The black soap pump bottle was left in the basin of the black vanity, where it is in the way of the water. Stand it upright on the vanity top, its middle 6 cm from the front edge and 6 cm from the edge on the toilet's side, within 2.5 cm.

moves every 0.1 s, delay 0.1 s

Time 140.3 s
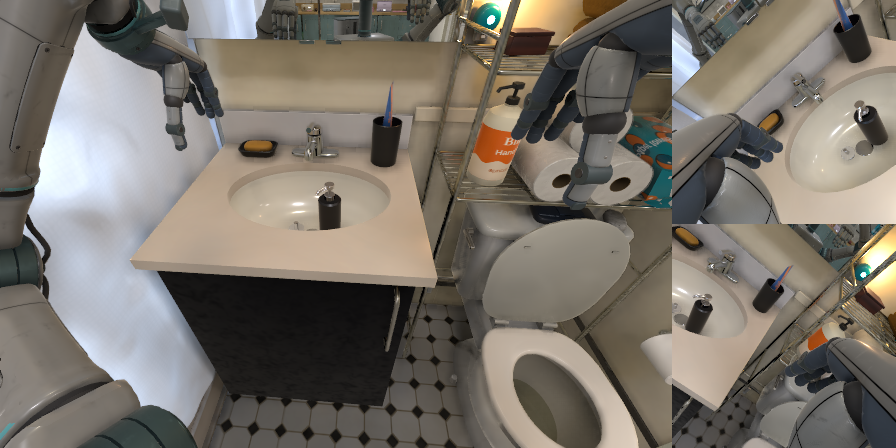C540 R549531312500600500514500599093t515490622i521603619m504605623r487605619l472601598e591521222 L448543360500600499487499401093t515510622i521397619m504395623r487394619l472398598e401562303

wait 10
L505502504
L511505508500500501500
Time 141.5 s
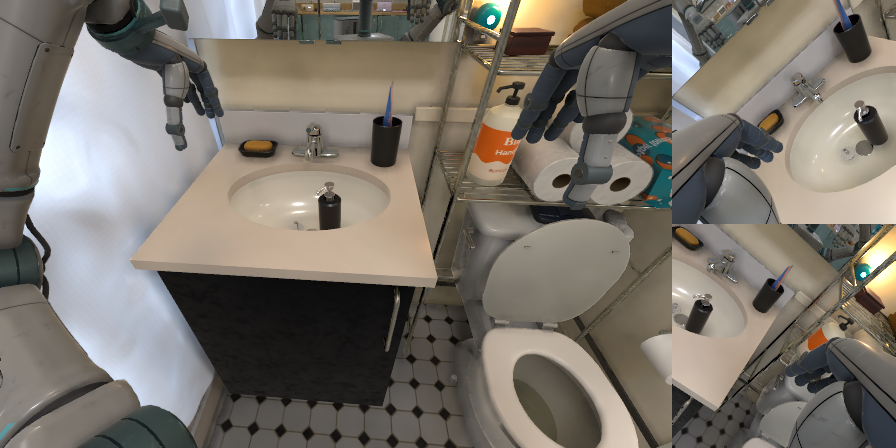C540 R549531312500600500514500599093t515490622i521603619m504605623r487605619l472601598e591521222 L449543361500600499487499401093t515510622i521397619m504395623r487394619l472398598e402562303

L521510515500501502500
L530514522501501503500
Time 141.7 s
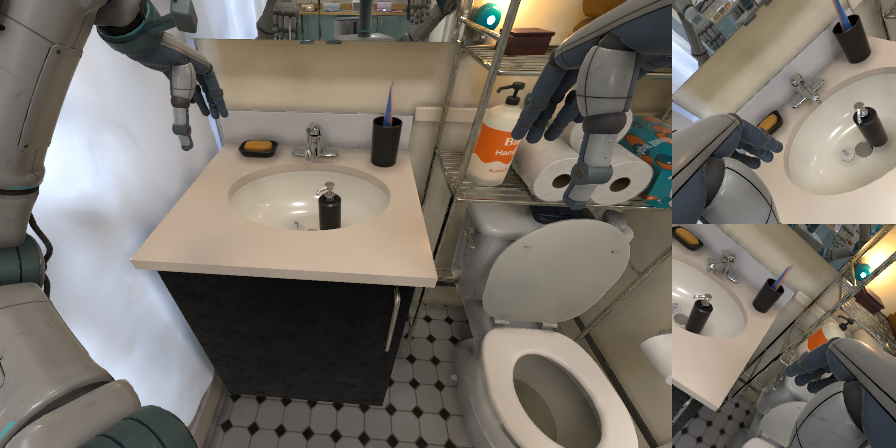C540 R549531312500600500514500599093t515490622i521603619m504605623r487605619l472601598e591521222 L452545363499600499487499401093t515510622i521397619m504395623r487394619l472398598e403561304

L536517528501501504500
L539518530501502504500
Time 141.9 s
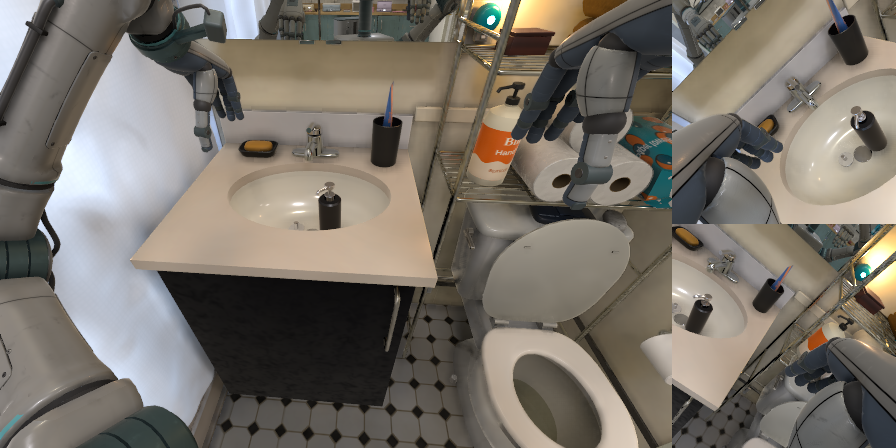C540 R549531312500600500514500599093t515490622i521603619m504605623r487605619l472601598e591521222 L459548368497600500486499401093t515510622i521397619m504395623r487394619l472398598e406558307

L540519530502502505500
L540519529502502506500
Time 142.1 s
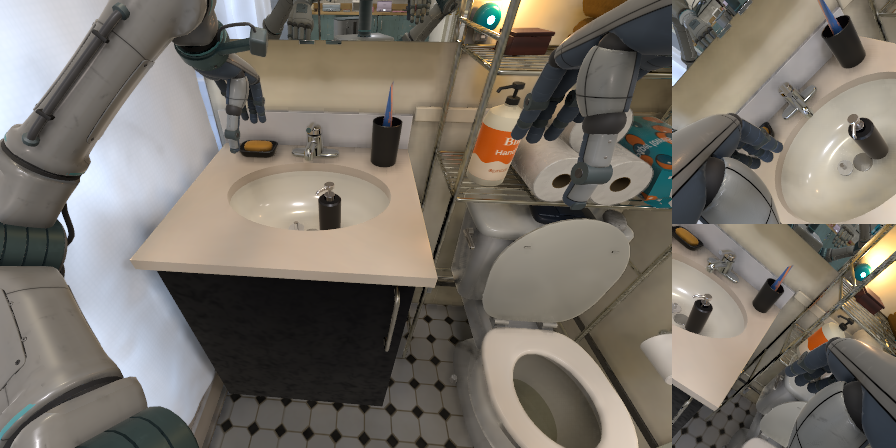C540 R549531312500600500514500599093t515490622i521603619m504605623r487605619l472601598e591521222 L467552375493600500484499401093t515510622i521397619m504395623r487394619l472398598e411555310

L540520530502502506500e528492519
L539521530502502505500
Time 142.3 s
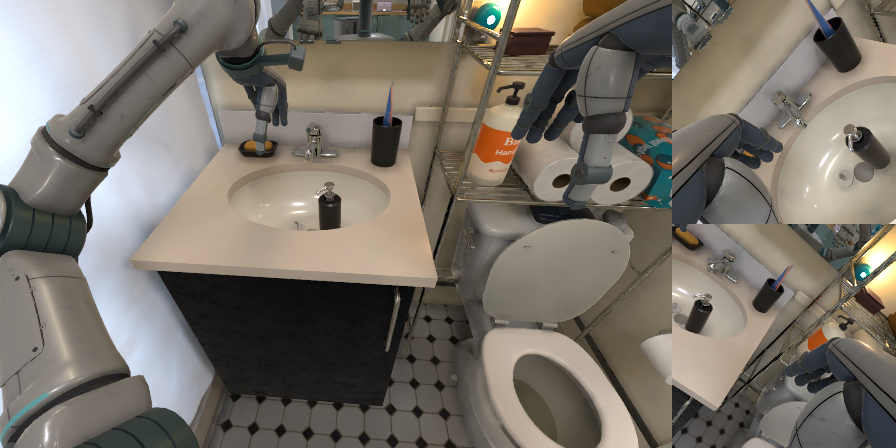C540 R549531312500600500514500599093t515490622i521603619m504605623r487605619l472601598e591521222 L476557381488599501483499401093t515510622i521397619m504395623r487394619l472398598e417553314

L539523530502502505500
L538524530502502506500
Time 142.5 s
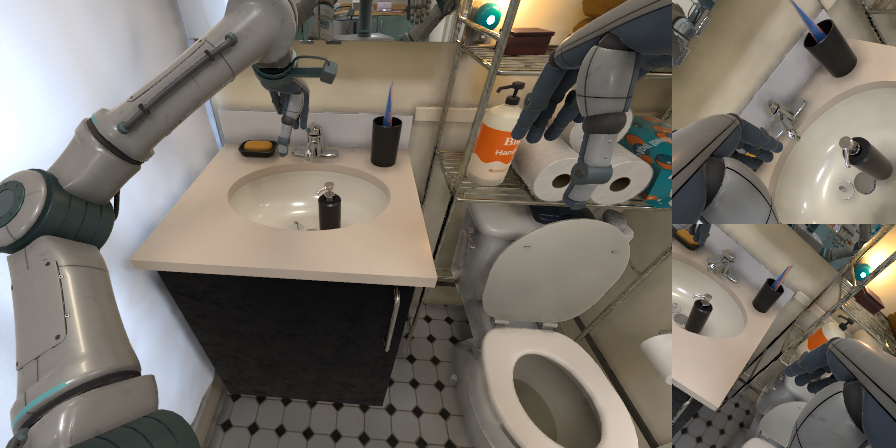C540 R549531312500600500514500599093t515490622i521603619m504605623r487605619l472601598e591521222 L484561388484599502481499402093t515510622i521397619m504395623r487394619l472398598e424551318

L535527529502502506500
L532531528502502506500e533505515
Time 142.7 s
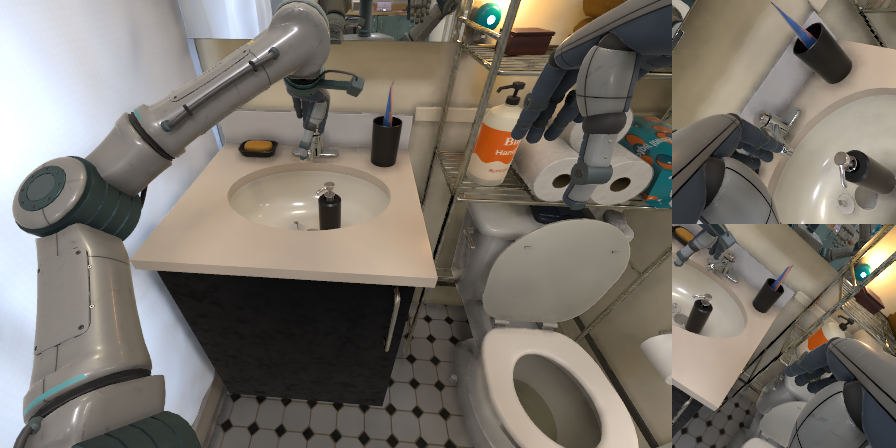C540 R549531312500600500514500599093t515490622i521603619m504605623r487605619l472601598e591521222 L492567394479598503480499402093t515510622i521397619m504395623r487394619l472398598e432550322

L528535527502502505500e530510514
L524540526502502504500e526512512
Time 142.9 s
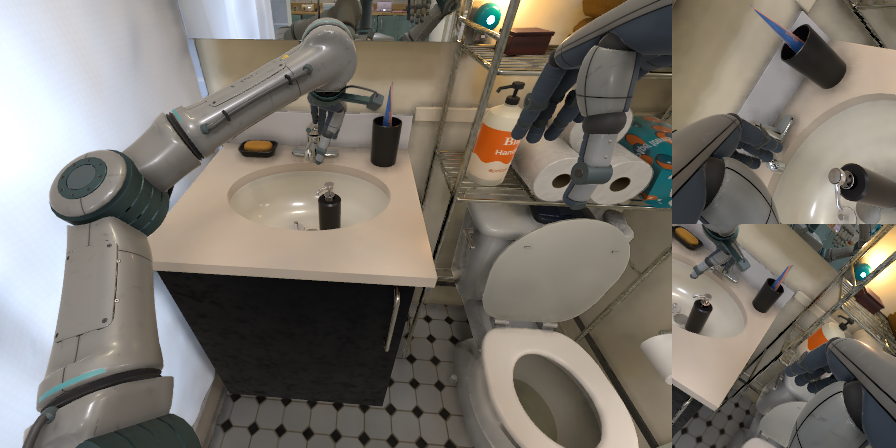C540 R549531312500600500514500599093t515490622i521603619m504605623r487605619l472601598e591521222 L498574400475597505478499402093t515510622i521397619m504395623r487394619l472398598e439552325

L515544522502501504500e518513509
L507547517502501503500e508516507
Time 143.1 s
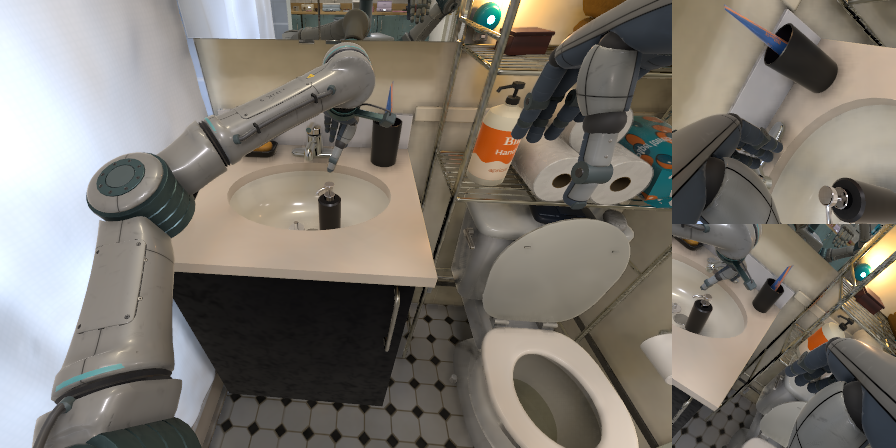C540 R549531312500600500514500599093t515490622i521603619m504605623r487605619l472601598e591521222 L503583406472596506477499403093t515510622i521397619m504395623r487394619l472398598e443555327

L498545511e498516505
L492540507e491514502
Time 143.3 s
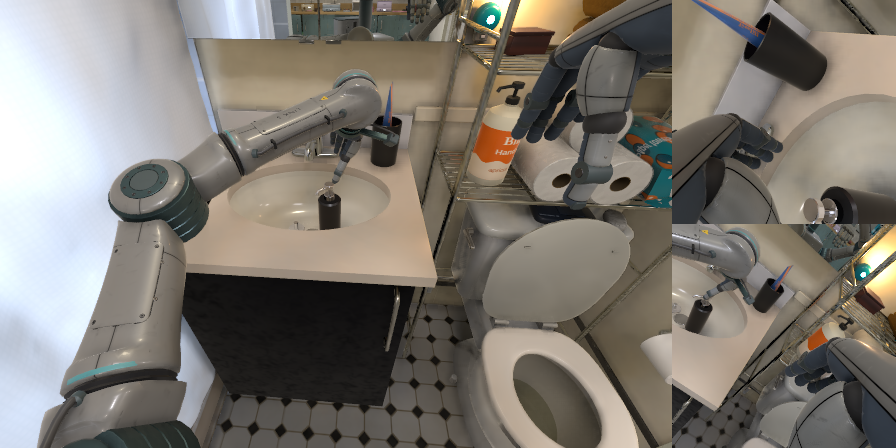C540 R549531312500600500514500599093t515490622i521603619m504605623r487605619l472601598e591521222 L504593409470595507477500403093t515510622i521397619m504395623r487394619l472398598e443559328

L490531504e490512501
L492524502500500500500
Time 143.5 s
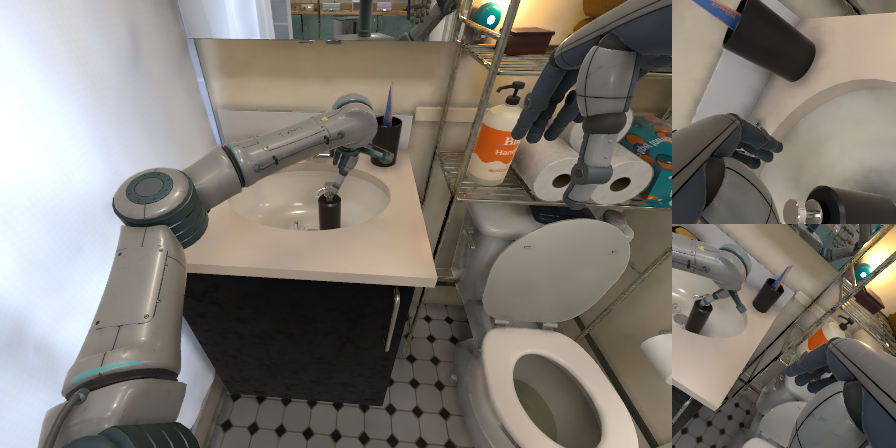C540 R549531312500600500514500599093t515490622i521603619m504605623r487605619l472601598e591521222 L502601410470595507477500403093t515510622i521397619m504395623r487394619l472398598e441561328

L495516501
L497511500
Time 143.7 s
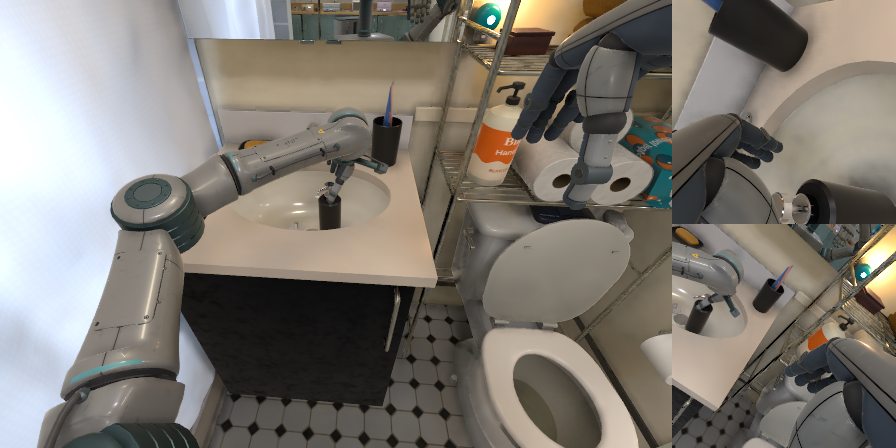C540 R549531312500600500514500599093t515490622i521603619m504605623r487605619l472601598e591521222 L500606411470595507477500403093t515510622i521397619m504395623r487394619l472398598e440563328

hold
hold
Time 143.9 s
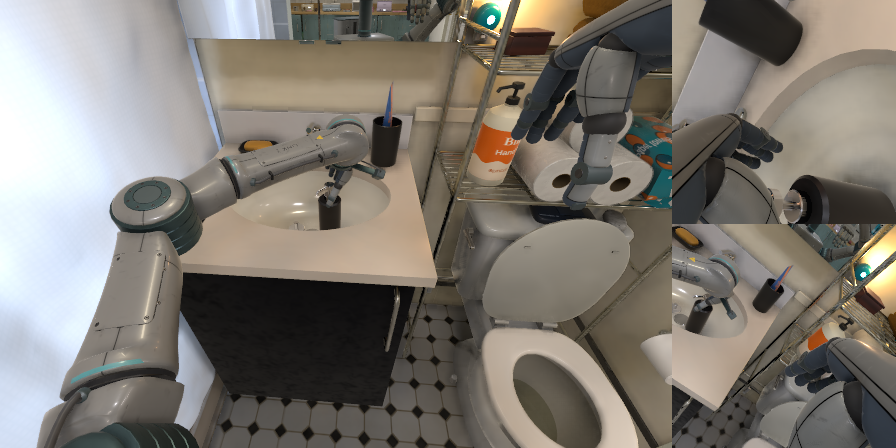C540 R549531312500600500514500599093t515490622i521603619m504605623r487605619l472601598e591521222 L500608411470595507477500403093t515510622i521397619m504395623r487394619l472398598e440563328

hold
hold
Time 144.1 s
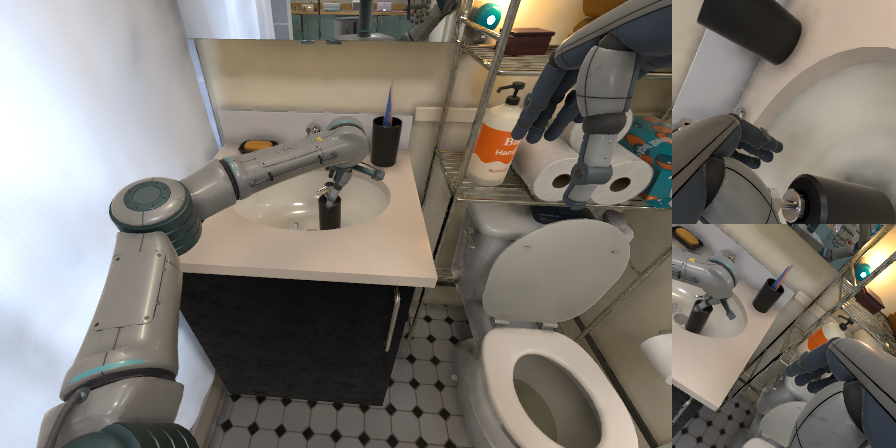C540 R549531312500600500514500599093t515490622i521603619m504605623r487605619l472601598e591521222 L500608411470595507477500403093t515510622i521397619m504395623r487394619l472398598e440563328

L498509500t500494500i500505502m500506500r500506500l500504502
L495518500t500488500i500511503m500512500r500512500l500508504
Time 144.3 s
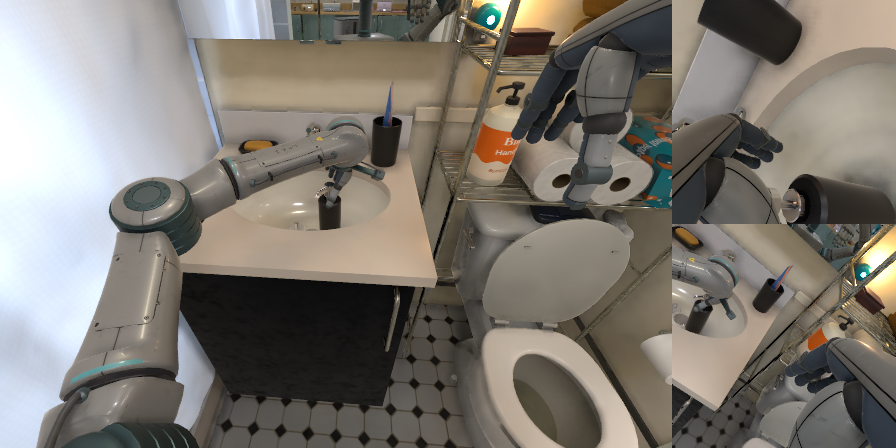C540 R549531312500600500514500599093t515490622i521603619m504605623r487605619l472601598e591521222 L500609411470595507477500403093t515509622i521398619m504396623r487396620l472399599e439563328

L494521501t500488500i500511503m500512500r500512500
L495519501t500489500i500510502m500512500r500511500l500505503
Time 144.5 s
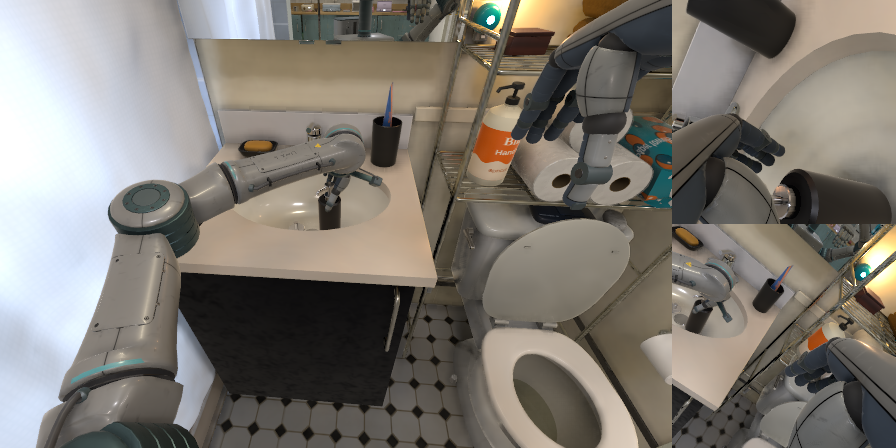C540 R549531312500600500514500599093t515490622i521603619m504605623r487605619l472601598e591521222 L498614411470595507477500403079t515500622i521406622m504405623r488405620l472405602e438565328

L497513501t500488500i500510501m500512500r500511500l500506502
L498506500t500490500i500512501m500512500r500511500l500507503
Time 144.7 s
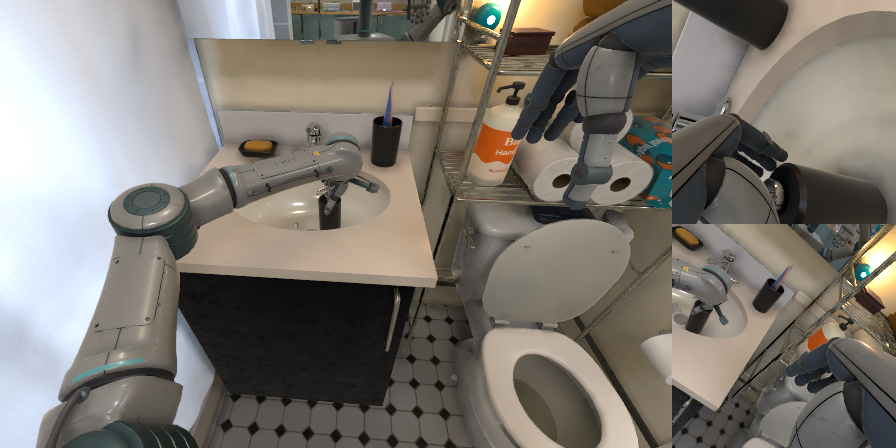C540 R549531312500600500514500599093t515490622i521603619m504605623r487605619l472601598e591521222 L497617411470595507477500403066t515494622i521412623m504412623r488411620l472408603e438566328

L499502500t500492500i500514500m500512500r500511500l501507503
L499501500t500496500i500512500m500502500r500511500l501506502
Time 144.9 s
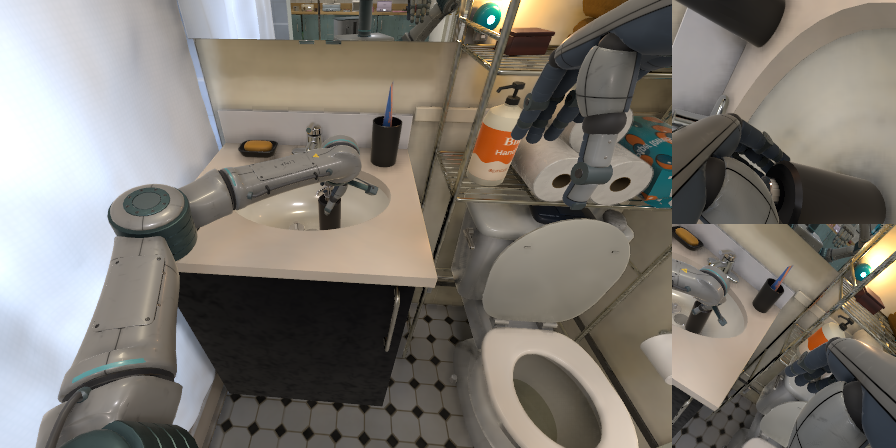C540 R549531312500600500514500599093t515490622i521603619m504605623r487605619l472601598e591521222 L497617411470595507477500403057t515490622i521418623m504417623r488418620l472413605e438566328

Lt500495499i500503500m500501499r500503500l500507502
Lt501482498i499506500m500502499
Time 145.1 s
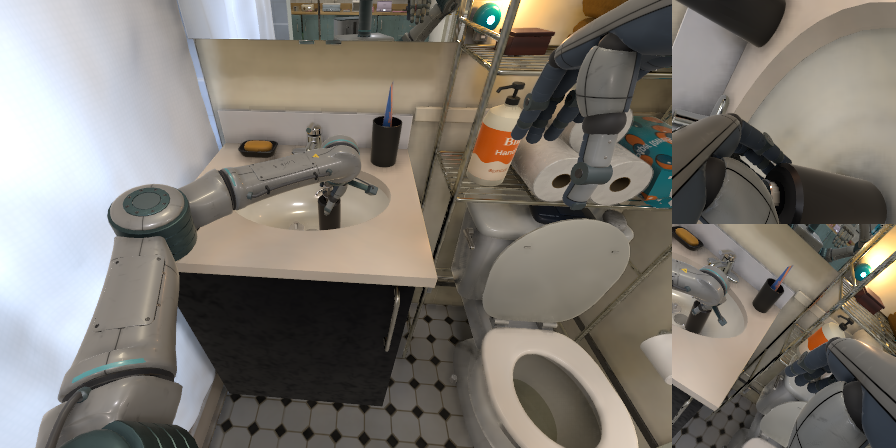C540 R549531312500600500514500599093t515490622i521603619m504605623r487605619l472601598e591521222 L497617411470595507477500403057t515491622i522419623m504418623r488424620l473416606e438566328

L500501500t502474496i499511500m500506499
Lt502477496i499513499m500508499
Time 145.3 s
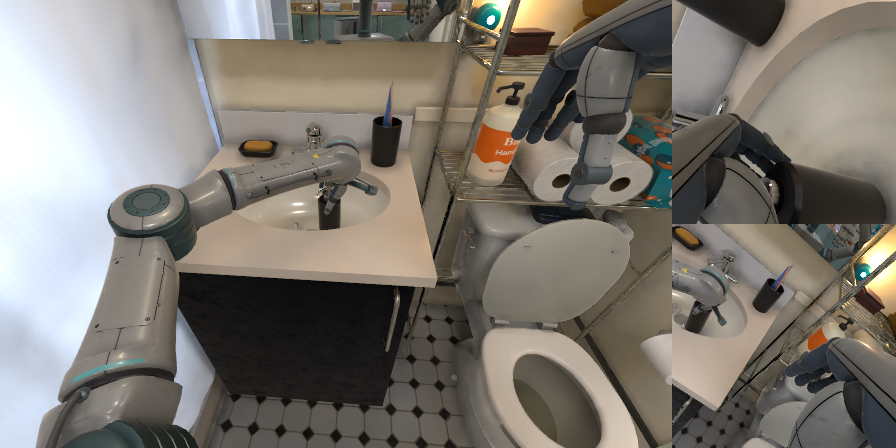C540 R549531312500600500514500599093t515490622i521603619m504605623r487605619l472601598e591521222 L497617411470595507477500403055t515488622i521417623m504417623r487421620l472419607e438566328

Lt502475494i499519498m501513498r500505500l500505501
hold
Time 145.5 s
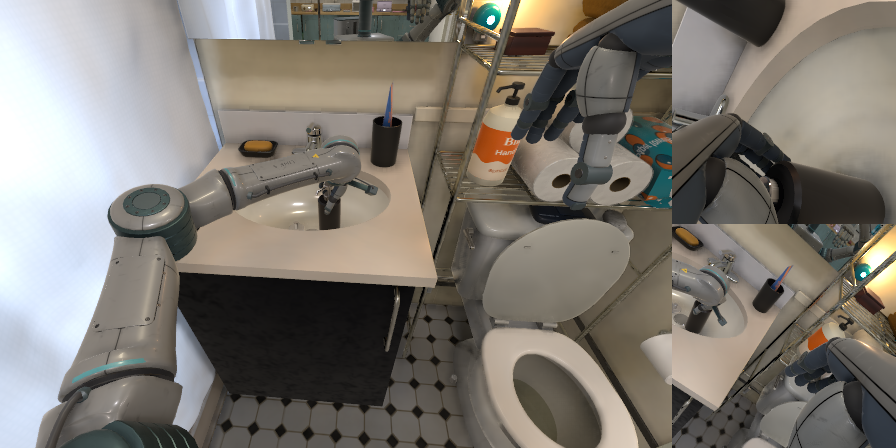C540 R549531312500600500514500599093t515490622i521603619m504605623r487605619l472601598e591521222 L497617411470595507477500403055t515487622i521418623m504417623r487422620l472420607e438566328

L500500500r500505499
L500495499t501475494r500505499
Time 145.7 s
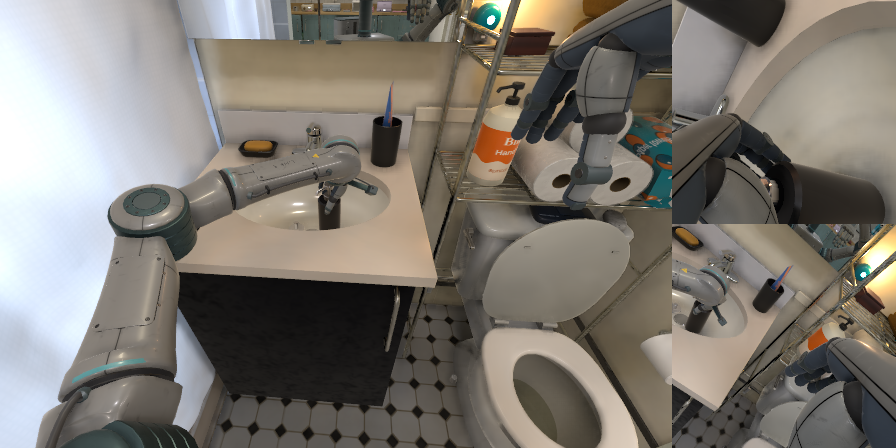C540 R549531312500600500514500599093t515490622i521603619m504605623r487605619l472601598e591521222 L497617411470595507477500403054t516487622i521418623m504417623r487423620l472424607e438566328

L501488498
L502474498e500495499
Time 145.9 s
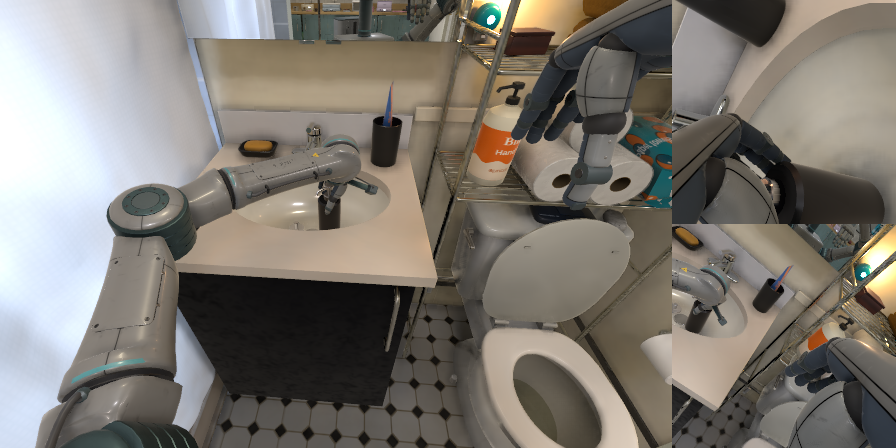C540 R549531312500600500514500599093t515490622i521603619m504605623r487605619l472601598e591521222 L497616410470595507477500403054t516488623i521419623m504418623r487424620l472424608e438565327

L503461496e502491499
L503451495e503486498
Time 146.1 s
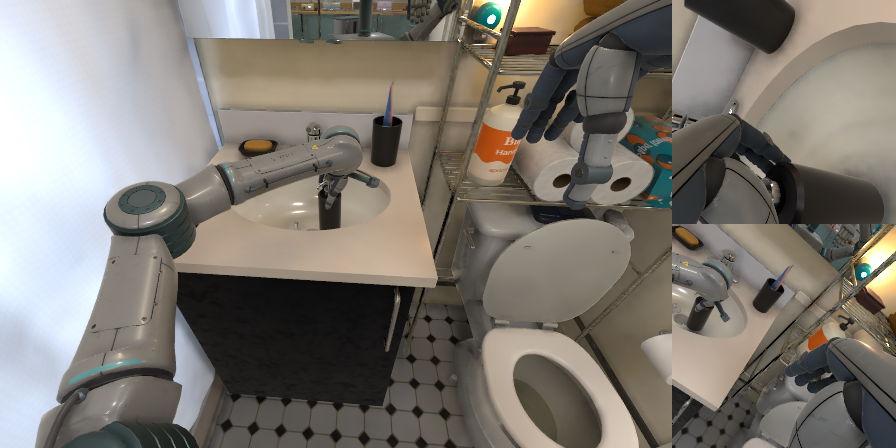C540 R549531312500600500514500599093t515490622i521603619m504605623r487605619l472601598e591521222 L498608410470595507477500403054t516488623i521419623m504418623r487424620l472424608e438563327

L504448494500502500500e503484497
L505449492500505500500e503484497
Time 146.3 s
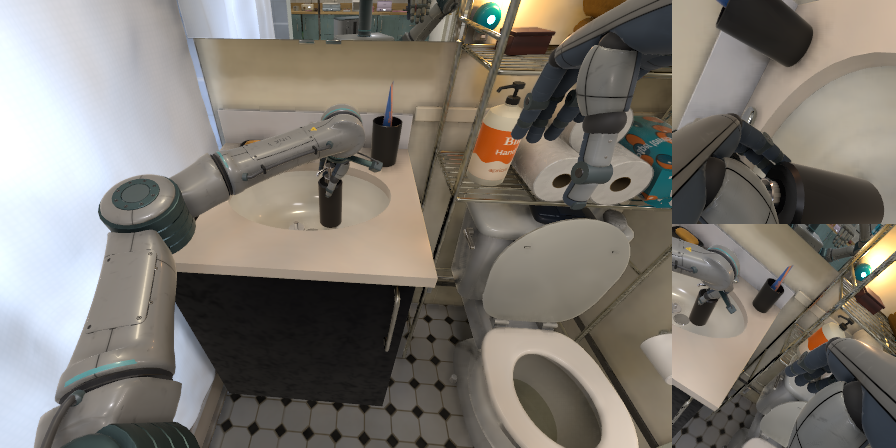C540 R549531312500600500514500599093t515490622i521603619m504605623r487605619l472601598e591521222 L498597409470595507476500403054t516488623i521419623m504418623r487424620l472424608e438560327

L507451489500509501500e500485495
L510453483500512501500t499474493e498486495
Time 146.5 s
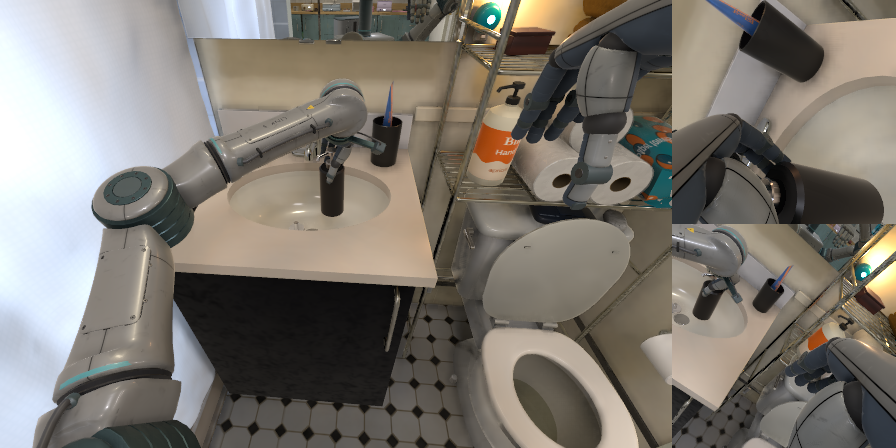C540 R549531312500600500514500599093t515490622i521603619m504605623r487605619l472601598e591521222 L500586407470595509469500405054t516488623i521419623m504418623r487424620l472424608e438556326

L514456478500513500500e497488495
L518463471500515500500
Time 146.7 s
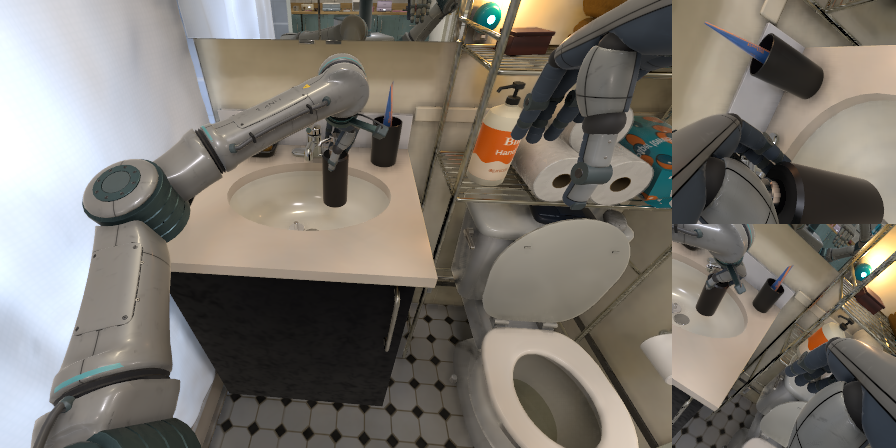C540 R549531312500600500514500599093t515490622i521603619m504605623r487605619l472601598e591521222 L503577402472595513460500409054t516488623i521419623m504418623r487424620l472424608e438554325

L522472466500516500500
L525482461500516500500
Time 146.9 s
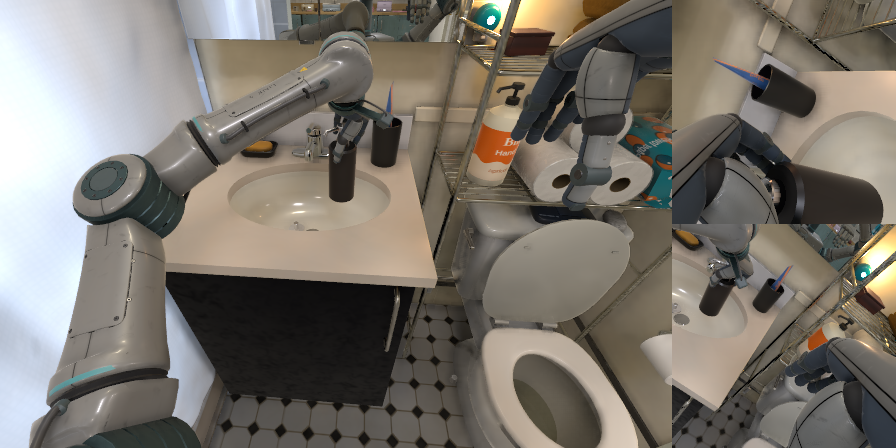C540 R549531312500600500514500599093t515490622i521603619m504605623r487605619l472601598e591521222 L508571395473595516449500414054t516488623i521419623m504418623r487424620l472424608e437552324

L527490459500516500500t498474493r501503500
L528495458500517500500e497500499
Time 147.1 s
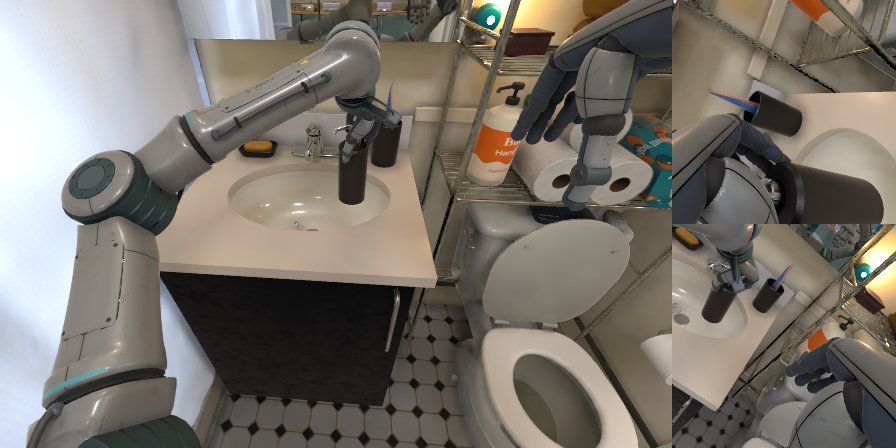C540 R549531312500600500514500599093t515490622i521603619m504605623r487605619l472601598e591521222 L514568386476595520438501421054t516488623i521419623m504418623r487424620l472424608e435551323

L527499458499516500500e499502500
L527502458499514500500e502499500
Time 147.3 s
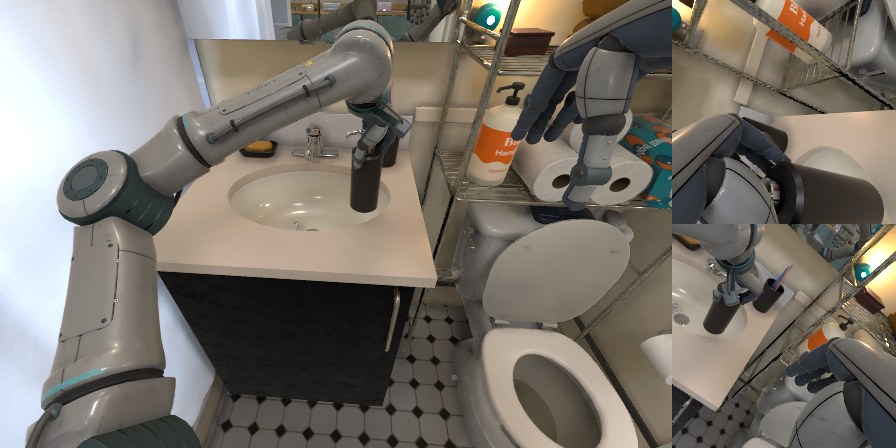C540 R549531312500600500514500599093t515490622i521603619m504605623r487605619l472601598e591521222 L520568377478595522429500429054t516488623i521419623m504418623r488424620l472424608e435551323

L528504458500512500500e504497500
L527507461500509500500e506497501
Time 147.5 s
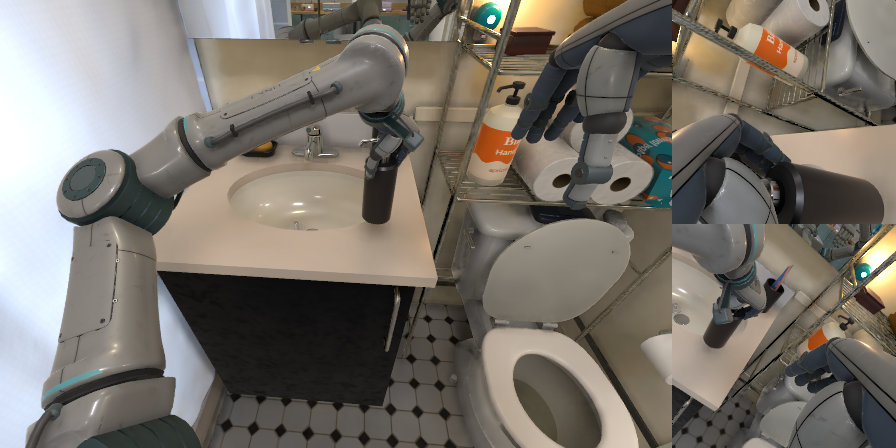C540 R549531312500600500514500599093t515490622i521603619m504605623r487605619l472601598e591521222 L526569368480595525423500436054t516488623i521419623m504418623r488423620l472424608e435550323

L524510465499506500500
L517514475499503500500
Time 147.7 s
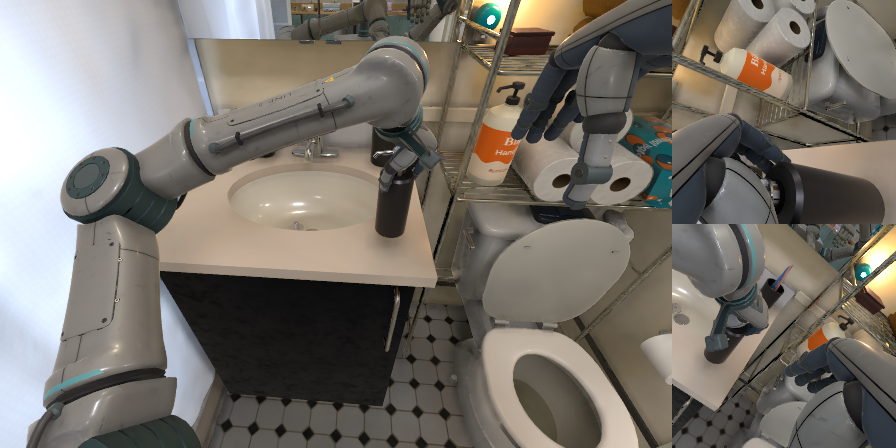C540 R549531312500600500514500599093t515490622i521603619m504605623r487605619l472601598e591521222 L531571360481595525420500440054t516488623i521419623m504418623r488423620l472424608e437550323

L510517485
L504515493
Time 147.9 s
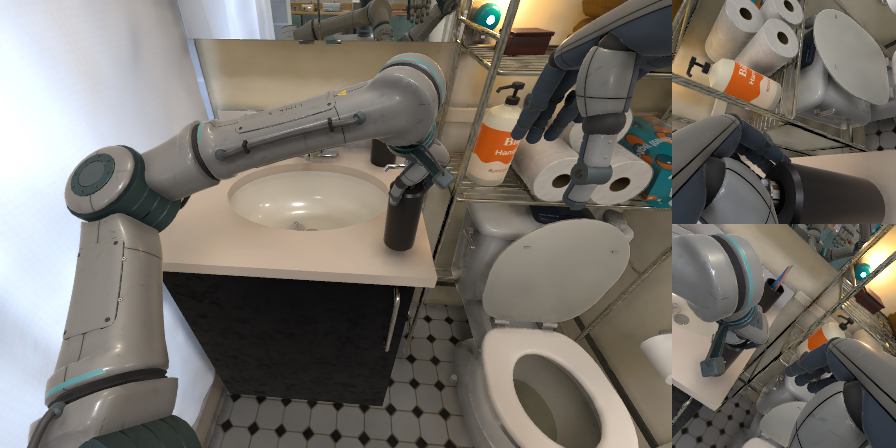C540 R549531312500600500514500599093t515490622i521603619m504605623r487605619l472601598e591521222 L534575356482595525419500441033t515475620i521429622m504423622r488425620l472424608e438550323

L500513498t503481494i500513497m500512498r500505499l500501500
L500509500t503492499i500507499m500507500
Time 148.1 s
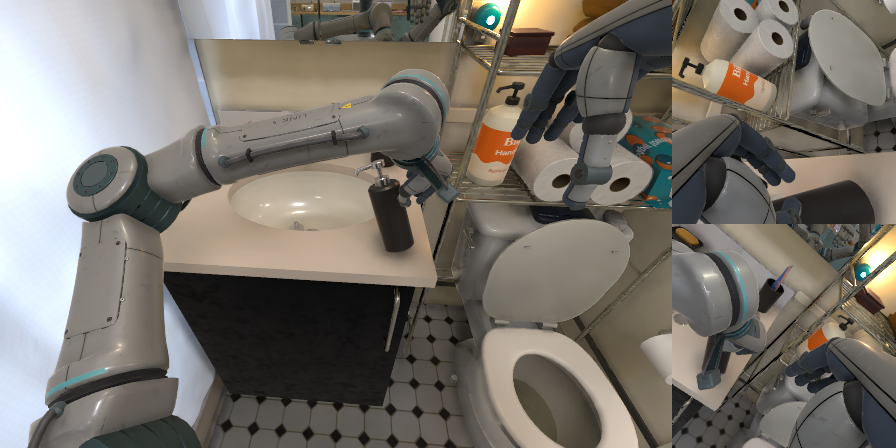C540 R549531312500600500514500599093t515490622i521603619m504605623r487605619l472601598e591521222 L534577356482595525419500441013t515462616i520437621m505430621r488427619l472425608e438550324

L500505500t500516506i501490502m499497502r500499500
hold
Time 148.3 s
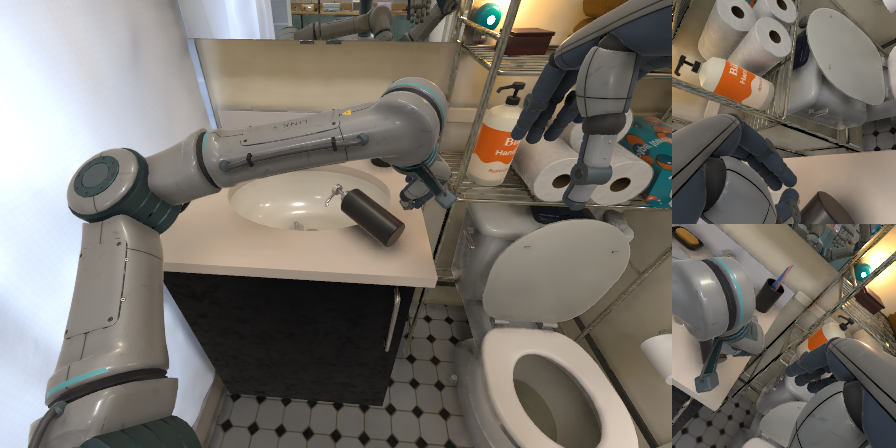C540 R549531312500600500514500599093t515490622i521603619m504605623r487605619l472601598e591521222 L534579356482595525419500441010t517461617i520438621m504433621r488429619l472425608e437551324

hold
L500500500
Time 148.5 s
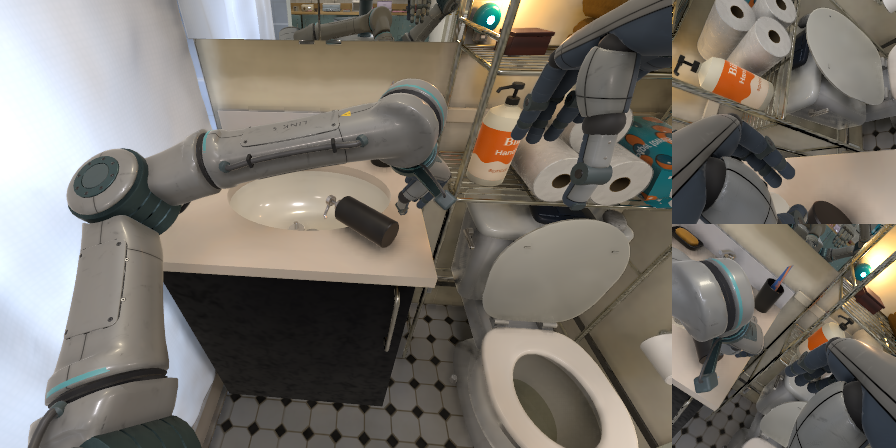C540 R549531312500600500514500599093t515490622i521603619m504605623r487605619l472601598e591521222 L534579356482595525419500441032t515476622i521428623m504428623r488427619l472425608e437551324

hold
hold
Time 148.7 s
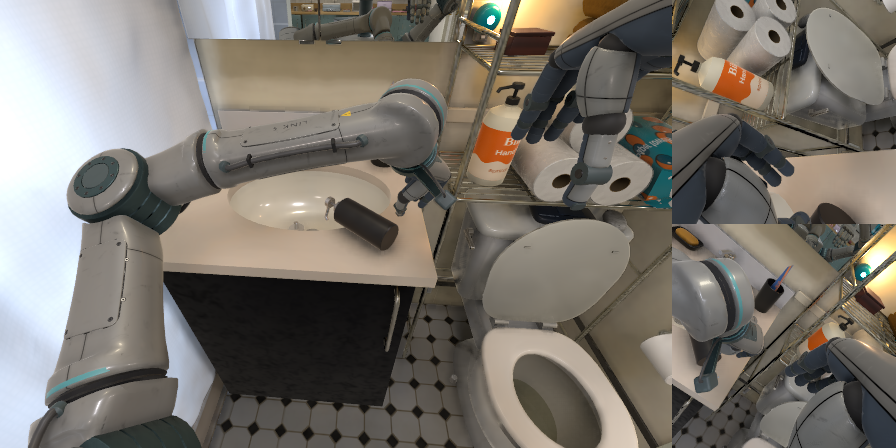C540 R549531312500600500514500599093t515490622i521603619m504605623r487605619l472601598e591521222 L534579356482595525419500441035t515477622i521427623m504428623r488427619l472425608e437551324

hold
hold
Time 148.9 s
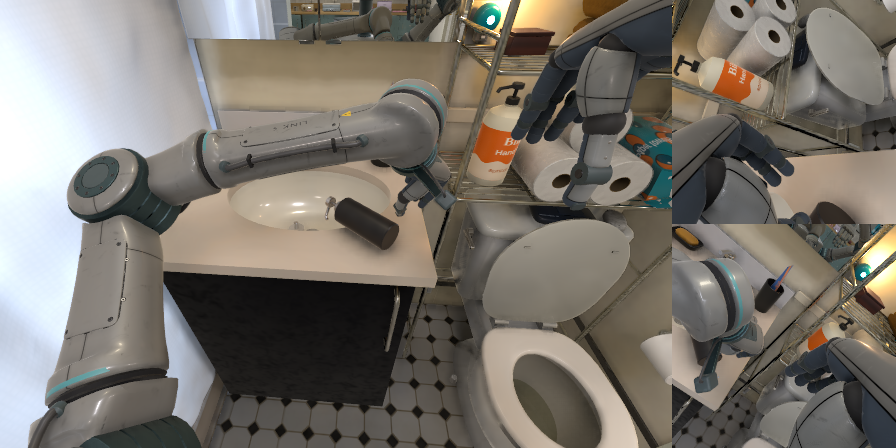C540 R549531312500600500514500599093t515490622i521603619m504605623r487605619l472601598e591521222 L534579356482595525419500441035t515478622i521427623m504428623r488427619l472425608e437551324

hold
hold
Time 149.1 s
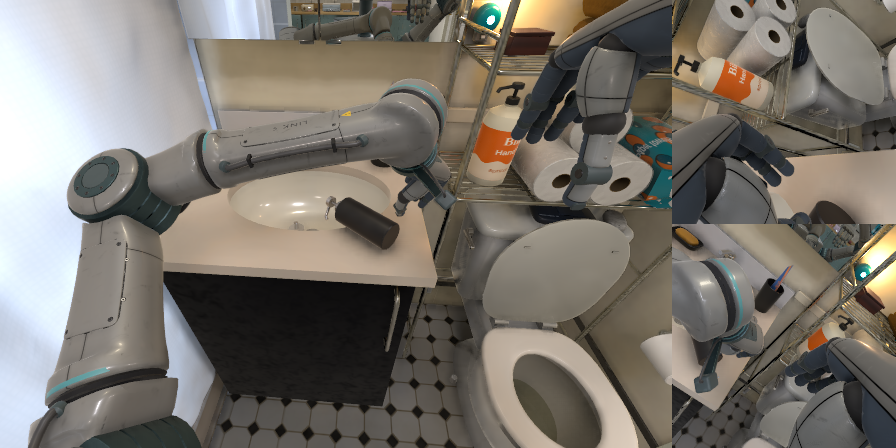C540 R549531312500600500514500599093t515490622i521603619m504605623r487605619l472601598e591521222 L534579356482595525419500441035t515478622i521427623m504428623r488427619l472425608e437551324

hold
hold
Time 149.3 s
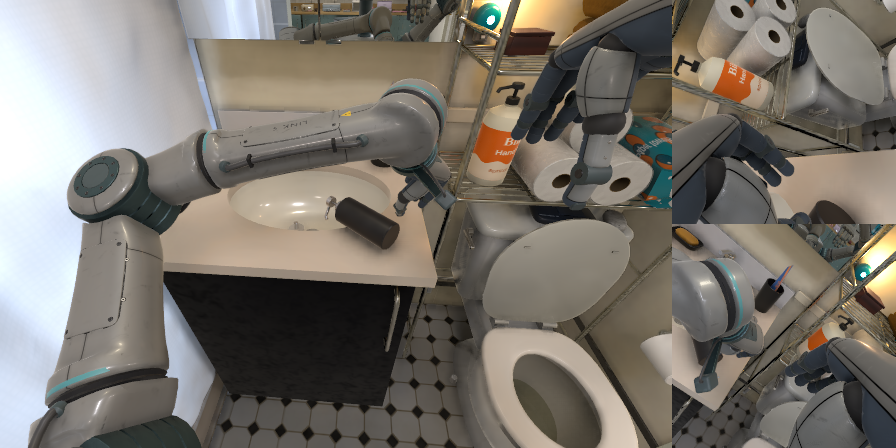C540 R549531312500600500514500599093t515490622i521603619m504605623r487605619l472601598e591521222 L534579356482595525419500441035t515478622i521427623m504428623r488427619l472425608e437551324

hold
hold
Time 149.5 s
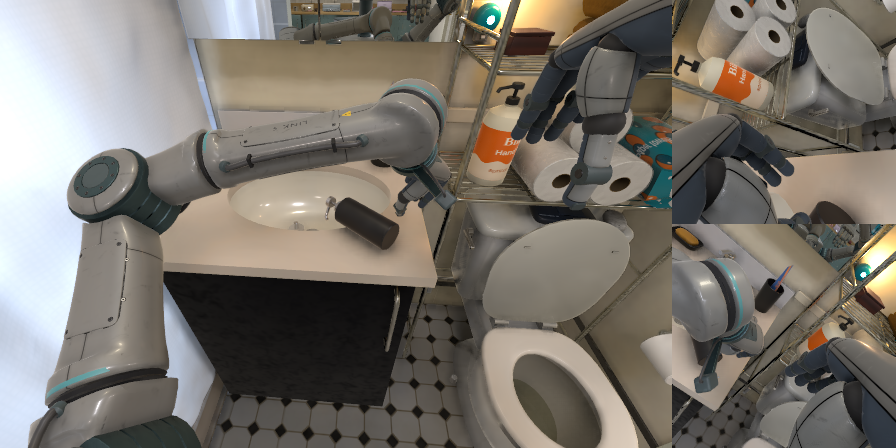C540 R549531312500600500514500599093t515490622i521603619m504605623r487605619l472601598e591521222 L534579356482595525419500441035t515478622i521427623m504428623r488427619l472425608e437551324

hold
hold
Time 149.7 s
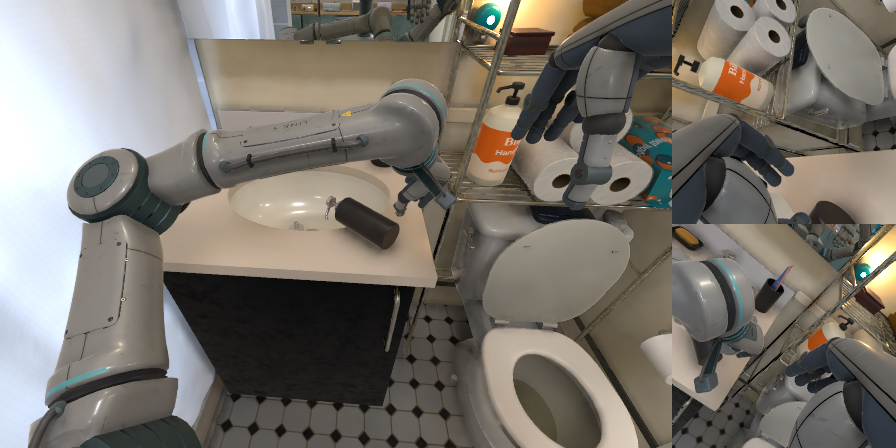C540 R549531312500600500514500599093t515490622i521603619m504605623r487605619l472601598e591521222 L534579356482595525419500441035t515478622i521427623m504428623r488427619l472425608e437551324

L496499503t500502500i500498500m500498500r500498500l500498500
L491499508499499499500t500514500i500486500m500486500r500486500l500487497
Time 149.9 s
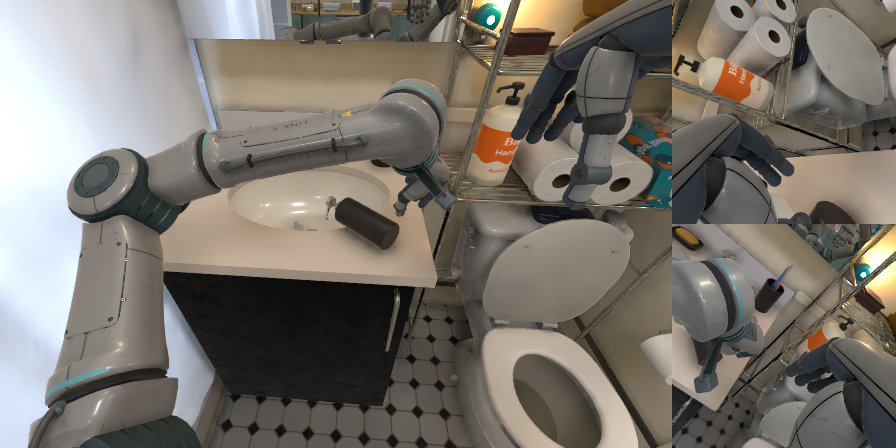C540 R549531312500600500514500599093t515490622i521603619m504605623r487605619l472601598e591521222 L533579356482595525419500441036t515478622i521427623m504427623r488426619l472425608e437551324

L485498513495497496500t500524500i500476498m500478500r500477500l500480494
L481497516492495493500t500522500i500479498m500478500r500479500
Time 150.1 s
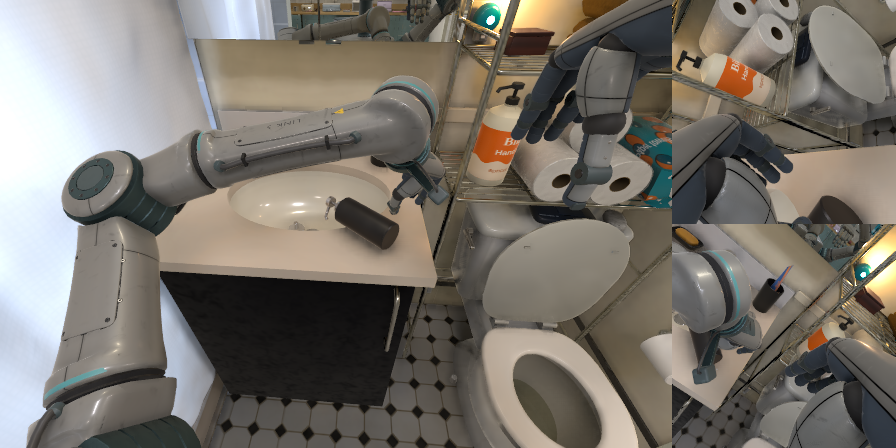C540 R549531312500600500514500599093t515490622i521603619m504605623r487605619l472601598e591521222 L530578359484596522421500439060t515490622i521414623m504415623r488414620l472414605e434552323

L478497518491494491500l500490496
L478498519490493491500
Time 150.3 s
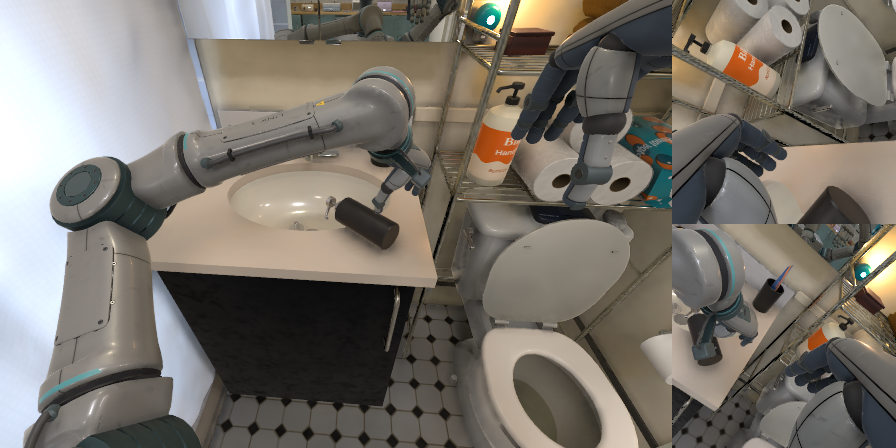C540 R549531312500600500514500599093t515490622i521603619m504605623r487605619l472601598e591521222 L526578362489598514424501436083t515501622i521403621m504403623r488403620l472405602e430554322

L478500519490493491500
L478503519491493492500e486513497
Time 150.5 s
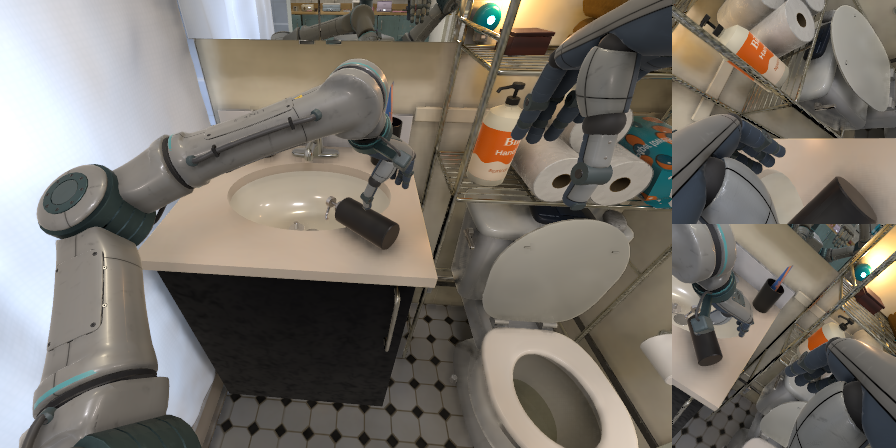C540 R549531312500600500514500599093t515490622i521603619m504605623r487605619l472601598e591521222 L521578366495600506427501431085t515503622i521402621m504402623r488402620l472404601e426556321

L482509515494496495500
L487514511497498498500
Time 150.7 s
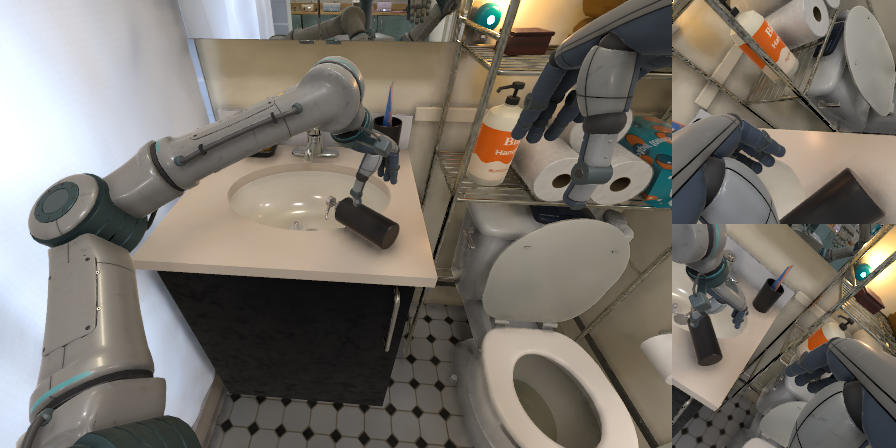C540 R549531312500600500514500599093t515490622i521603619m504605623r487605619l472601598e591521222 L517579369500600501430500429085t515503622i521402621m504402623r488402620l472404601e424559320

L493513507
L497509502
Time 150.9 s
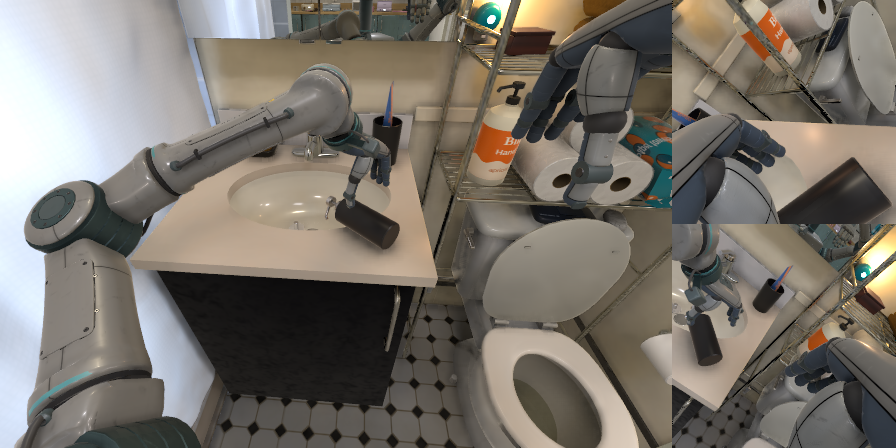C540 R549531312500600500514500599093t515490622i521603619m504605623r487605619l472601598e591521222 L516582371500600500430500428085t515503622i521402621m504402623r488402620l472404601e422560320

hold
L500501500
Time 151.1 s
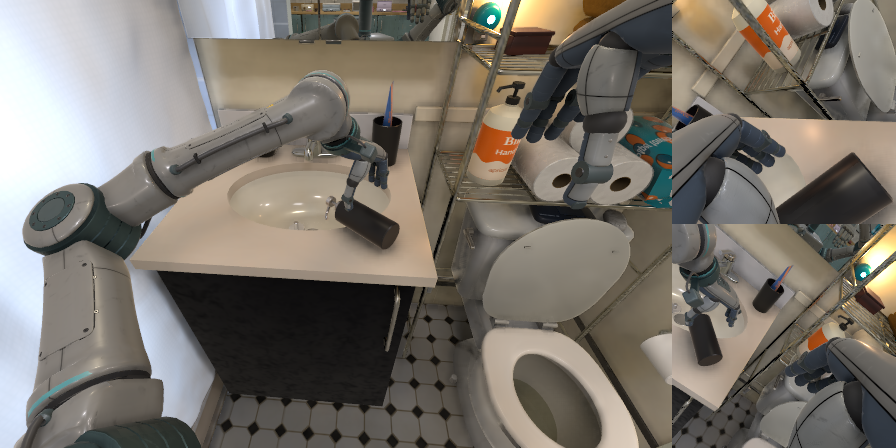C540 R549531312500600500514500599093t515490622i521603619m504605623r487605619l472601598e591521222 L515583371500600500430500428085t515503622i521402621m504402623r488402620l472404601e421561320

hold
hold
L501506501
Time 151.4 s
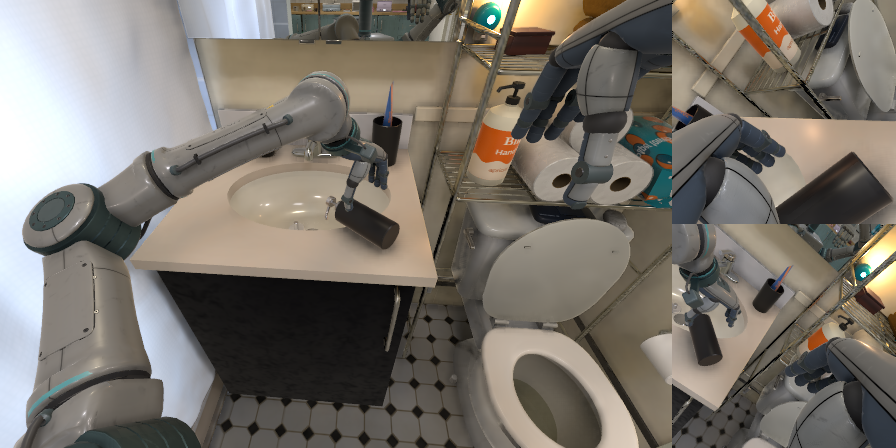C540 R549531312500600500514500599093t515490622i521603619m504605623r487605619l472601598e591521222 L515583371500600500430500428085t515503622i521402621m504402623r488402620l472404601e422561320

L501513502500501500500
L501520503
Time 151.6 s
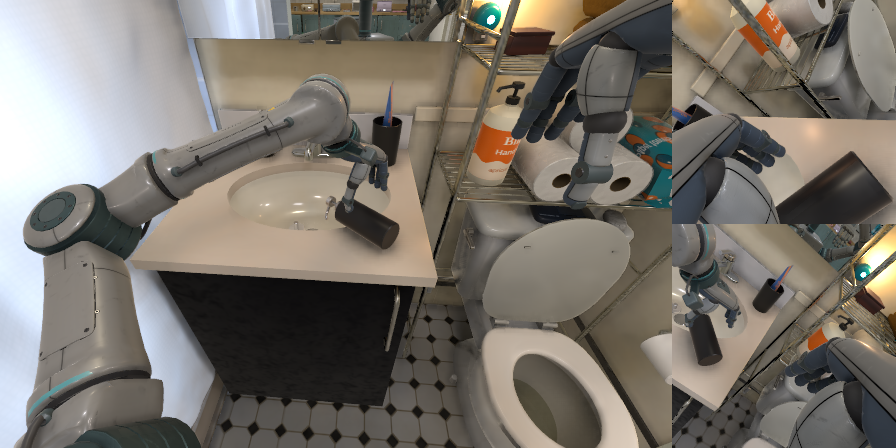C540 R549531312500600500514500599093t515490622i521603619m504605623r487605619l472601598e591521222 L516586372500600500430500429085t515503622i521402621m504402623r488402620l472404601e421561320

L501524503
L500525502
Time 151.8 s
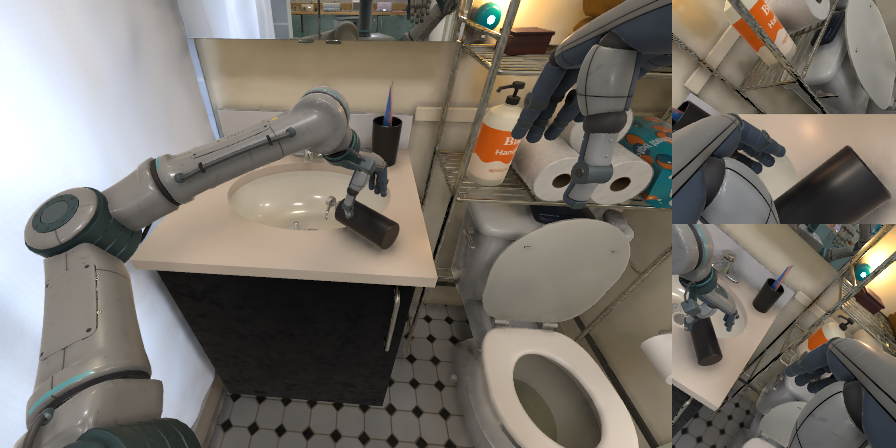C540 R549531312500600500514500599093t515490622i521603619m504605623r487605619l472601598e591521222 L516591372500600500430500429085t515503622i521402621m504402623r488402620l472404601e421563320

L500524501
L500520500
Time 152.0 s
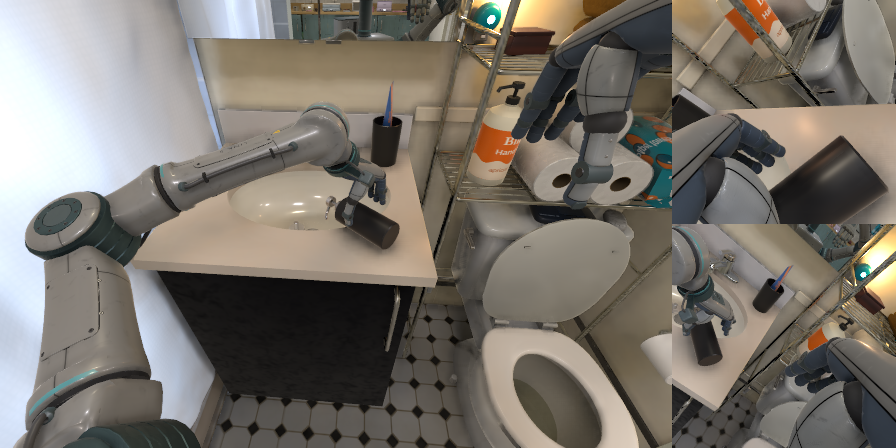C540 R549531312500600500514500599093t515490622i521603619m504605623r487605619l472601598e591521222 L516596373500600500430500429085t515503622i521402621m504402623r488402620l472404601e420564320

L500517500499500500500
L500512500
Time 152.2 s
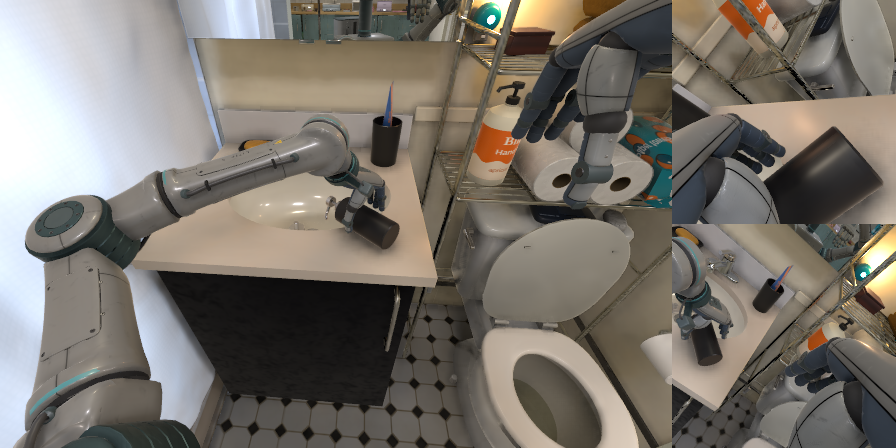C540 R549531312500600500514500599093t515490622i521603619m504605623r487605619l472601598e591521222 L516600373500600500430500429085t515503622i521402621m504402623r488402620l472404601e420565320

L500506500
L500503500
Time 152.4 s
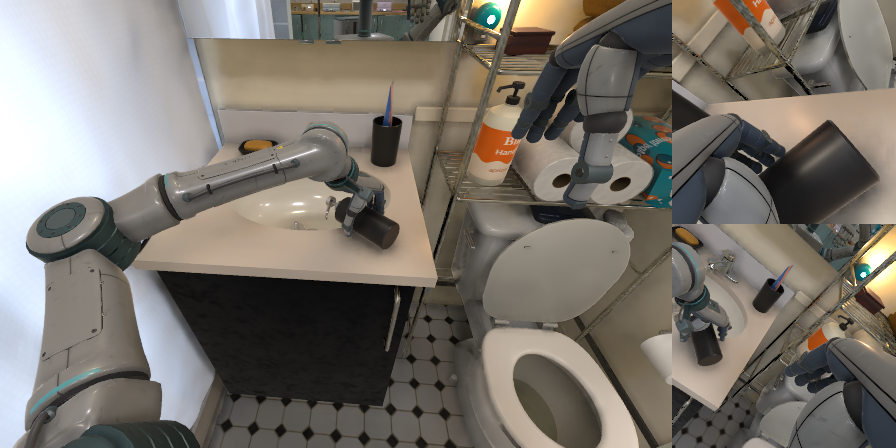C540 R549531312500600500514500599093t515490622i521603619m504605623r487605619l472601598e591521222 L516602372500600499430499429085t515503622i521402621m504402623r488402620l472404601e419566320

hold
hold
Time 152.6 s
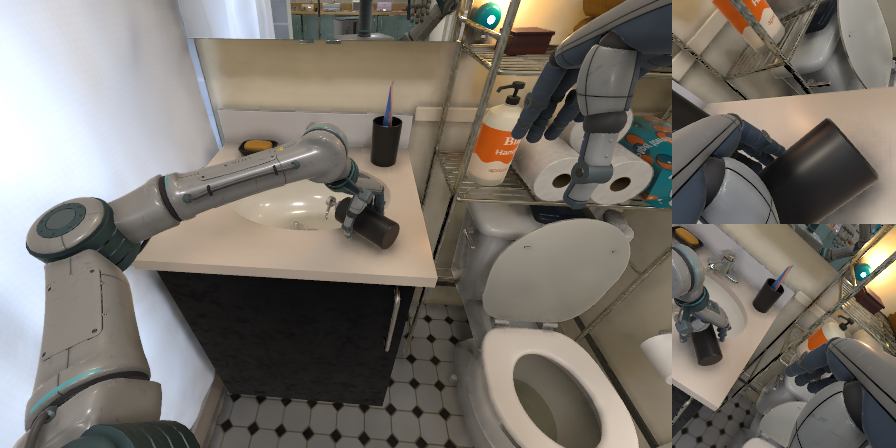C540 R549531312500600500514500599093t515490622i521603619m504605623r487605619l472601598e591521222 L516602373500600499430500429085t515503622i521402621m504402623r488402620l472404601e419566320

hold
L500499500t500489500i500511502m500511500r500511500l500509504
hold
L500499500t500489500i500510502m500511500r500511500l500510504
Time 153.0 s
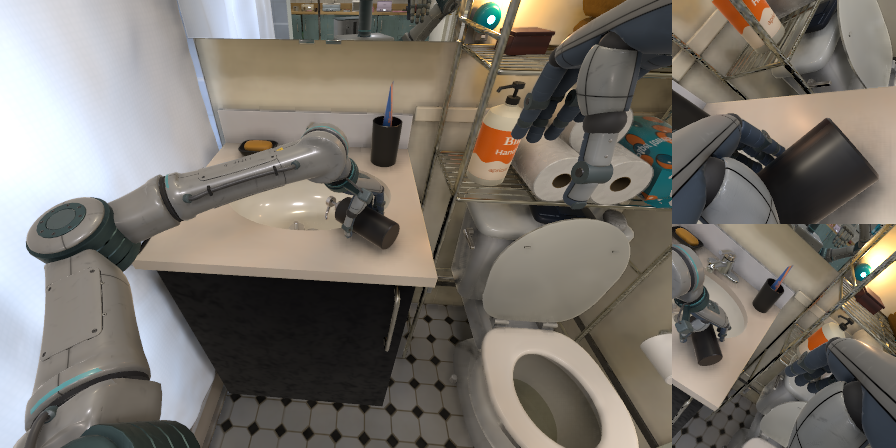C540 R549531312500600500514500599093t515490622i521603619m504605623r487605619l472601598e591521222 L516602373500600499430500429075t515498622i521408622m504407623r488408620l472408603e419566320

Lt500491500i500514501m500512500r500511500l500511503
L500499500i500512500m500512500r500511500l500511503
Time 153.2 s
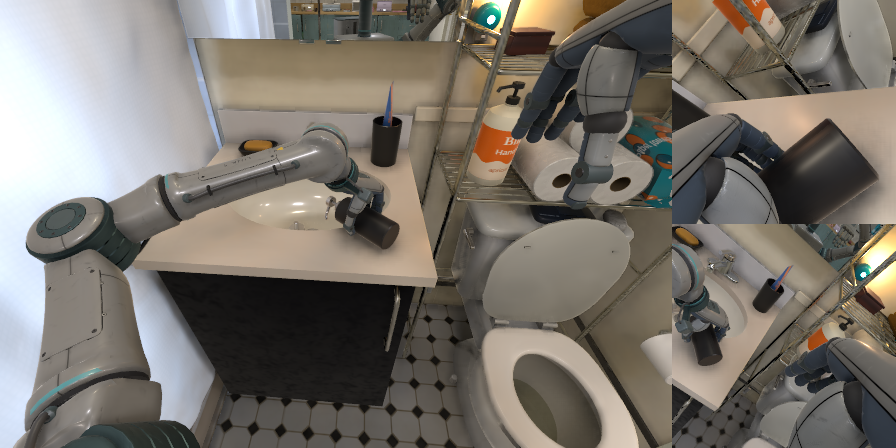C540 R549531312500600500514500599093t515490622i521603619m504605623r487605619l472601598e591521222 L516602373500600499430500429063t515491622i521414623m504414623r488414620l472414605e419566320

Lt500499500i500498500m500512500r500511500l500506501
Lt501489499i499499500m500500499r500501500l500498500
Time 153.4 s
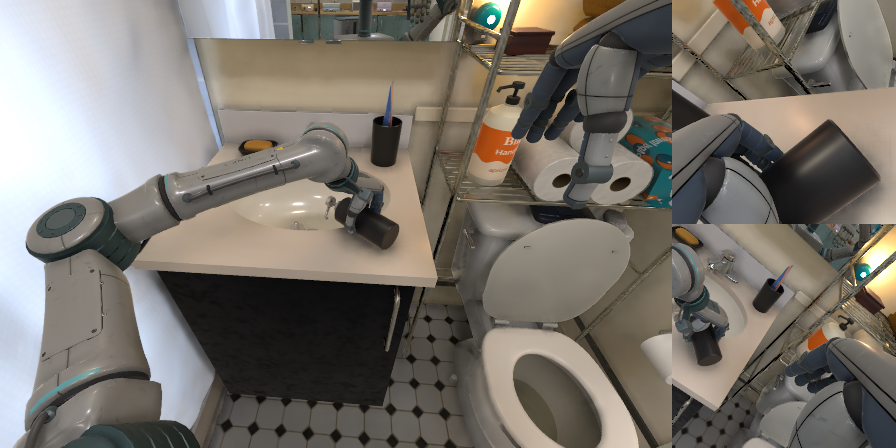C540 R549531312500600500514500599093t515490622i521603619m504605623r487605619l472601598e591521222 L516601373500600499430500429058t515493623i521420623m504420623r488420620l472421607e419565320

Lt502471495i499508500m501501498r500496500
Lt502460490i499518499m501505498
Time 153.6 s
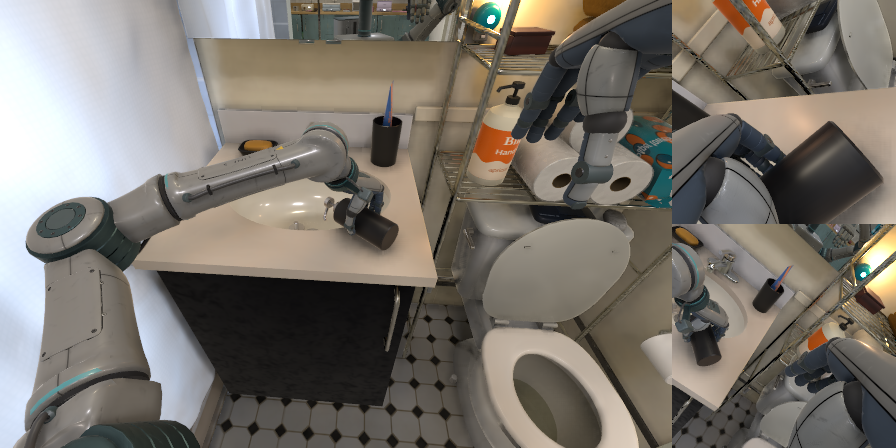C540 R549531312500600500514500599093t515490622i521603619m504605623r487605619l472601598e591521222 L516601373500600499430499429058t516491623i521417623m503419623r488419620l472420607e419565320

Lt501466491m501510498r500505499
Lt501464489i500524497m500517497r500505499l500504501
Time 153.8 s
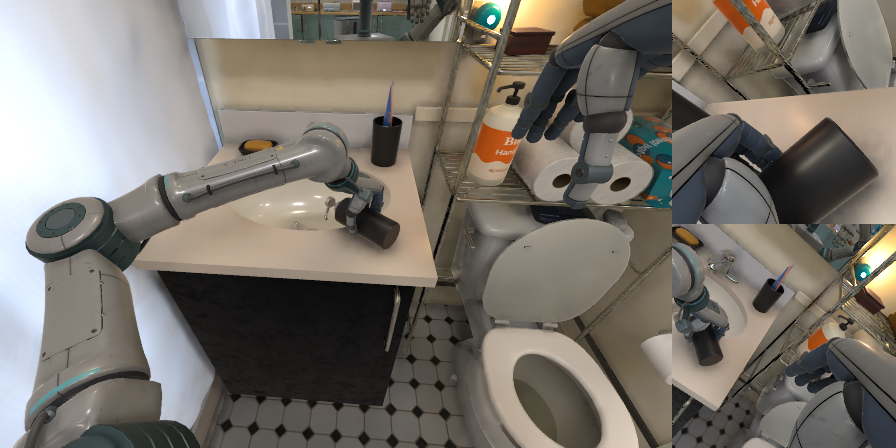C540 R549531312500600500514500599093t515490622i521603619m504605623r487605619l472601598e591521222 L516601373500600499430499429056t516487622i521416623m504416623r488416620l472418606e419565320

Lr500506499l500505501
L500499499i500523497
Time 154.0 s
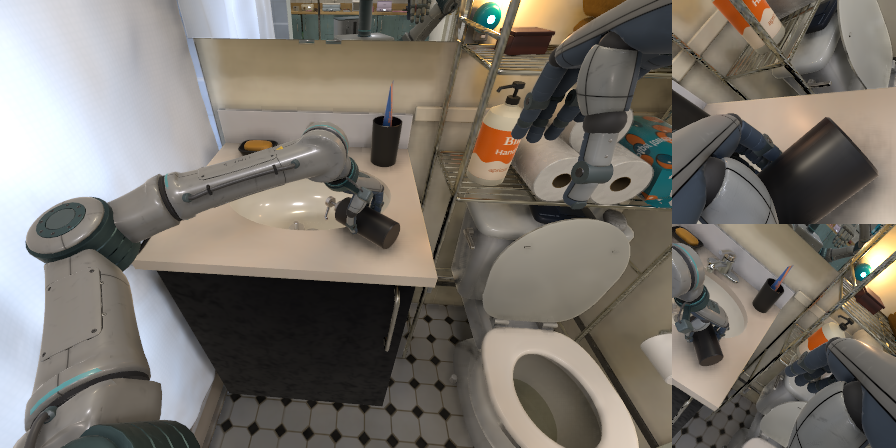C540 R549531312500600500514500599093t515490622i521603619m504605623r487605619l472601598e591521222 L516601373500600499430499429055t516488622i521417623m504418623r487417619l472420607e419565320

L501495499m501515497r501506500l500502500
L501490499
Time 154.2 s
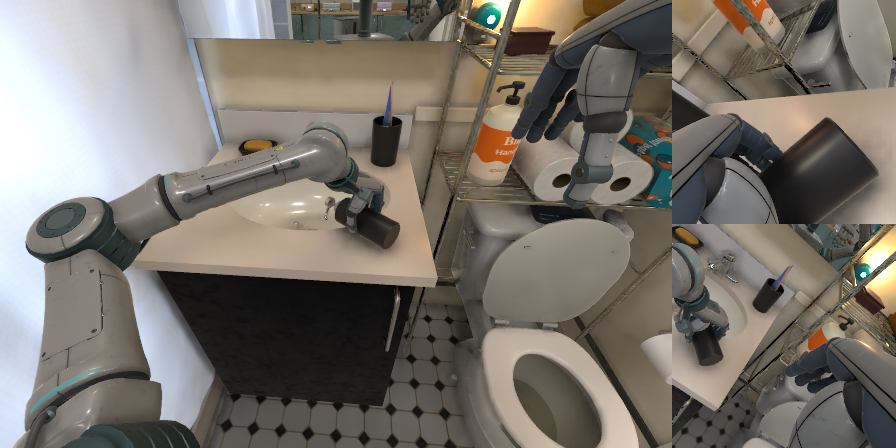C540 R549531312500600500514500599093t515490622i521603619m504605623r487605619l472601598e591521222 L516601372500600499430499429055t516488623i521418623m503418623r487418619l472421607e420565320

L502481498501501501500e503499502
L504476496503501502500t500462488i499520498e506496503
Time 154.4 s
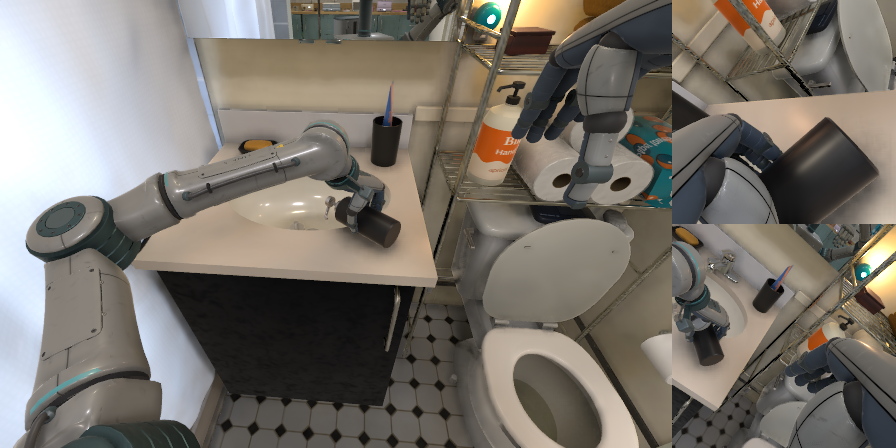C540 R549531312500600500514500599093t515490622i521603619m504605623r487605619l472601598e591521222 L516599372500600499430499429055t516488623i521418623m504418623r488419620l472421607e420565320

L505477495507501505500
L505479494511502507500
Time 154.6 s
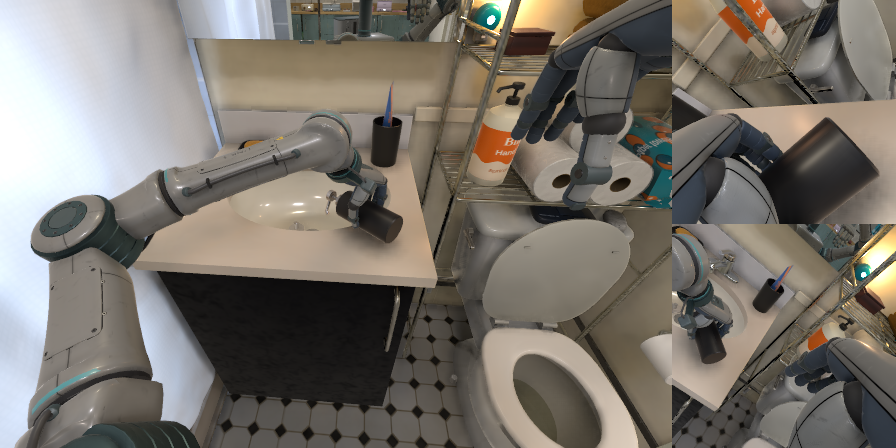C540 R549531312500600500514500599093t515490622i521603619m504605623r487605619l472601598e591521222 L517594371498600503429500430055t516488623i521418623m504418623r488419620l472421607e422563321

L506482494512503508500
L505485494513503509500
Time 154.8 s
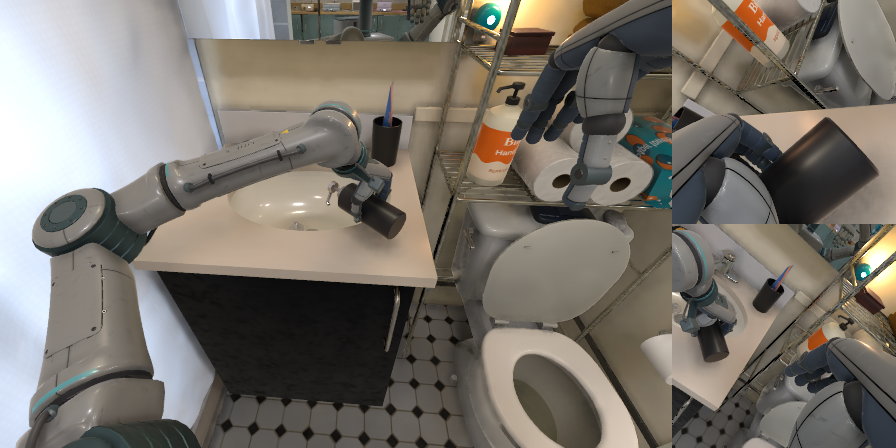C540 R549531312500600500514500599093t515490622i521603619m504605623r487605619l472601598e591521222 L518590370492599512428502431055t516488623i521418623m504418623r488419620l472421607e423561321

L506488494513502509500
L506488494512502509500t499463488i500521498l501501500
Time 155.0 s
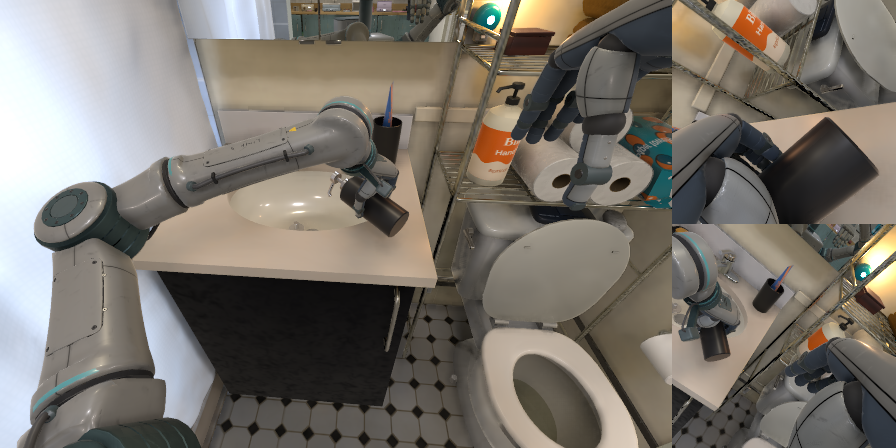C540 R549531312500600500514500599093t515490622i521603619m504605623r487605619l472601598e591521222 L519587370486597522426504433055t517488623i521418623m504418623r488419620l472421607e425559321

L506490493512503509500
L506491493512503509500
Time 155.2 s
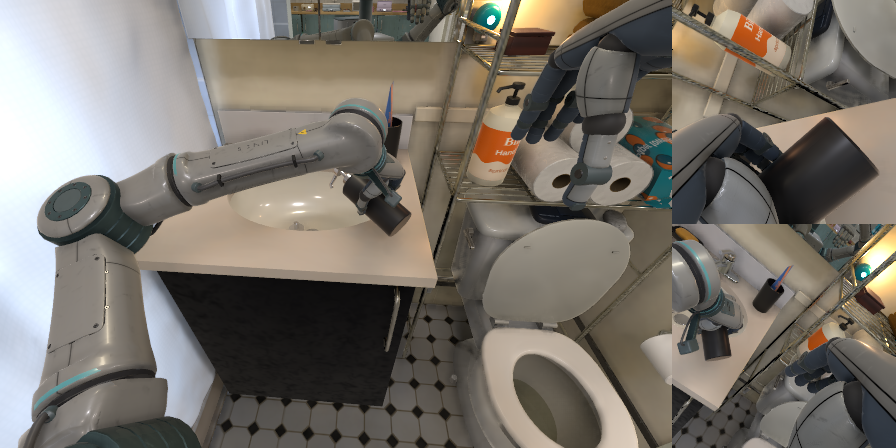C540 R549531312500600500514500599093t515490622i521603619m504605623r487605619l472601598e591521222 L520585369480593530425505435055t516488623i521418623m504418623r488418620l472421607e427557322

L506492493512502509500
L507492493513502509500
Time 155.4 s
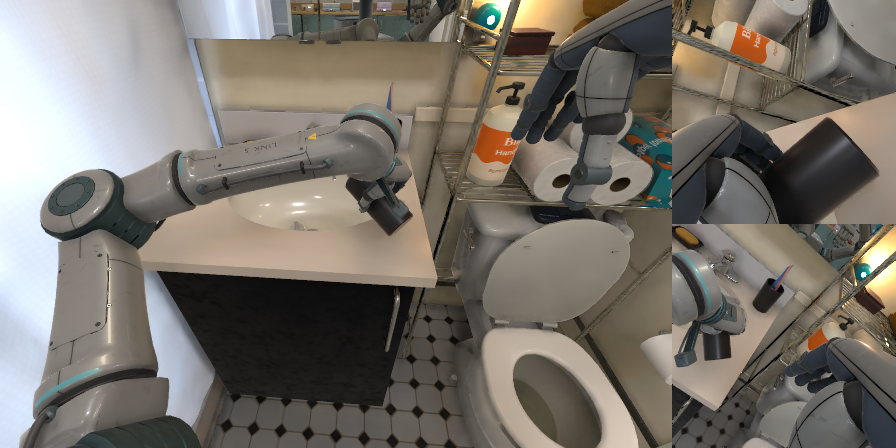C540 R549531312500600500514500599093t515490622i521603619m504605623r487605619l472601598e591521222 L521583368474588539423506437055t516488623i521418623m504418623r488418620l473421607e429555322

L507493493513503509500
L507493492512503509500e511496503
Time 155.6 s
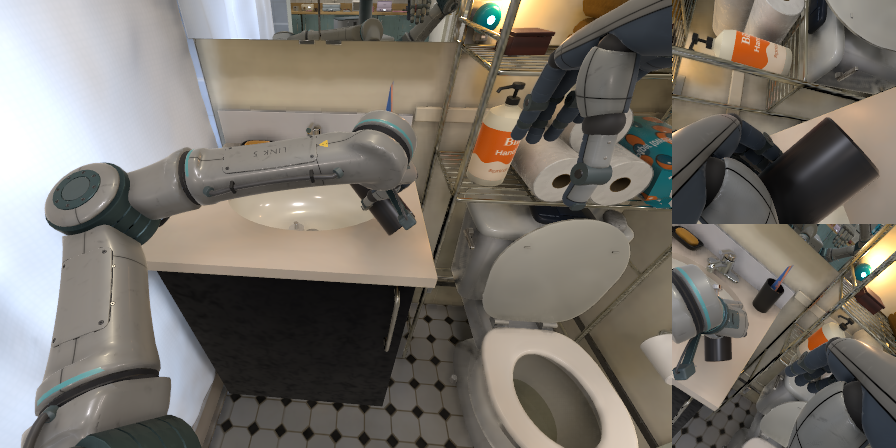C540 R549531312500600500514500599093t515490622i521603619m504605623r487605619l472601598e591521222 L522581367469582549421506439055t516488623i521418623m504418623r488418620l473421607e432553322

L507494492512503509500t498463488l501500500
L507495492512503509500
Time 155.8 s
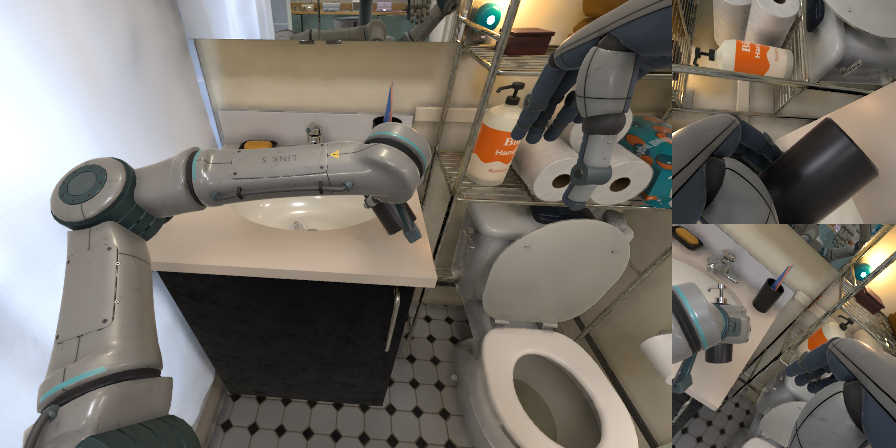C540 R549531312500600500514500599093t515490622i521603619m504605623r487605619l472601598e591521222 L524580365465575556419507441055t516488623i521418623m504418623r488418620l473421607e434553323

L507496492513502509500
L507497492513502509500
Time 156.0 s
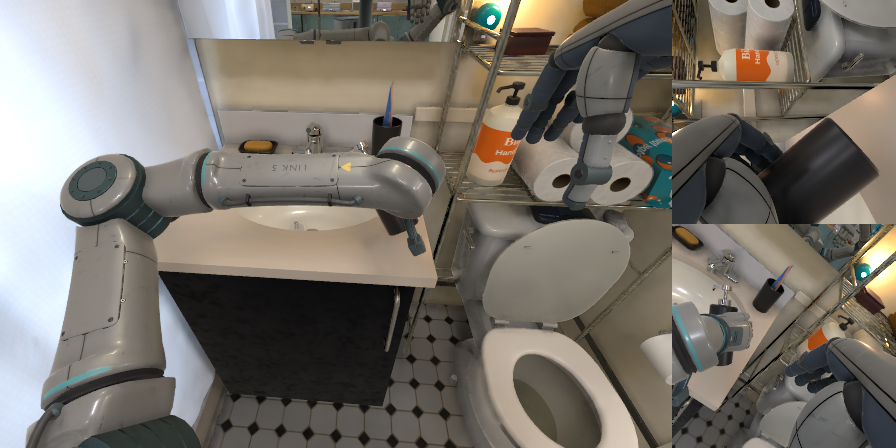C540 R549531312500600500514500599093t515490622i521603619m504605623r487605619l472601598e591521222 L525579364461567564418506443055t516488623i521418623m504418623r488418620l473420607e437551323

L508497492512503509500
L508497492512503508500
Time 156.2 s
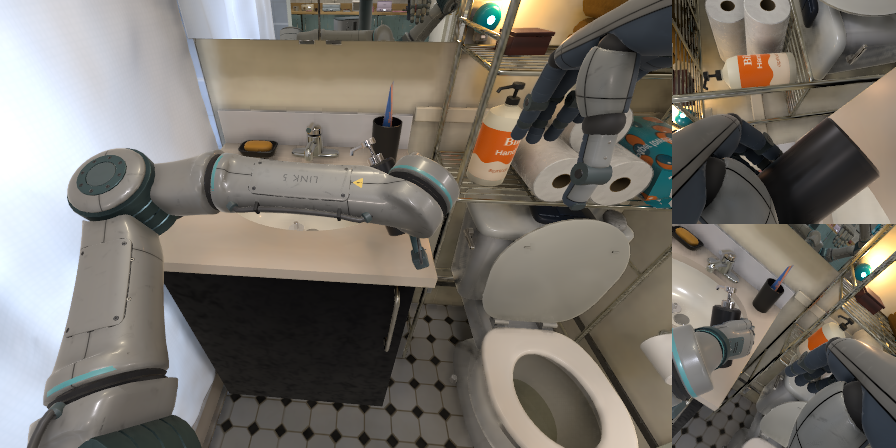C540 R549531312500600500514500599093t515490622i521603619m504605623r487605619l472601598e591521222 L526578363458557571416506446055t516488623i521418623m504418623r488418620l473420607e439550324

L508498491512502508500
L509499491512502509500e516498503
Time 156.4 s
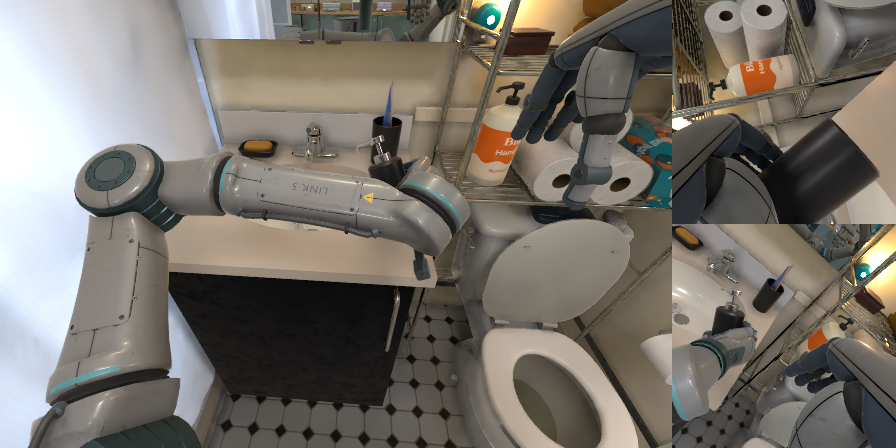C540 R549531312500600500514500599093t515490622i521603619m504605623r487605619l472601598e591521222 L528577361457548577415506448055t516488623i521418623m504418623r488418620l473420607e443548324

L509500491513503509500
L509501491513503509500t497463488l499501500
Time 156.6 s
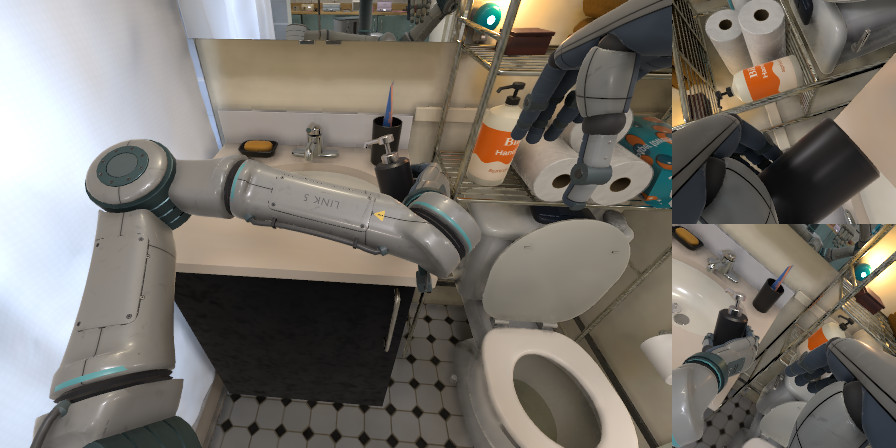C540 R549531312500600500514500599093t515490622i521603619m504605623r487605619l472601598e591521222 L530577359455537581414505450055t516488623i521418623m504418623r488418620l473420607e446548325

L509502491512503509500
L508505491512502509500
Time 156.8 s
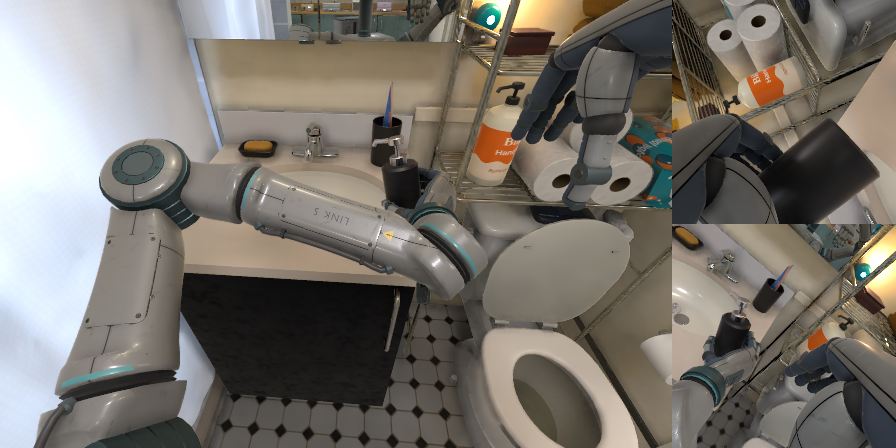C540 R549531312500600500514500599093t515490622i521603619m504605623r487605619l472601598e591521222 L532577358455526585412504453055t516488623i521418623m504418623r488418620l473420607e450548325

L506511493512502509500l500499500
L503516496512503508500l500502501
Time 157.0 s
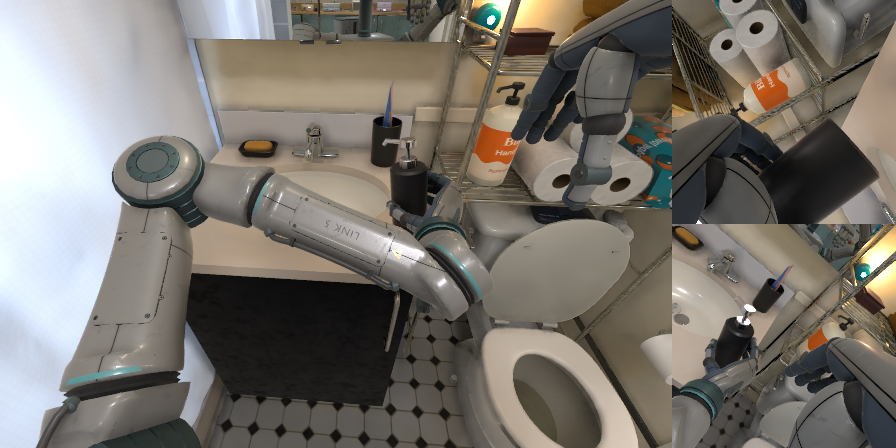C540 R549531312500600500514500599093t515490622i521603619m504605623r487605619l472601598e591521222 L534578356455515588411502454055t515488623i521418623m504418623r488418620l472420607e453548325

L501520499509502507500e509511505
L500520500506501504500l500501500e508511505
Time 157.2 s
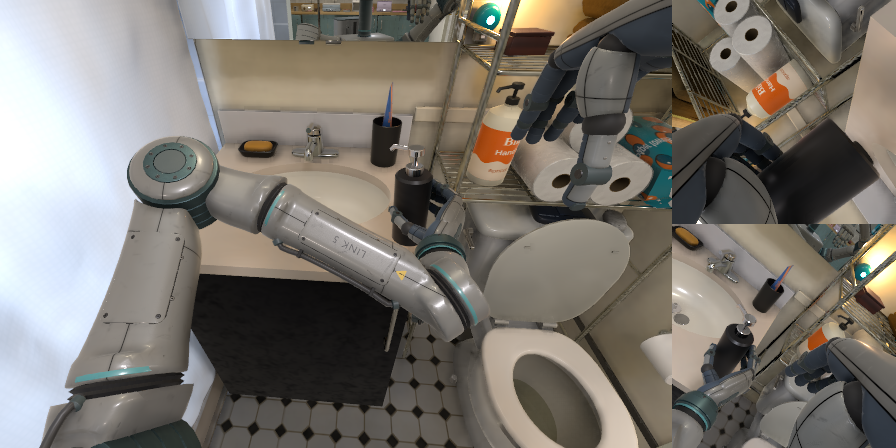C540 R549531312500600500514500599093t515490622i521603619m504605623r487605619l472601598e591521222 L534582355457505590410501456055t515488623i521418623m504418623r488418620l472420607e455550326

L500517500
L500511499501500501500
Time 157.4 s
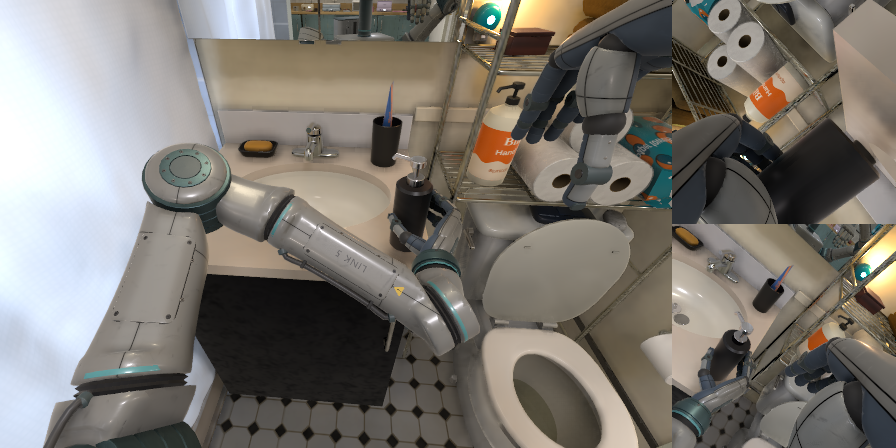C540 R549531312500600500514500599093t515490622i521603619m504605623r487605619l472601598e591521222 L534586356457500590410500457055t515488623i521418623m504418623r488418620l472420607e457551327

L500505499
hold
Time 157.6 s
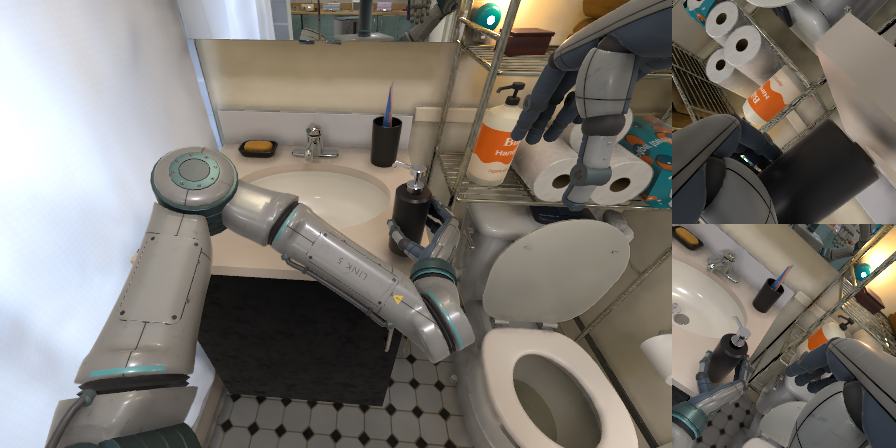C540 R549531312500600500514500599093t515490622i521603619m504605623r487605619l472601598e591521222 L534588355457500590410500457055t515488623i521418623m504418623r488418620l473420607e458552327

hold
L500500500
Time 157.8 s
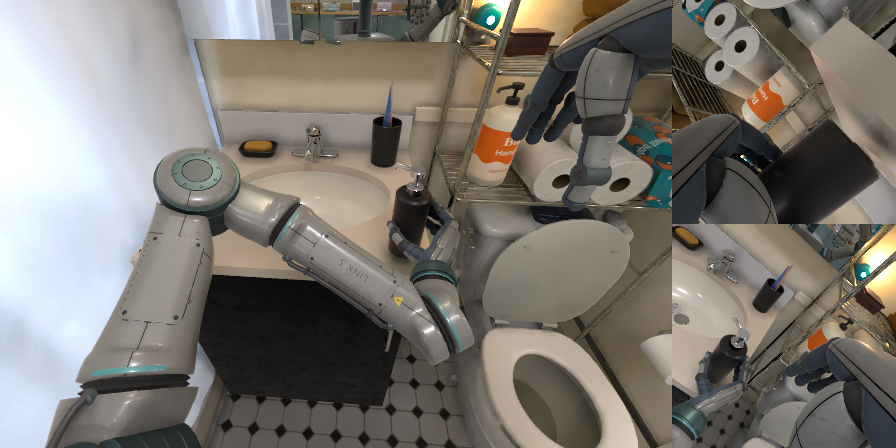C540 R549531312500600500514500599093t515490622i521603619m504605623r487605619l472601598e591521222 L534588355457500590410500457055t515488623i521418623m504418623r488418620l473420607e458552327

L500503500
L500505500
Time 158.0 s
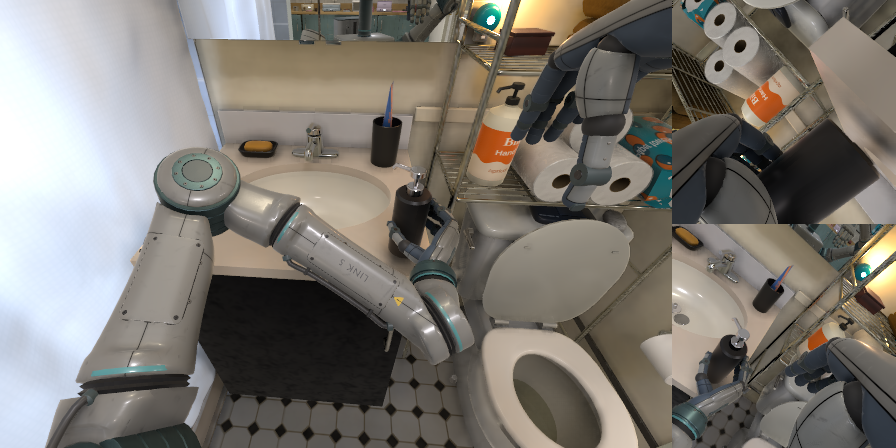C540 R549531312500600500514500599093t515490622i521603619m504605623r487605619l472601598e591521222 L534589355457500590410500457055t515488623i521418623m504418623r488418620l473420607e458552327

L500505500
L500505500
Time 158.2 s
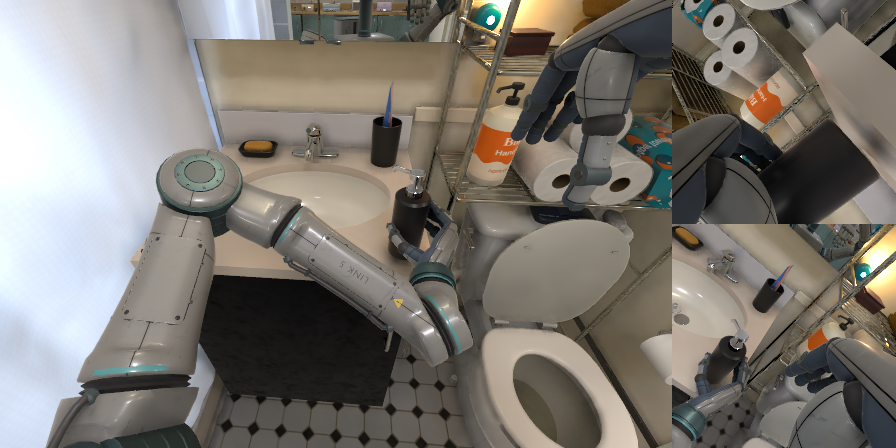C540 R549531312500600500514500599093t515490622i521603619m504605623r487605619l472601598e591521222 L534590356457500590410500457055t515488623i521418623m504418623r488418620l473420607e458553327

L500505499
L500505499
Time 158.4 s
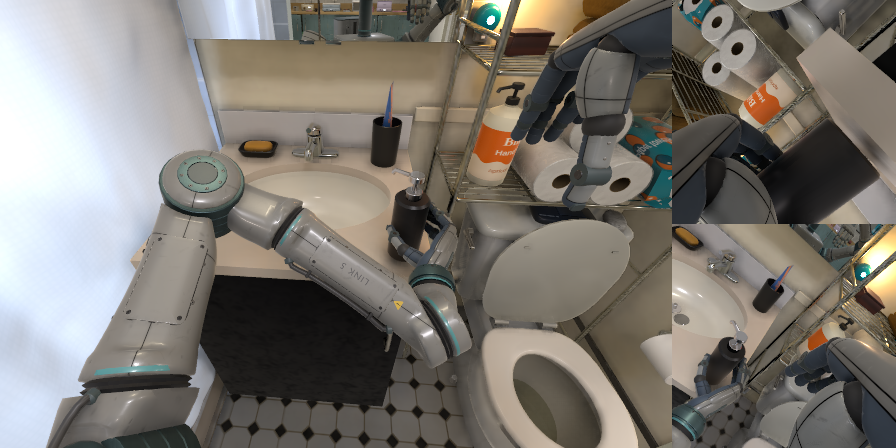C540 R549531312500600500514500599093t515490622i521603619m504605623r487605619l472601598e591521222 L534591355457500590410500457055t515488623i521418623m504418623r488418620l473420607e459553327

L500505500
L500505500
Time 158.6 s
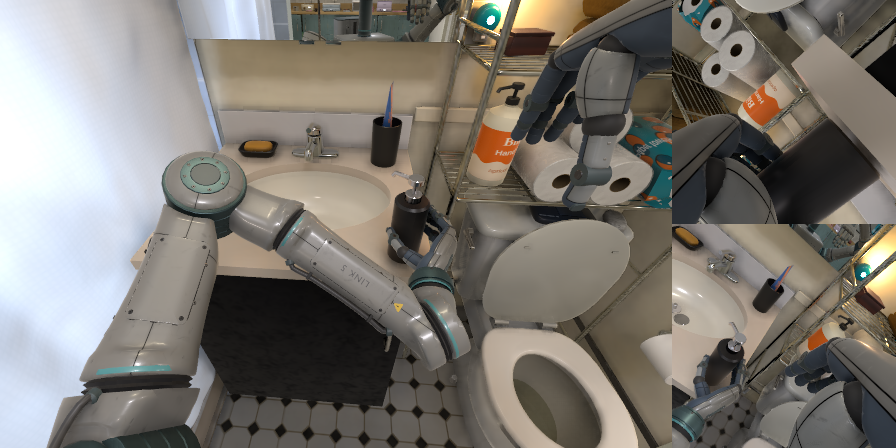C540 R549531312500600500514500599093t515490622i521603619m504605623r487605619l472601598e591521222 L534593355457500590410500457055t515488623i521418623m504418623r488418620l473420607e459554328

L500505500
L500499500
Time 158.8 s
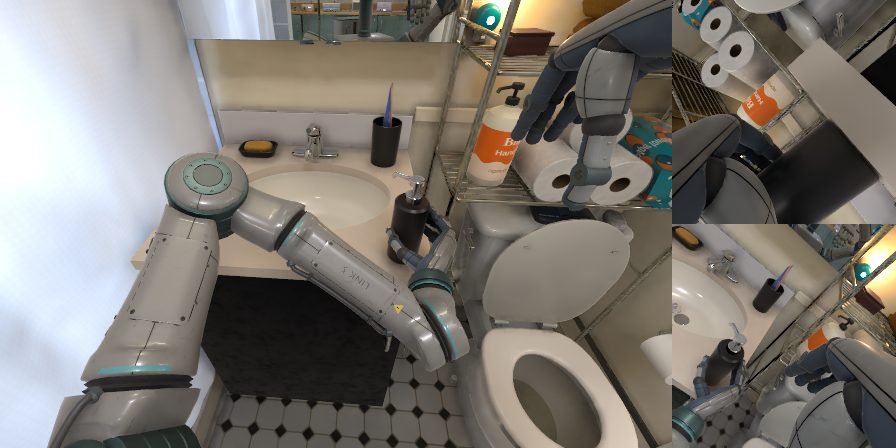C540 R549531312500600500514500599093t515490622i521603619m504605623r487605619l472601598e591521222 L534593356457499590410500457055t513488623i521418623m504418623r488417620l472419607e459554328

L500498500t501463488r501506499
hold
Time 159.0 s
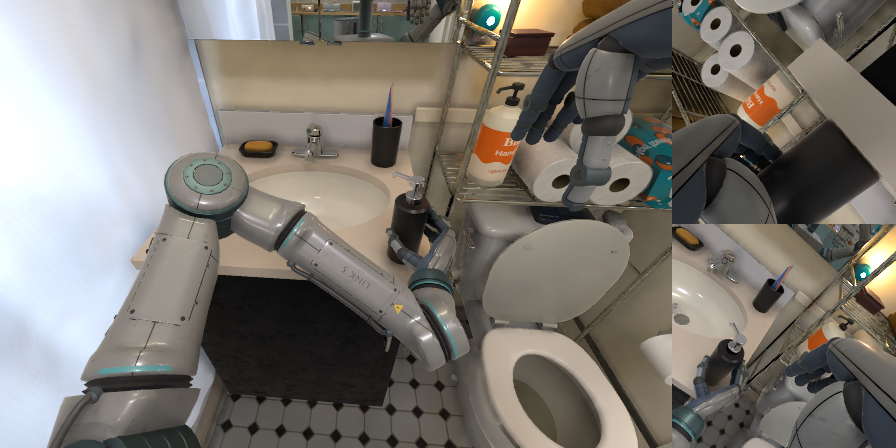C540 R549531312500600500514500599093t515490622i521603619m504605623r487605619l472601598e591521222 L534593356457500590410500457055t514488623i521418623m504418623r488417620l472419607e459554328

hold
hold
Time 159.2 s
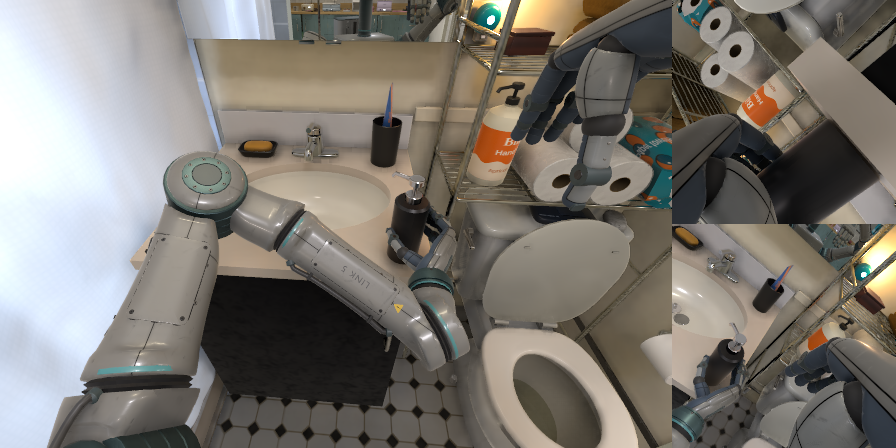C540 R549531312500600500514500599093t515490622i521603619m504605623r487605619l472601598e591521222 L534593356457500590410500457055t514488623i521418623m504418623r488417619l472419607e459554328

hold
Lt500473493i500515499m500510498r500504500
Lt500492499i500504500m500503500r500501500l500501500
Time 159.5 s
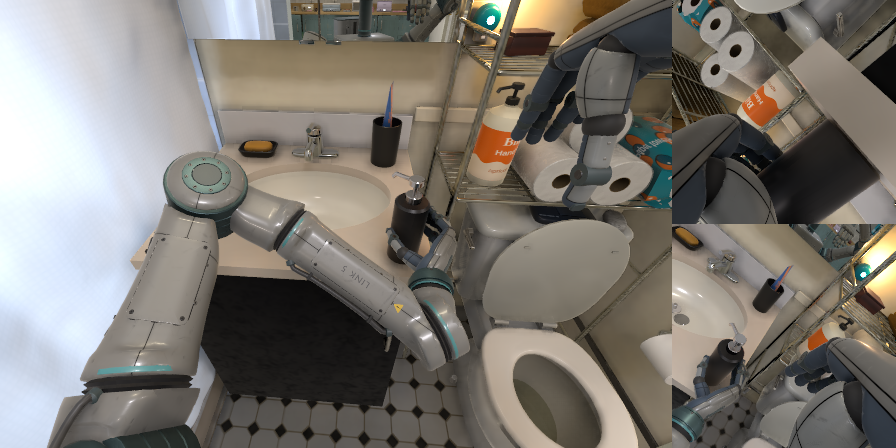C540 R549531312500600500514500599093t515490622i521603619m504605623r487605619l472601598e591521222 L534593356457500590410500457055t514488623i521418623m504418623r488417619l472419607e459554328

Lt500501500i500499500m500499500r500499500l500499500
L500499499t499503500i500497500m500497500r500497500l500496499
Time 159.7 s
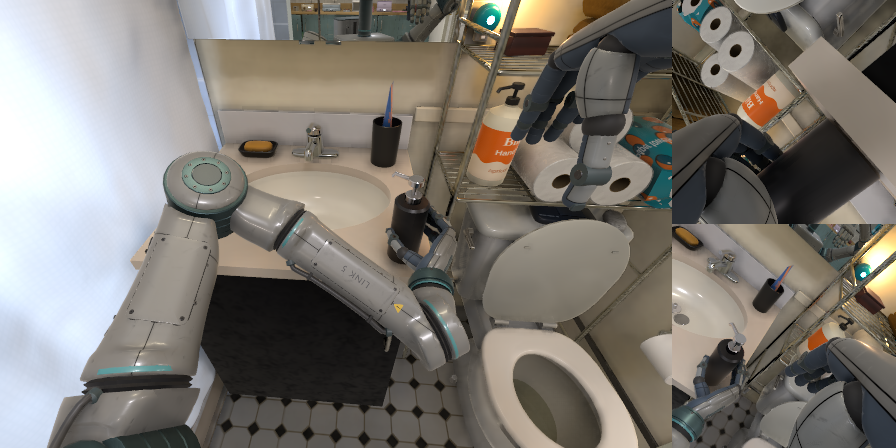C540 R549531312500600500514500599093t515490622i521603619m504605623r487605619l472601598e591521222 L534593356457500590410500457057t515489623i522417623m504417623r488417619l473419607e459554328

L500499500t499506500i500495500m500495500r500494500l500493498
L500499499t499517498i500483496m500482499r500483500l500488496
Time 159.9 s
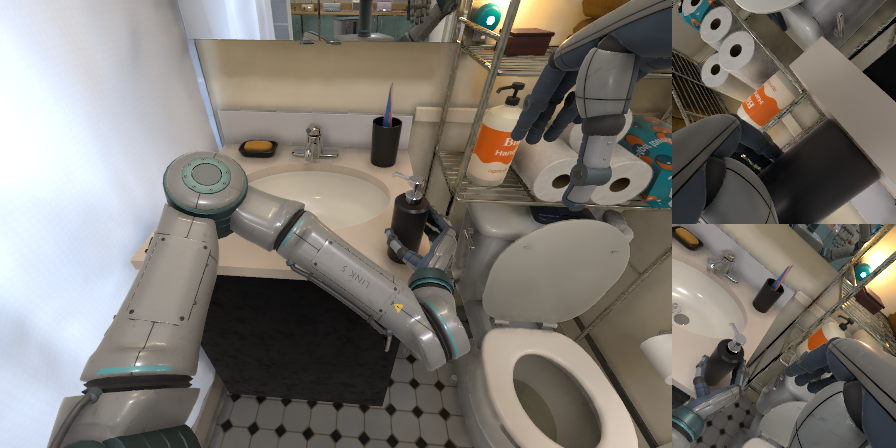C540 R549531312500600500514500599093t515490622i521603619m504605623r487605619l472601598e591521222 L534592355457500590410500457062t515492623i522414623m504414623r488414619l473416606e459553328

L502500494t500520499i500482496m500480500r500483501l500485494
L506500487t501514499
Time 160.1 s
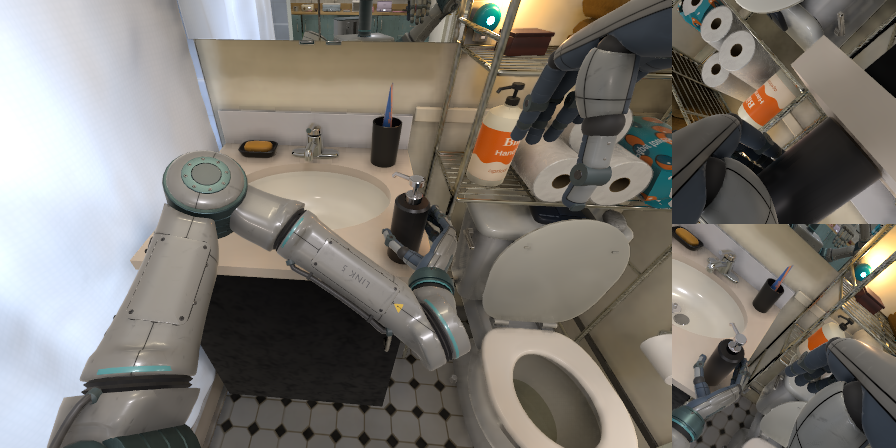C540 R549531312500600500514500599093t515490622i521603619m504605623r487605619l472601598e591521222 L535592354457500590410500457089t514505622i522402621m504401623r488401620l473407603e460554328

L512500475m500494500l499492496
L517498464t500501500r499497499l499496498
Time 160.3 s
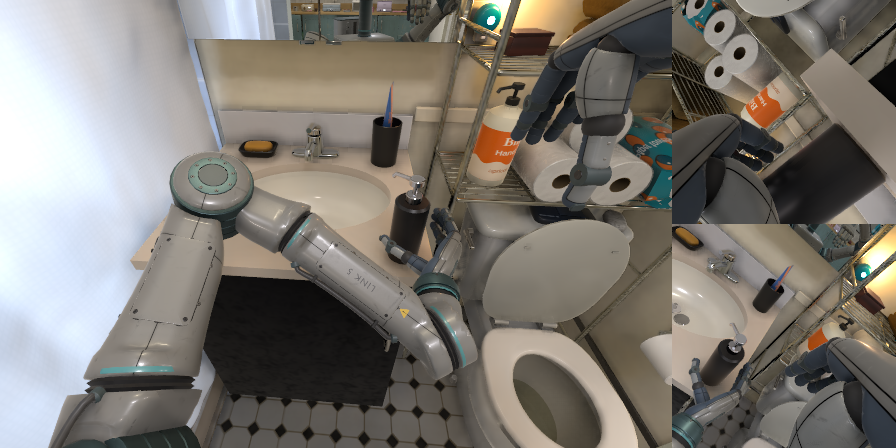C540 R549531312500600500514500599093t515490622i521603619m504605623r487605619l472601598e591521222 L537592349457500590410500457093t515510622i522397619m504395623r488397620l472401600e464554328

L519489461e532496494
L518480464t500499500e532472483
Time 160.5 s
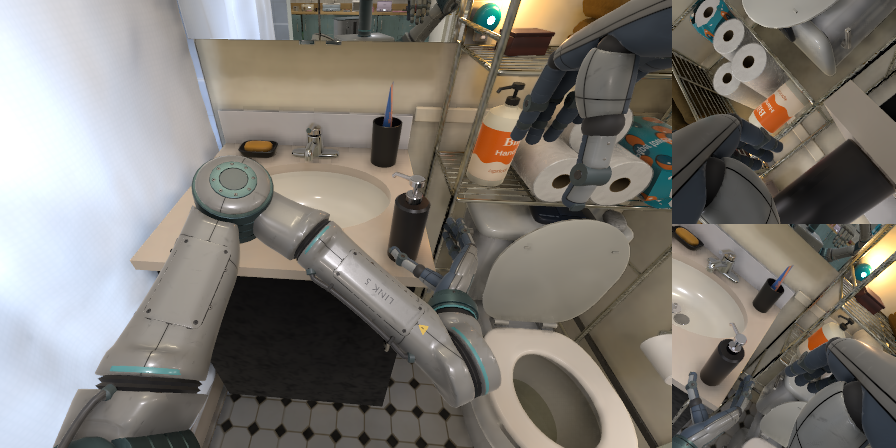C540 R549531312500600500514500599093t515490622i521603619m504605623r487605619l472601598e591521222 L541590341457500590410499457093t515511622i522396619m504395623r487395620l472399599e471554326

L514476472e525457475
L509477480500500500500e515459474
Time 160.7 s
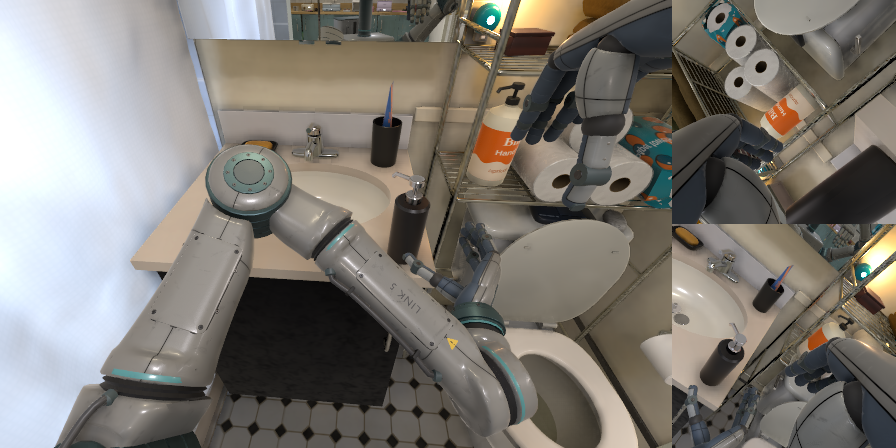C540 R549531312500600500514500599093t515490622i521603619m504605623r487605619l472601598e591521222 L544585334457500590410500457093t515510622i522396619m504395623r487395619l472399599e477545321

L505483488e507472480
L503490493e503483488
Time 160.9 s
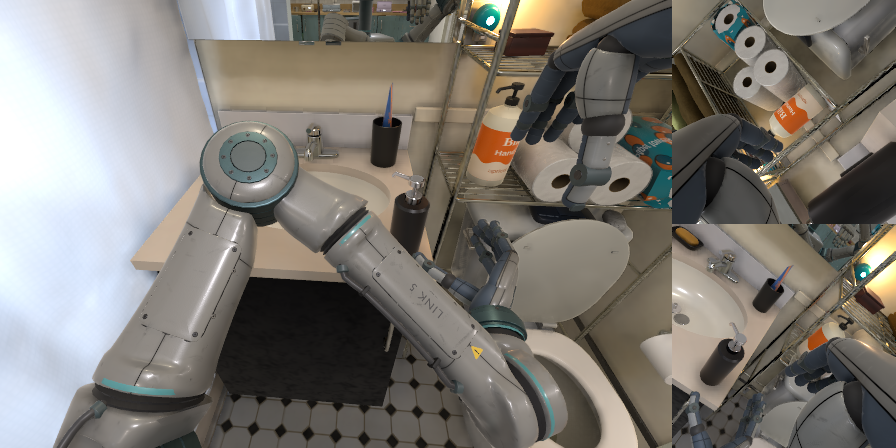C540 R549531312500600500514500599093t515490622i521603619m504605623r487605619l472601598e591521223 L546581332457500590410500457093t515510622i522396619m504395623r487395619l472399599e479538317

L502496497e502493494
hold
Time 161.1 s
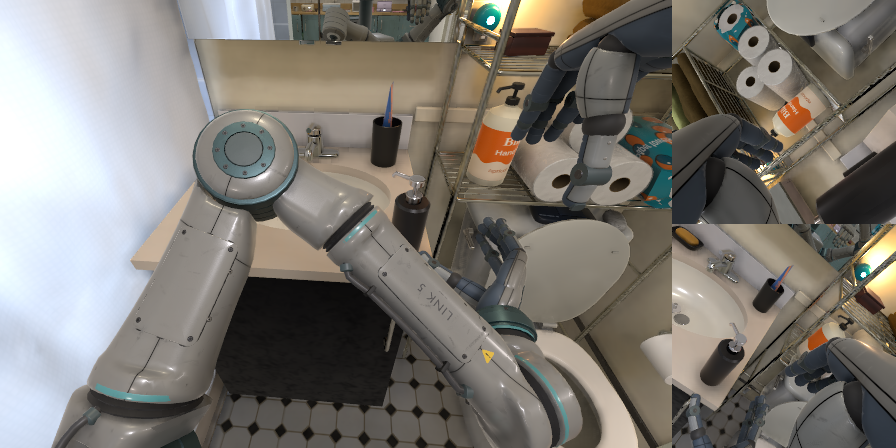C540 R549531312500600500514500599093t515490622i521603619m504605623r487605619l472601598e591521222 L546580331457500590410500457093t515510622i522396619m504395623r487395619l472399599e479536315

hold
hold
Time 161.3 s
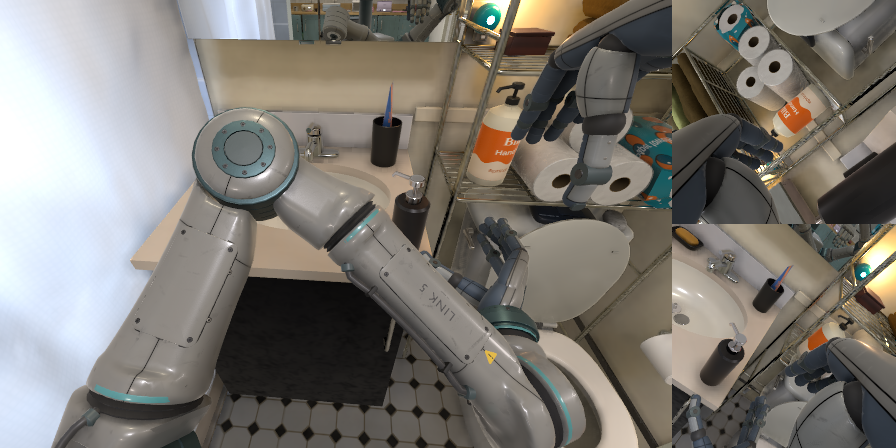C540 R549531312500600500514500599093t515490622i521603619m504605623r487605619l472601598e591521222 L546580331457500590410500457093t515510622i522396619m504395623r487395619l472399599e479536315

hold
hold
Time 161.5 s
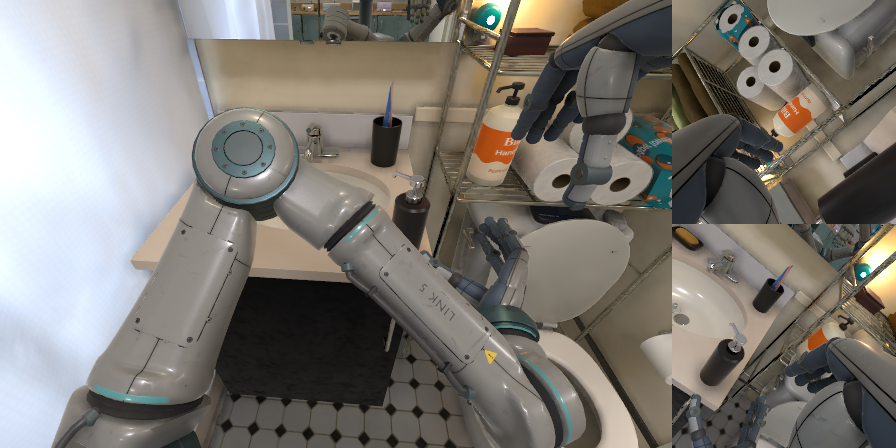C540 R549531312500600500514500599093t515490622i521603619m504605623r487605619l472601598e591521222 L546580331457500590410500457093t515510622i522396619m504395623r487395619l472399599e479536315

hold
hold
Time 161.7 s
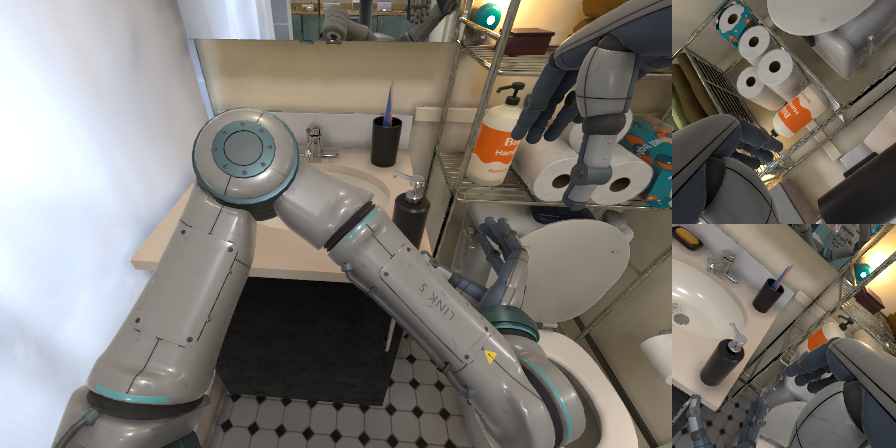C540 R549531312500600500514500599093t515490622i521603619m504605623r487605619l472601598e591521222 L546580331457500590410500457093t515510622i522396619m504395623r487395619l472399599e479536315

hold
hold
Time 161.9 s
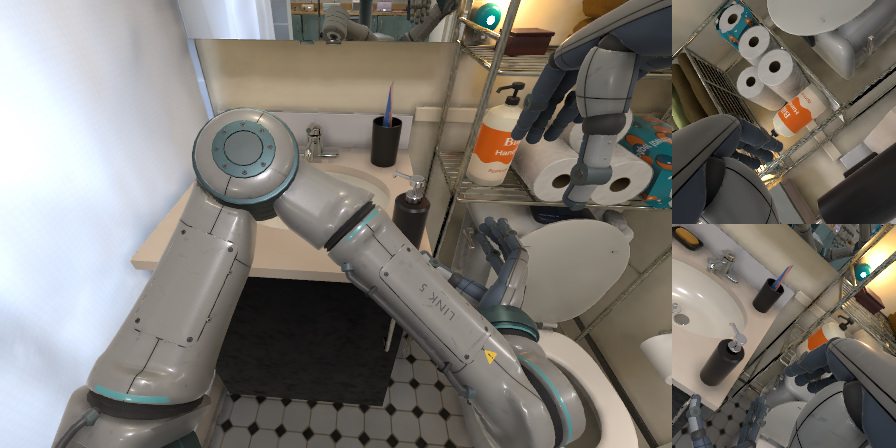C540 R549531312500600500514500599093t515490622i521603619m504605623r487605619l472601598e591521222 L546580331457500590410500457093t515510622i522396619m504395623r487395619l472399599e479536315

done
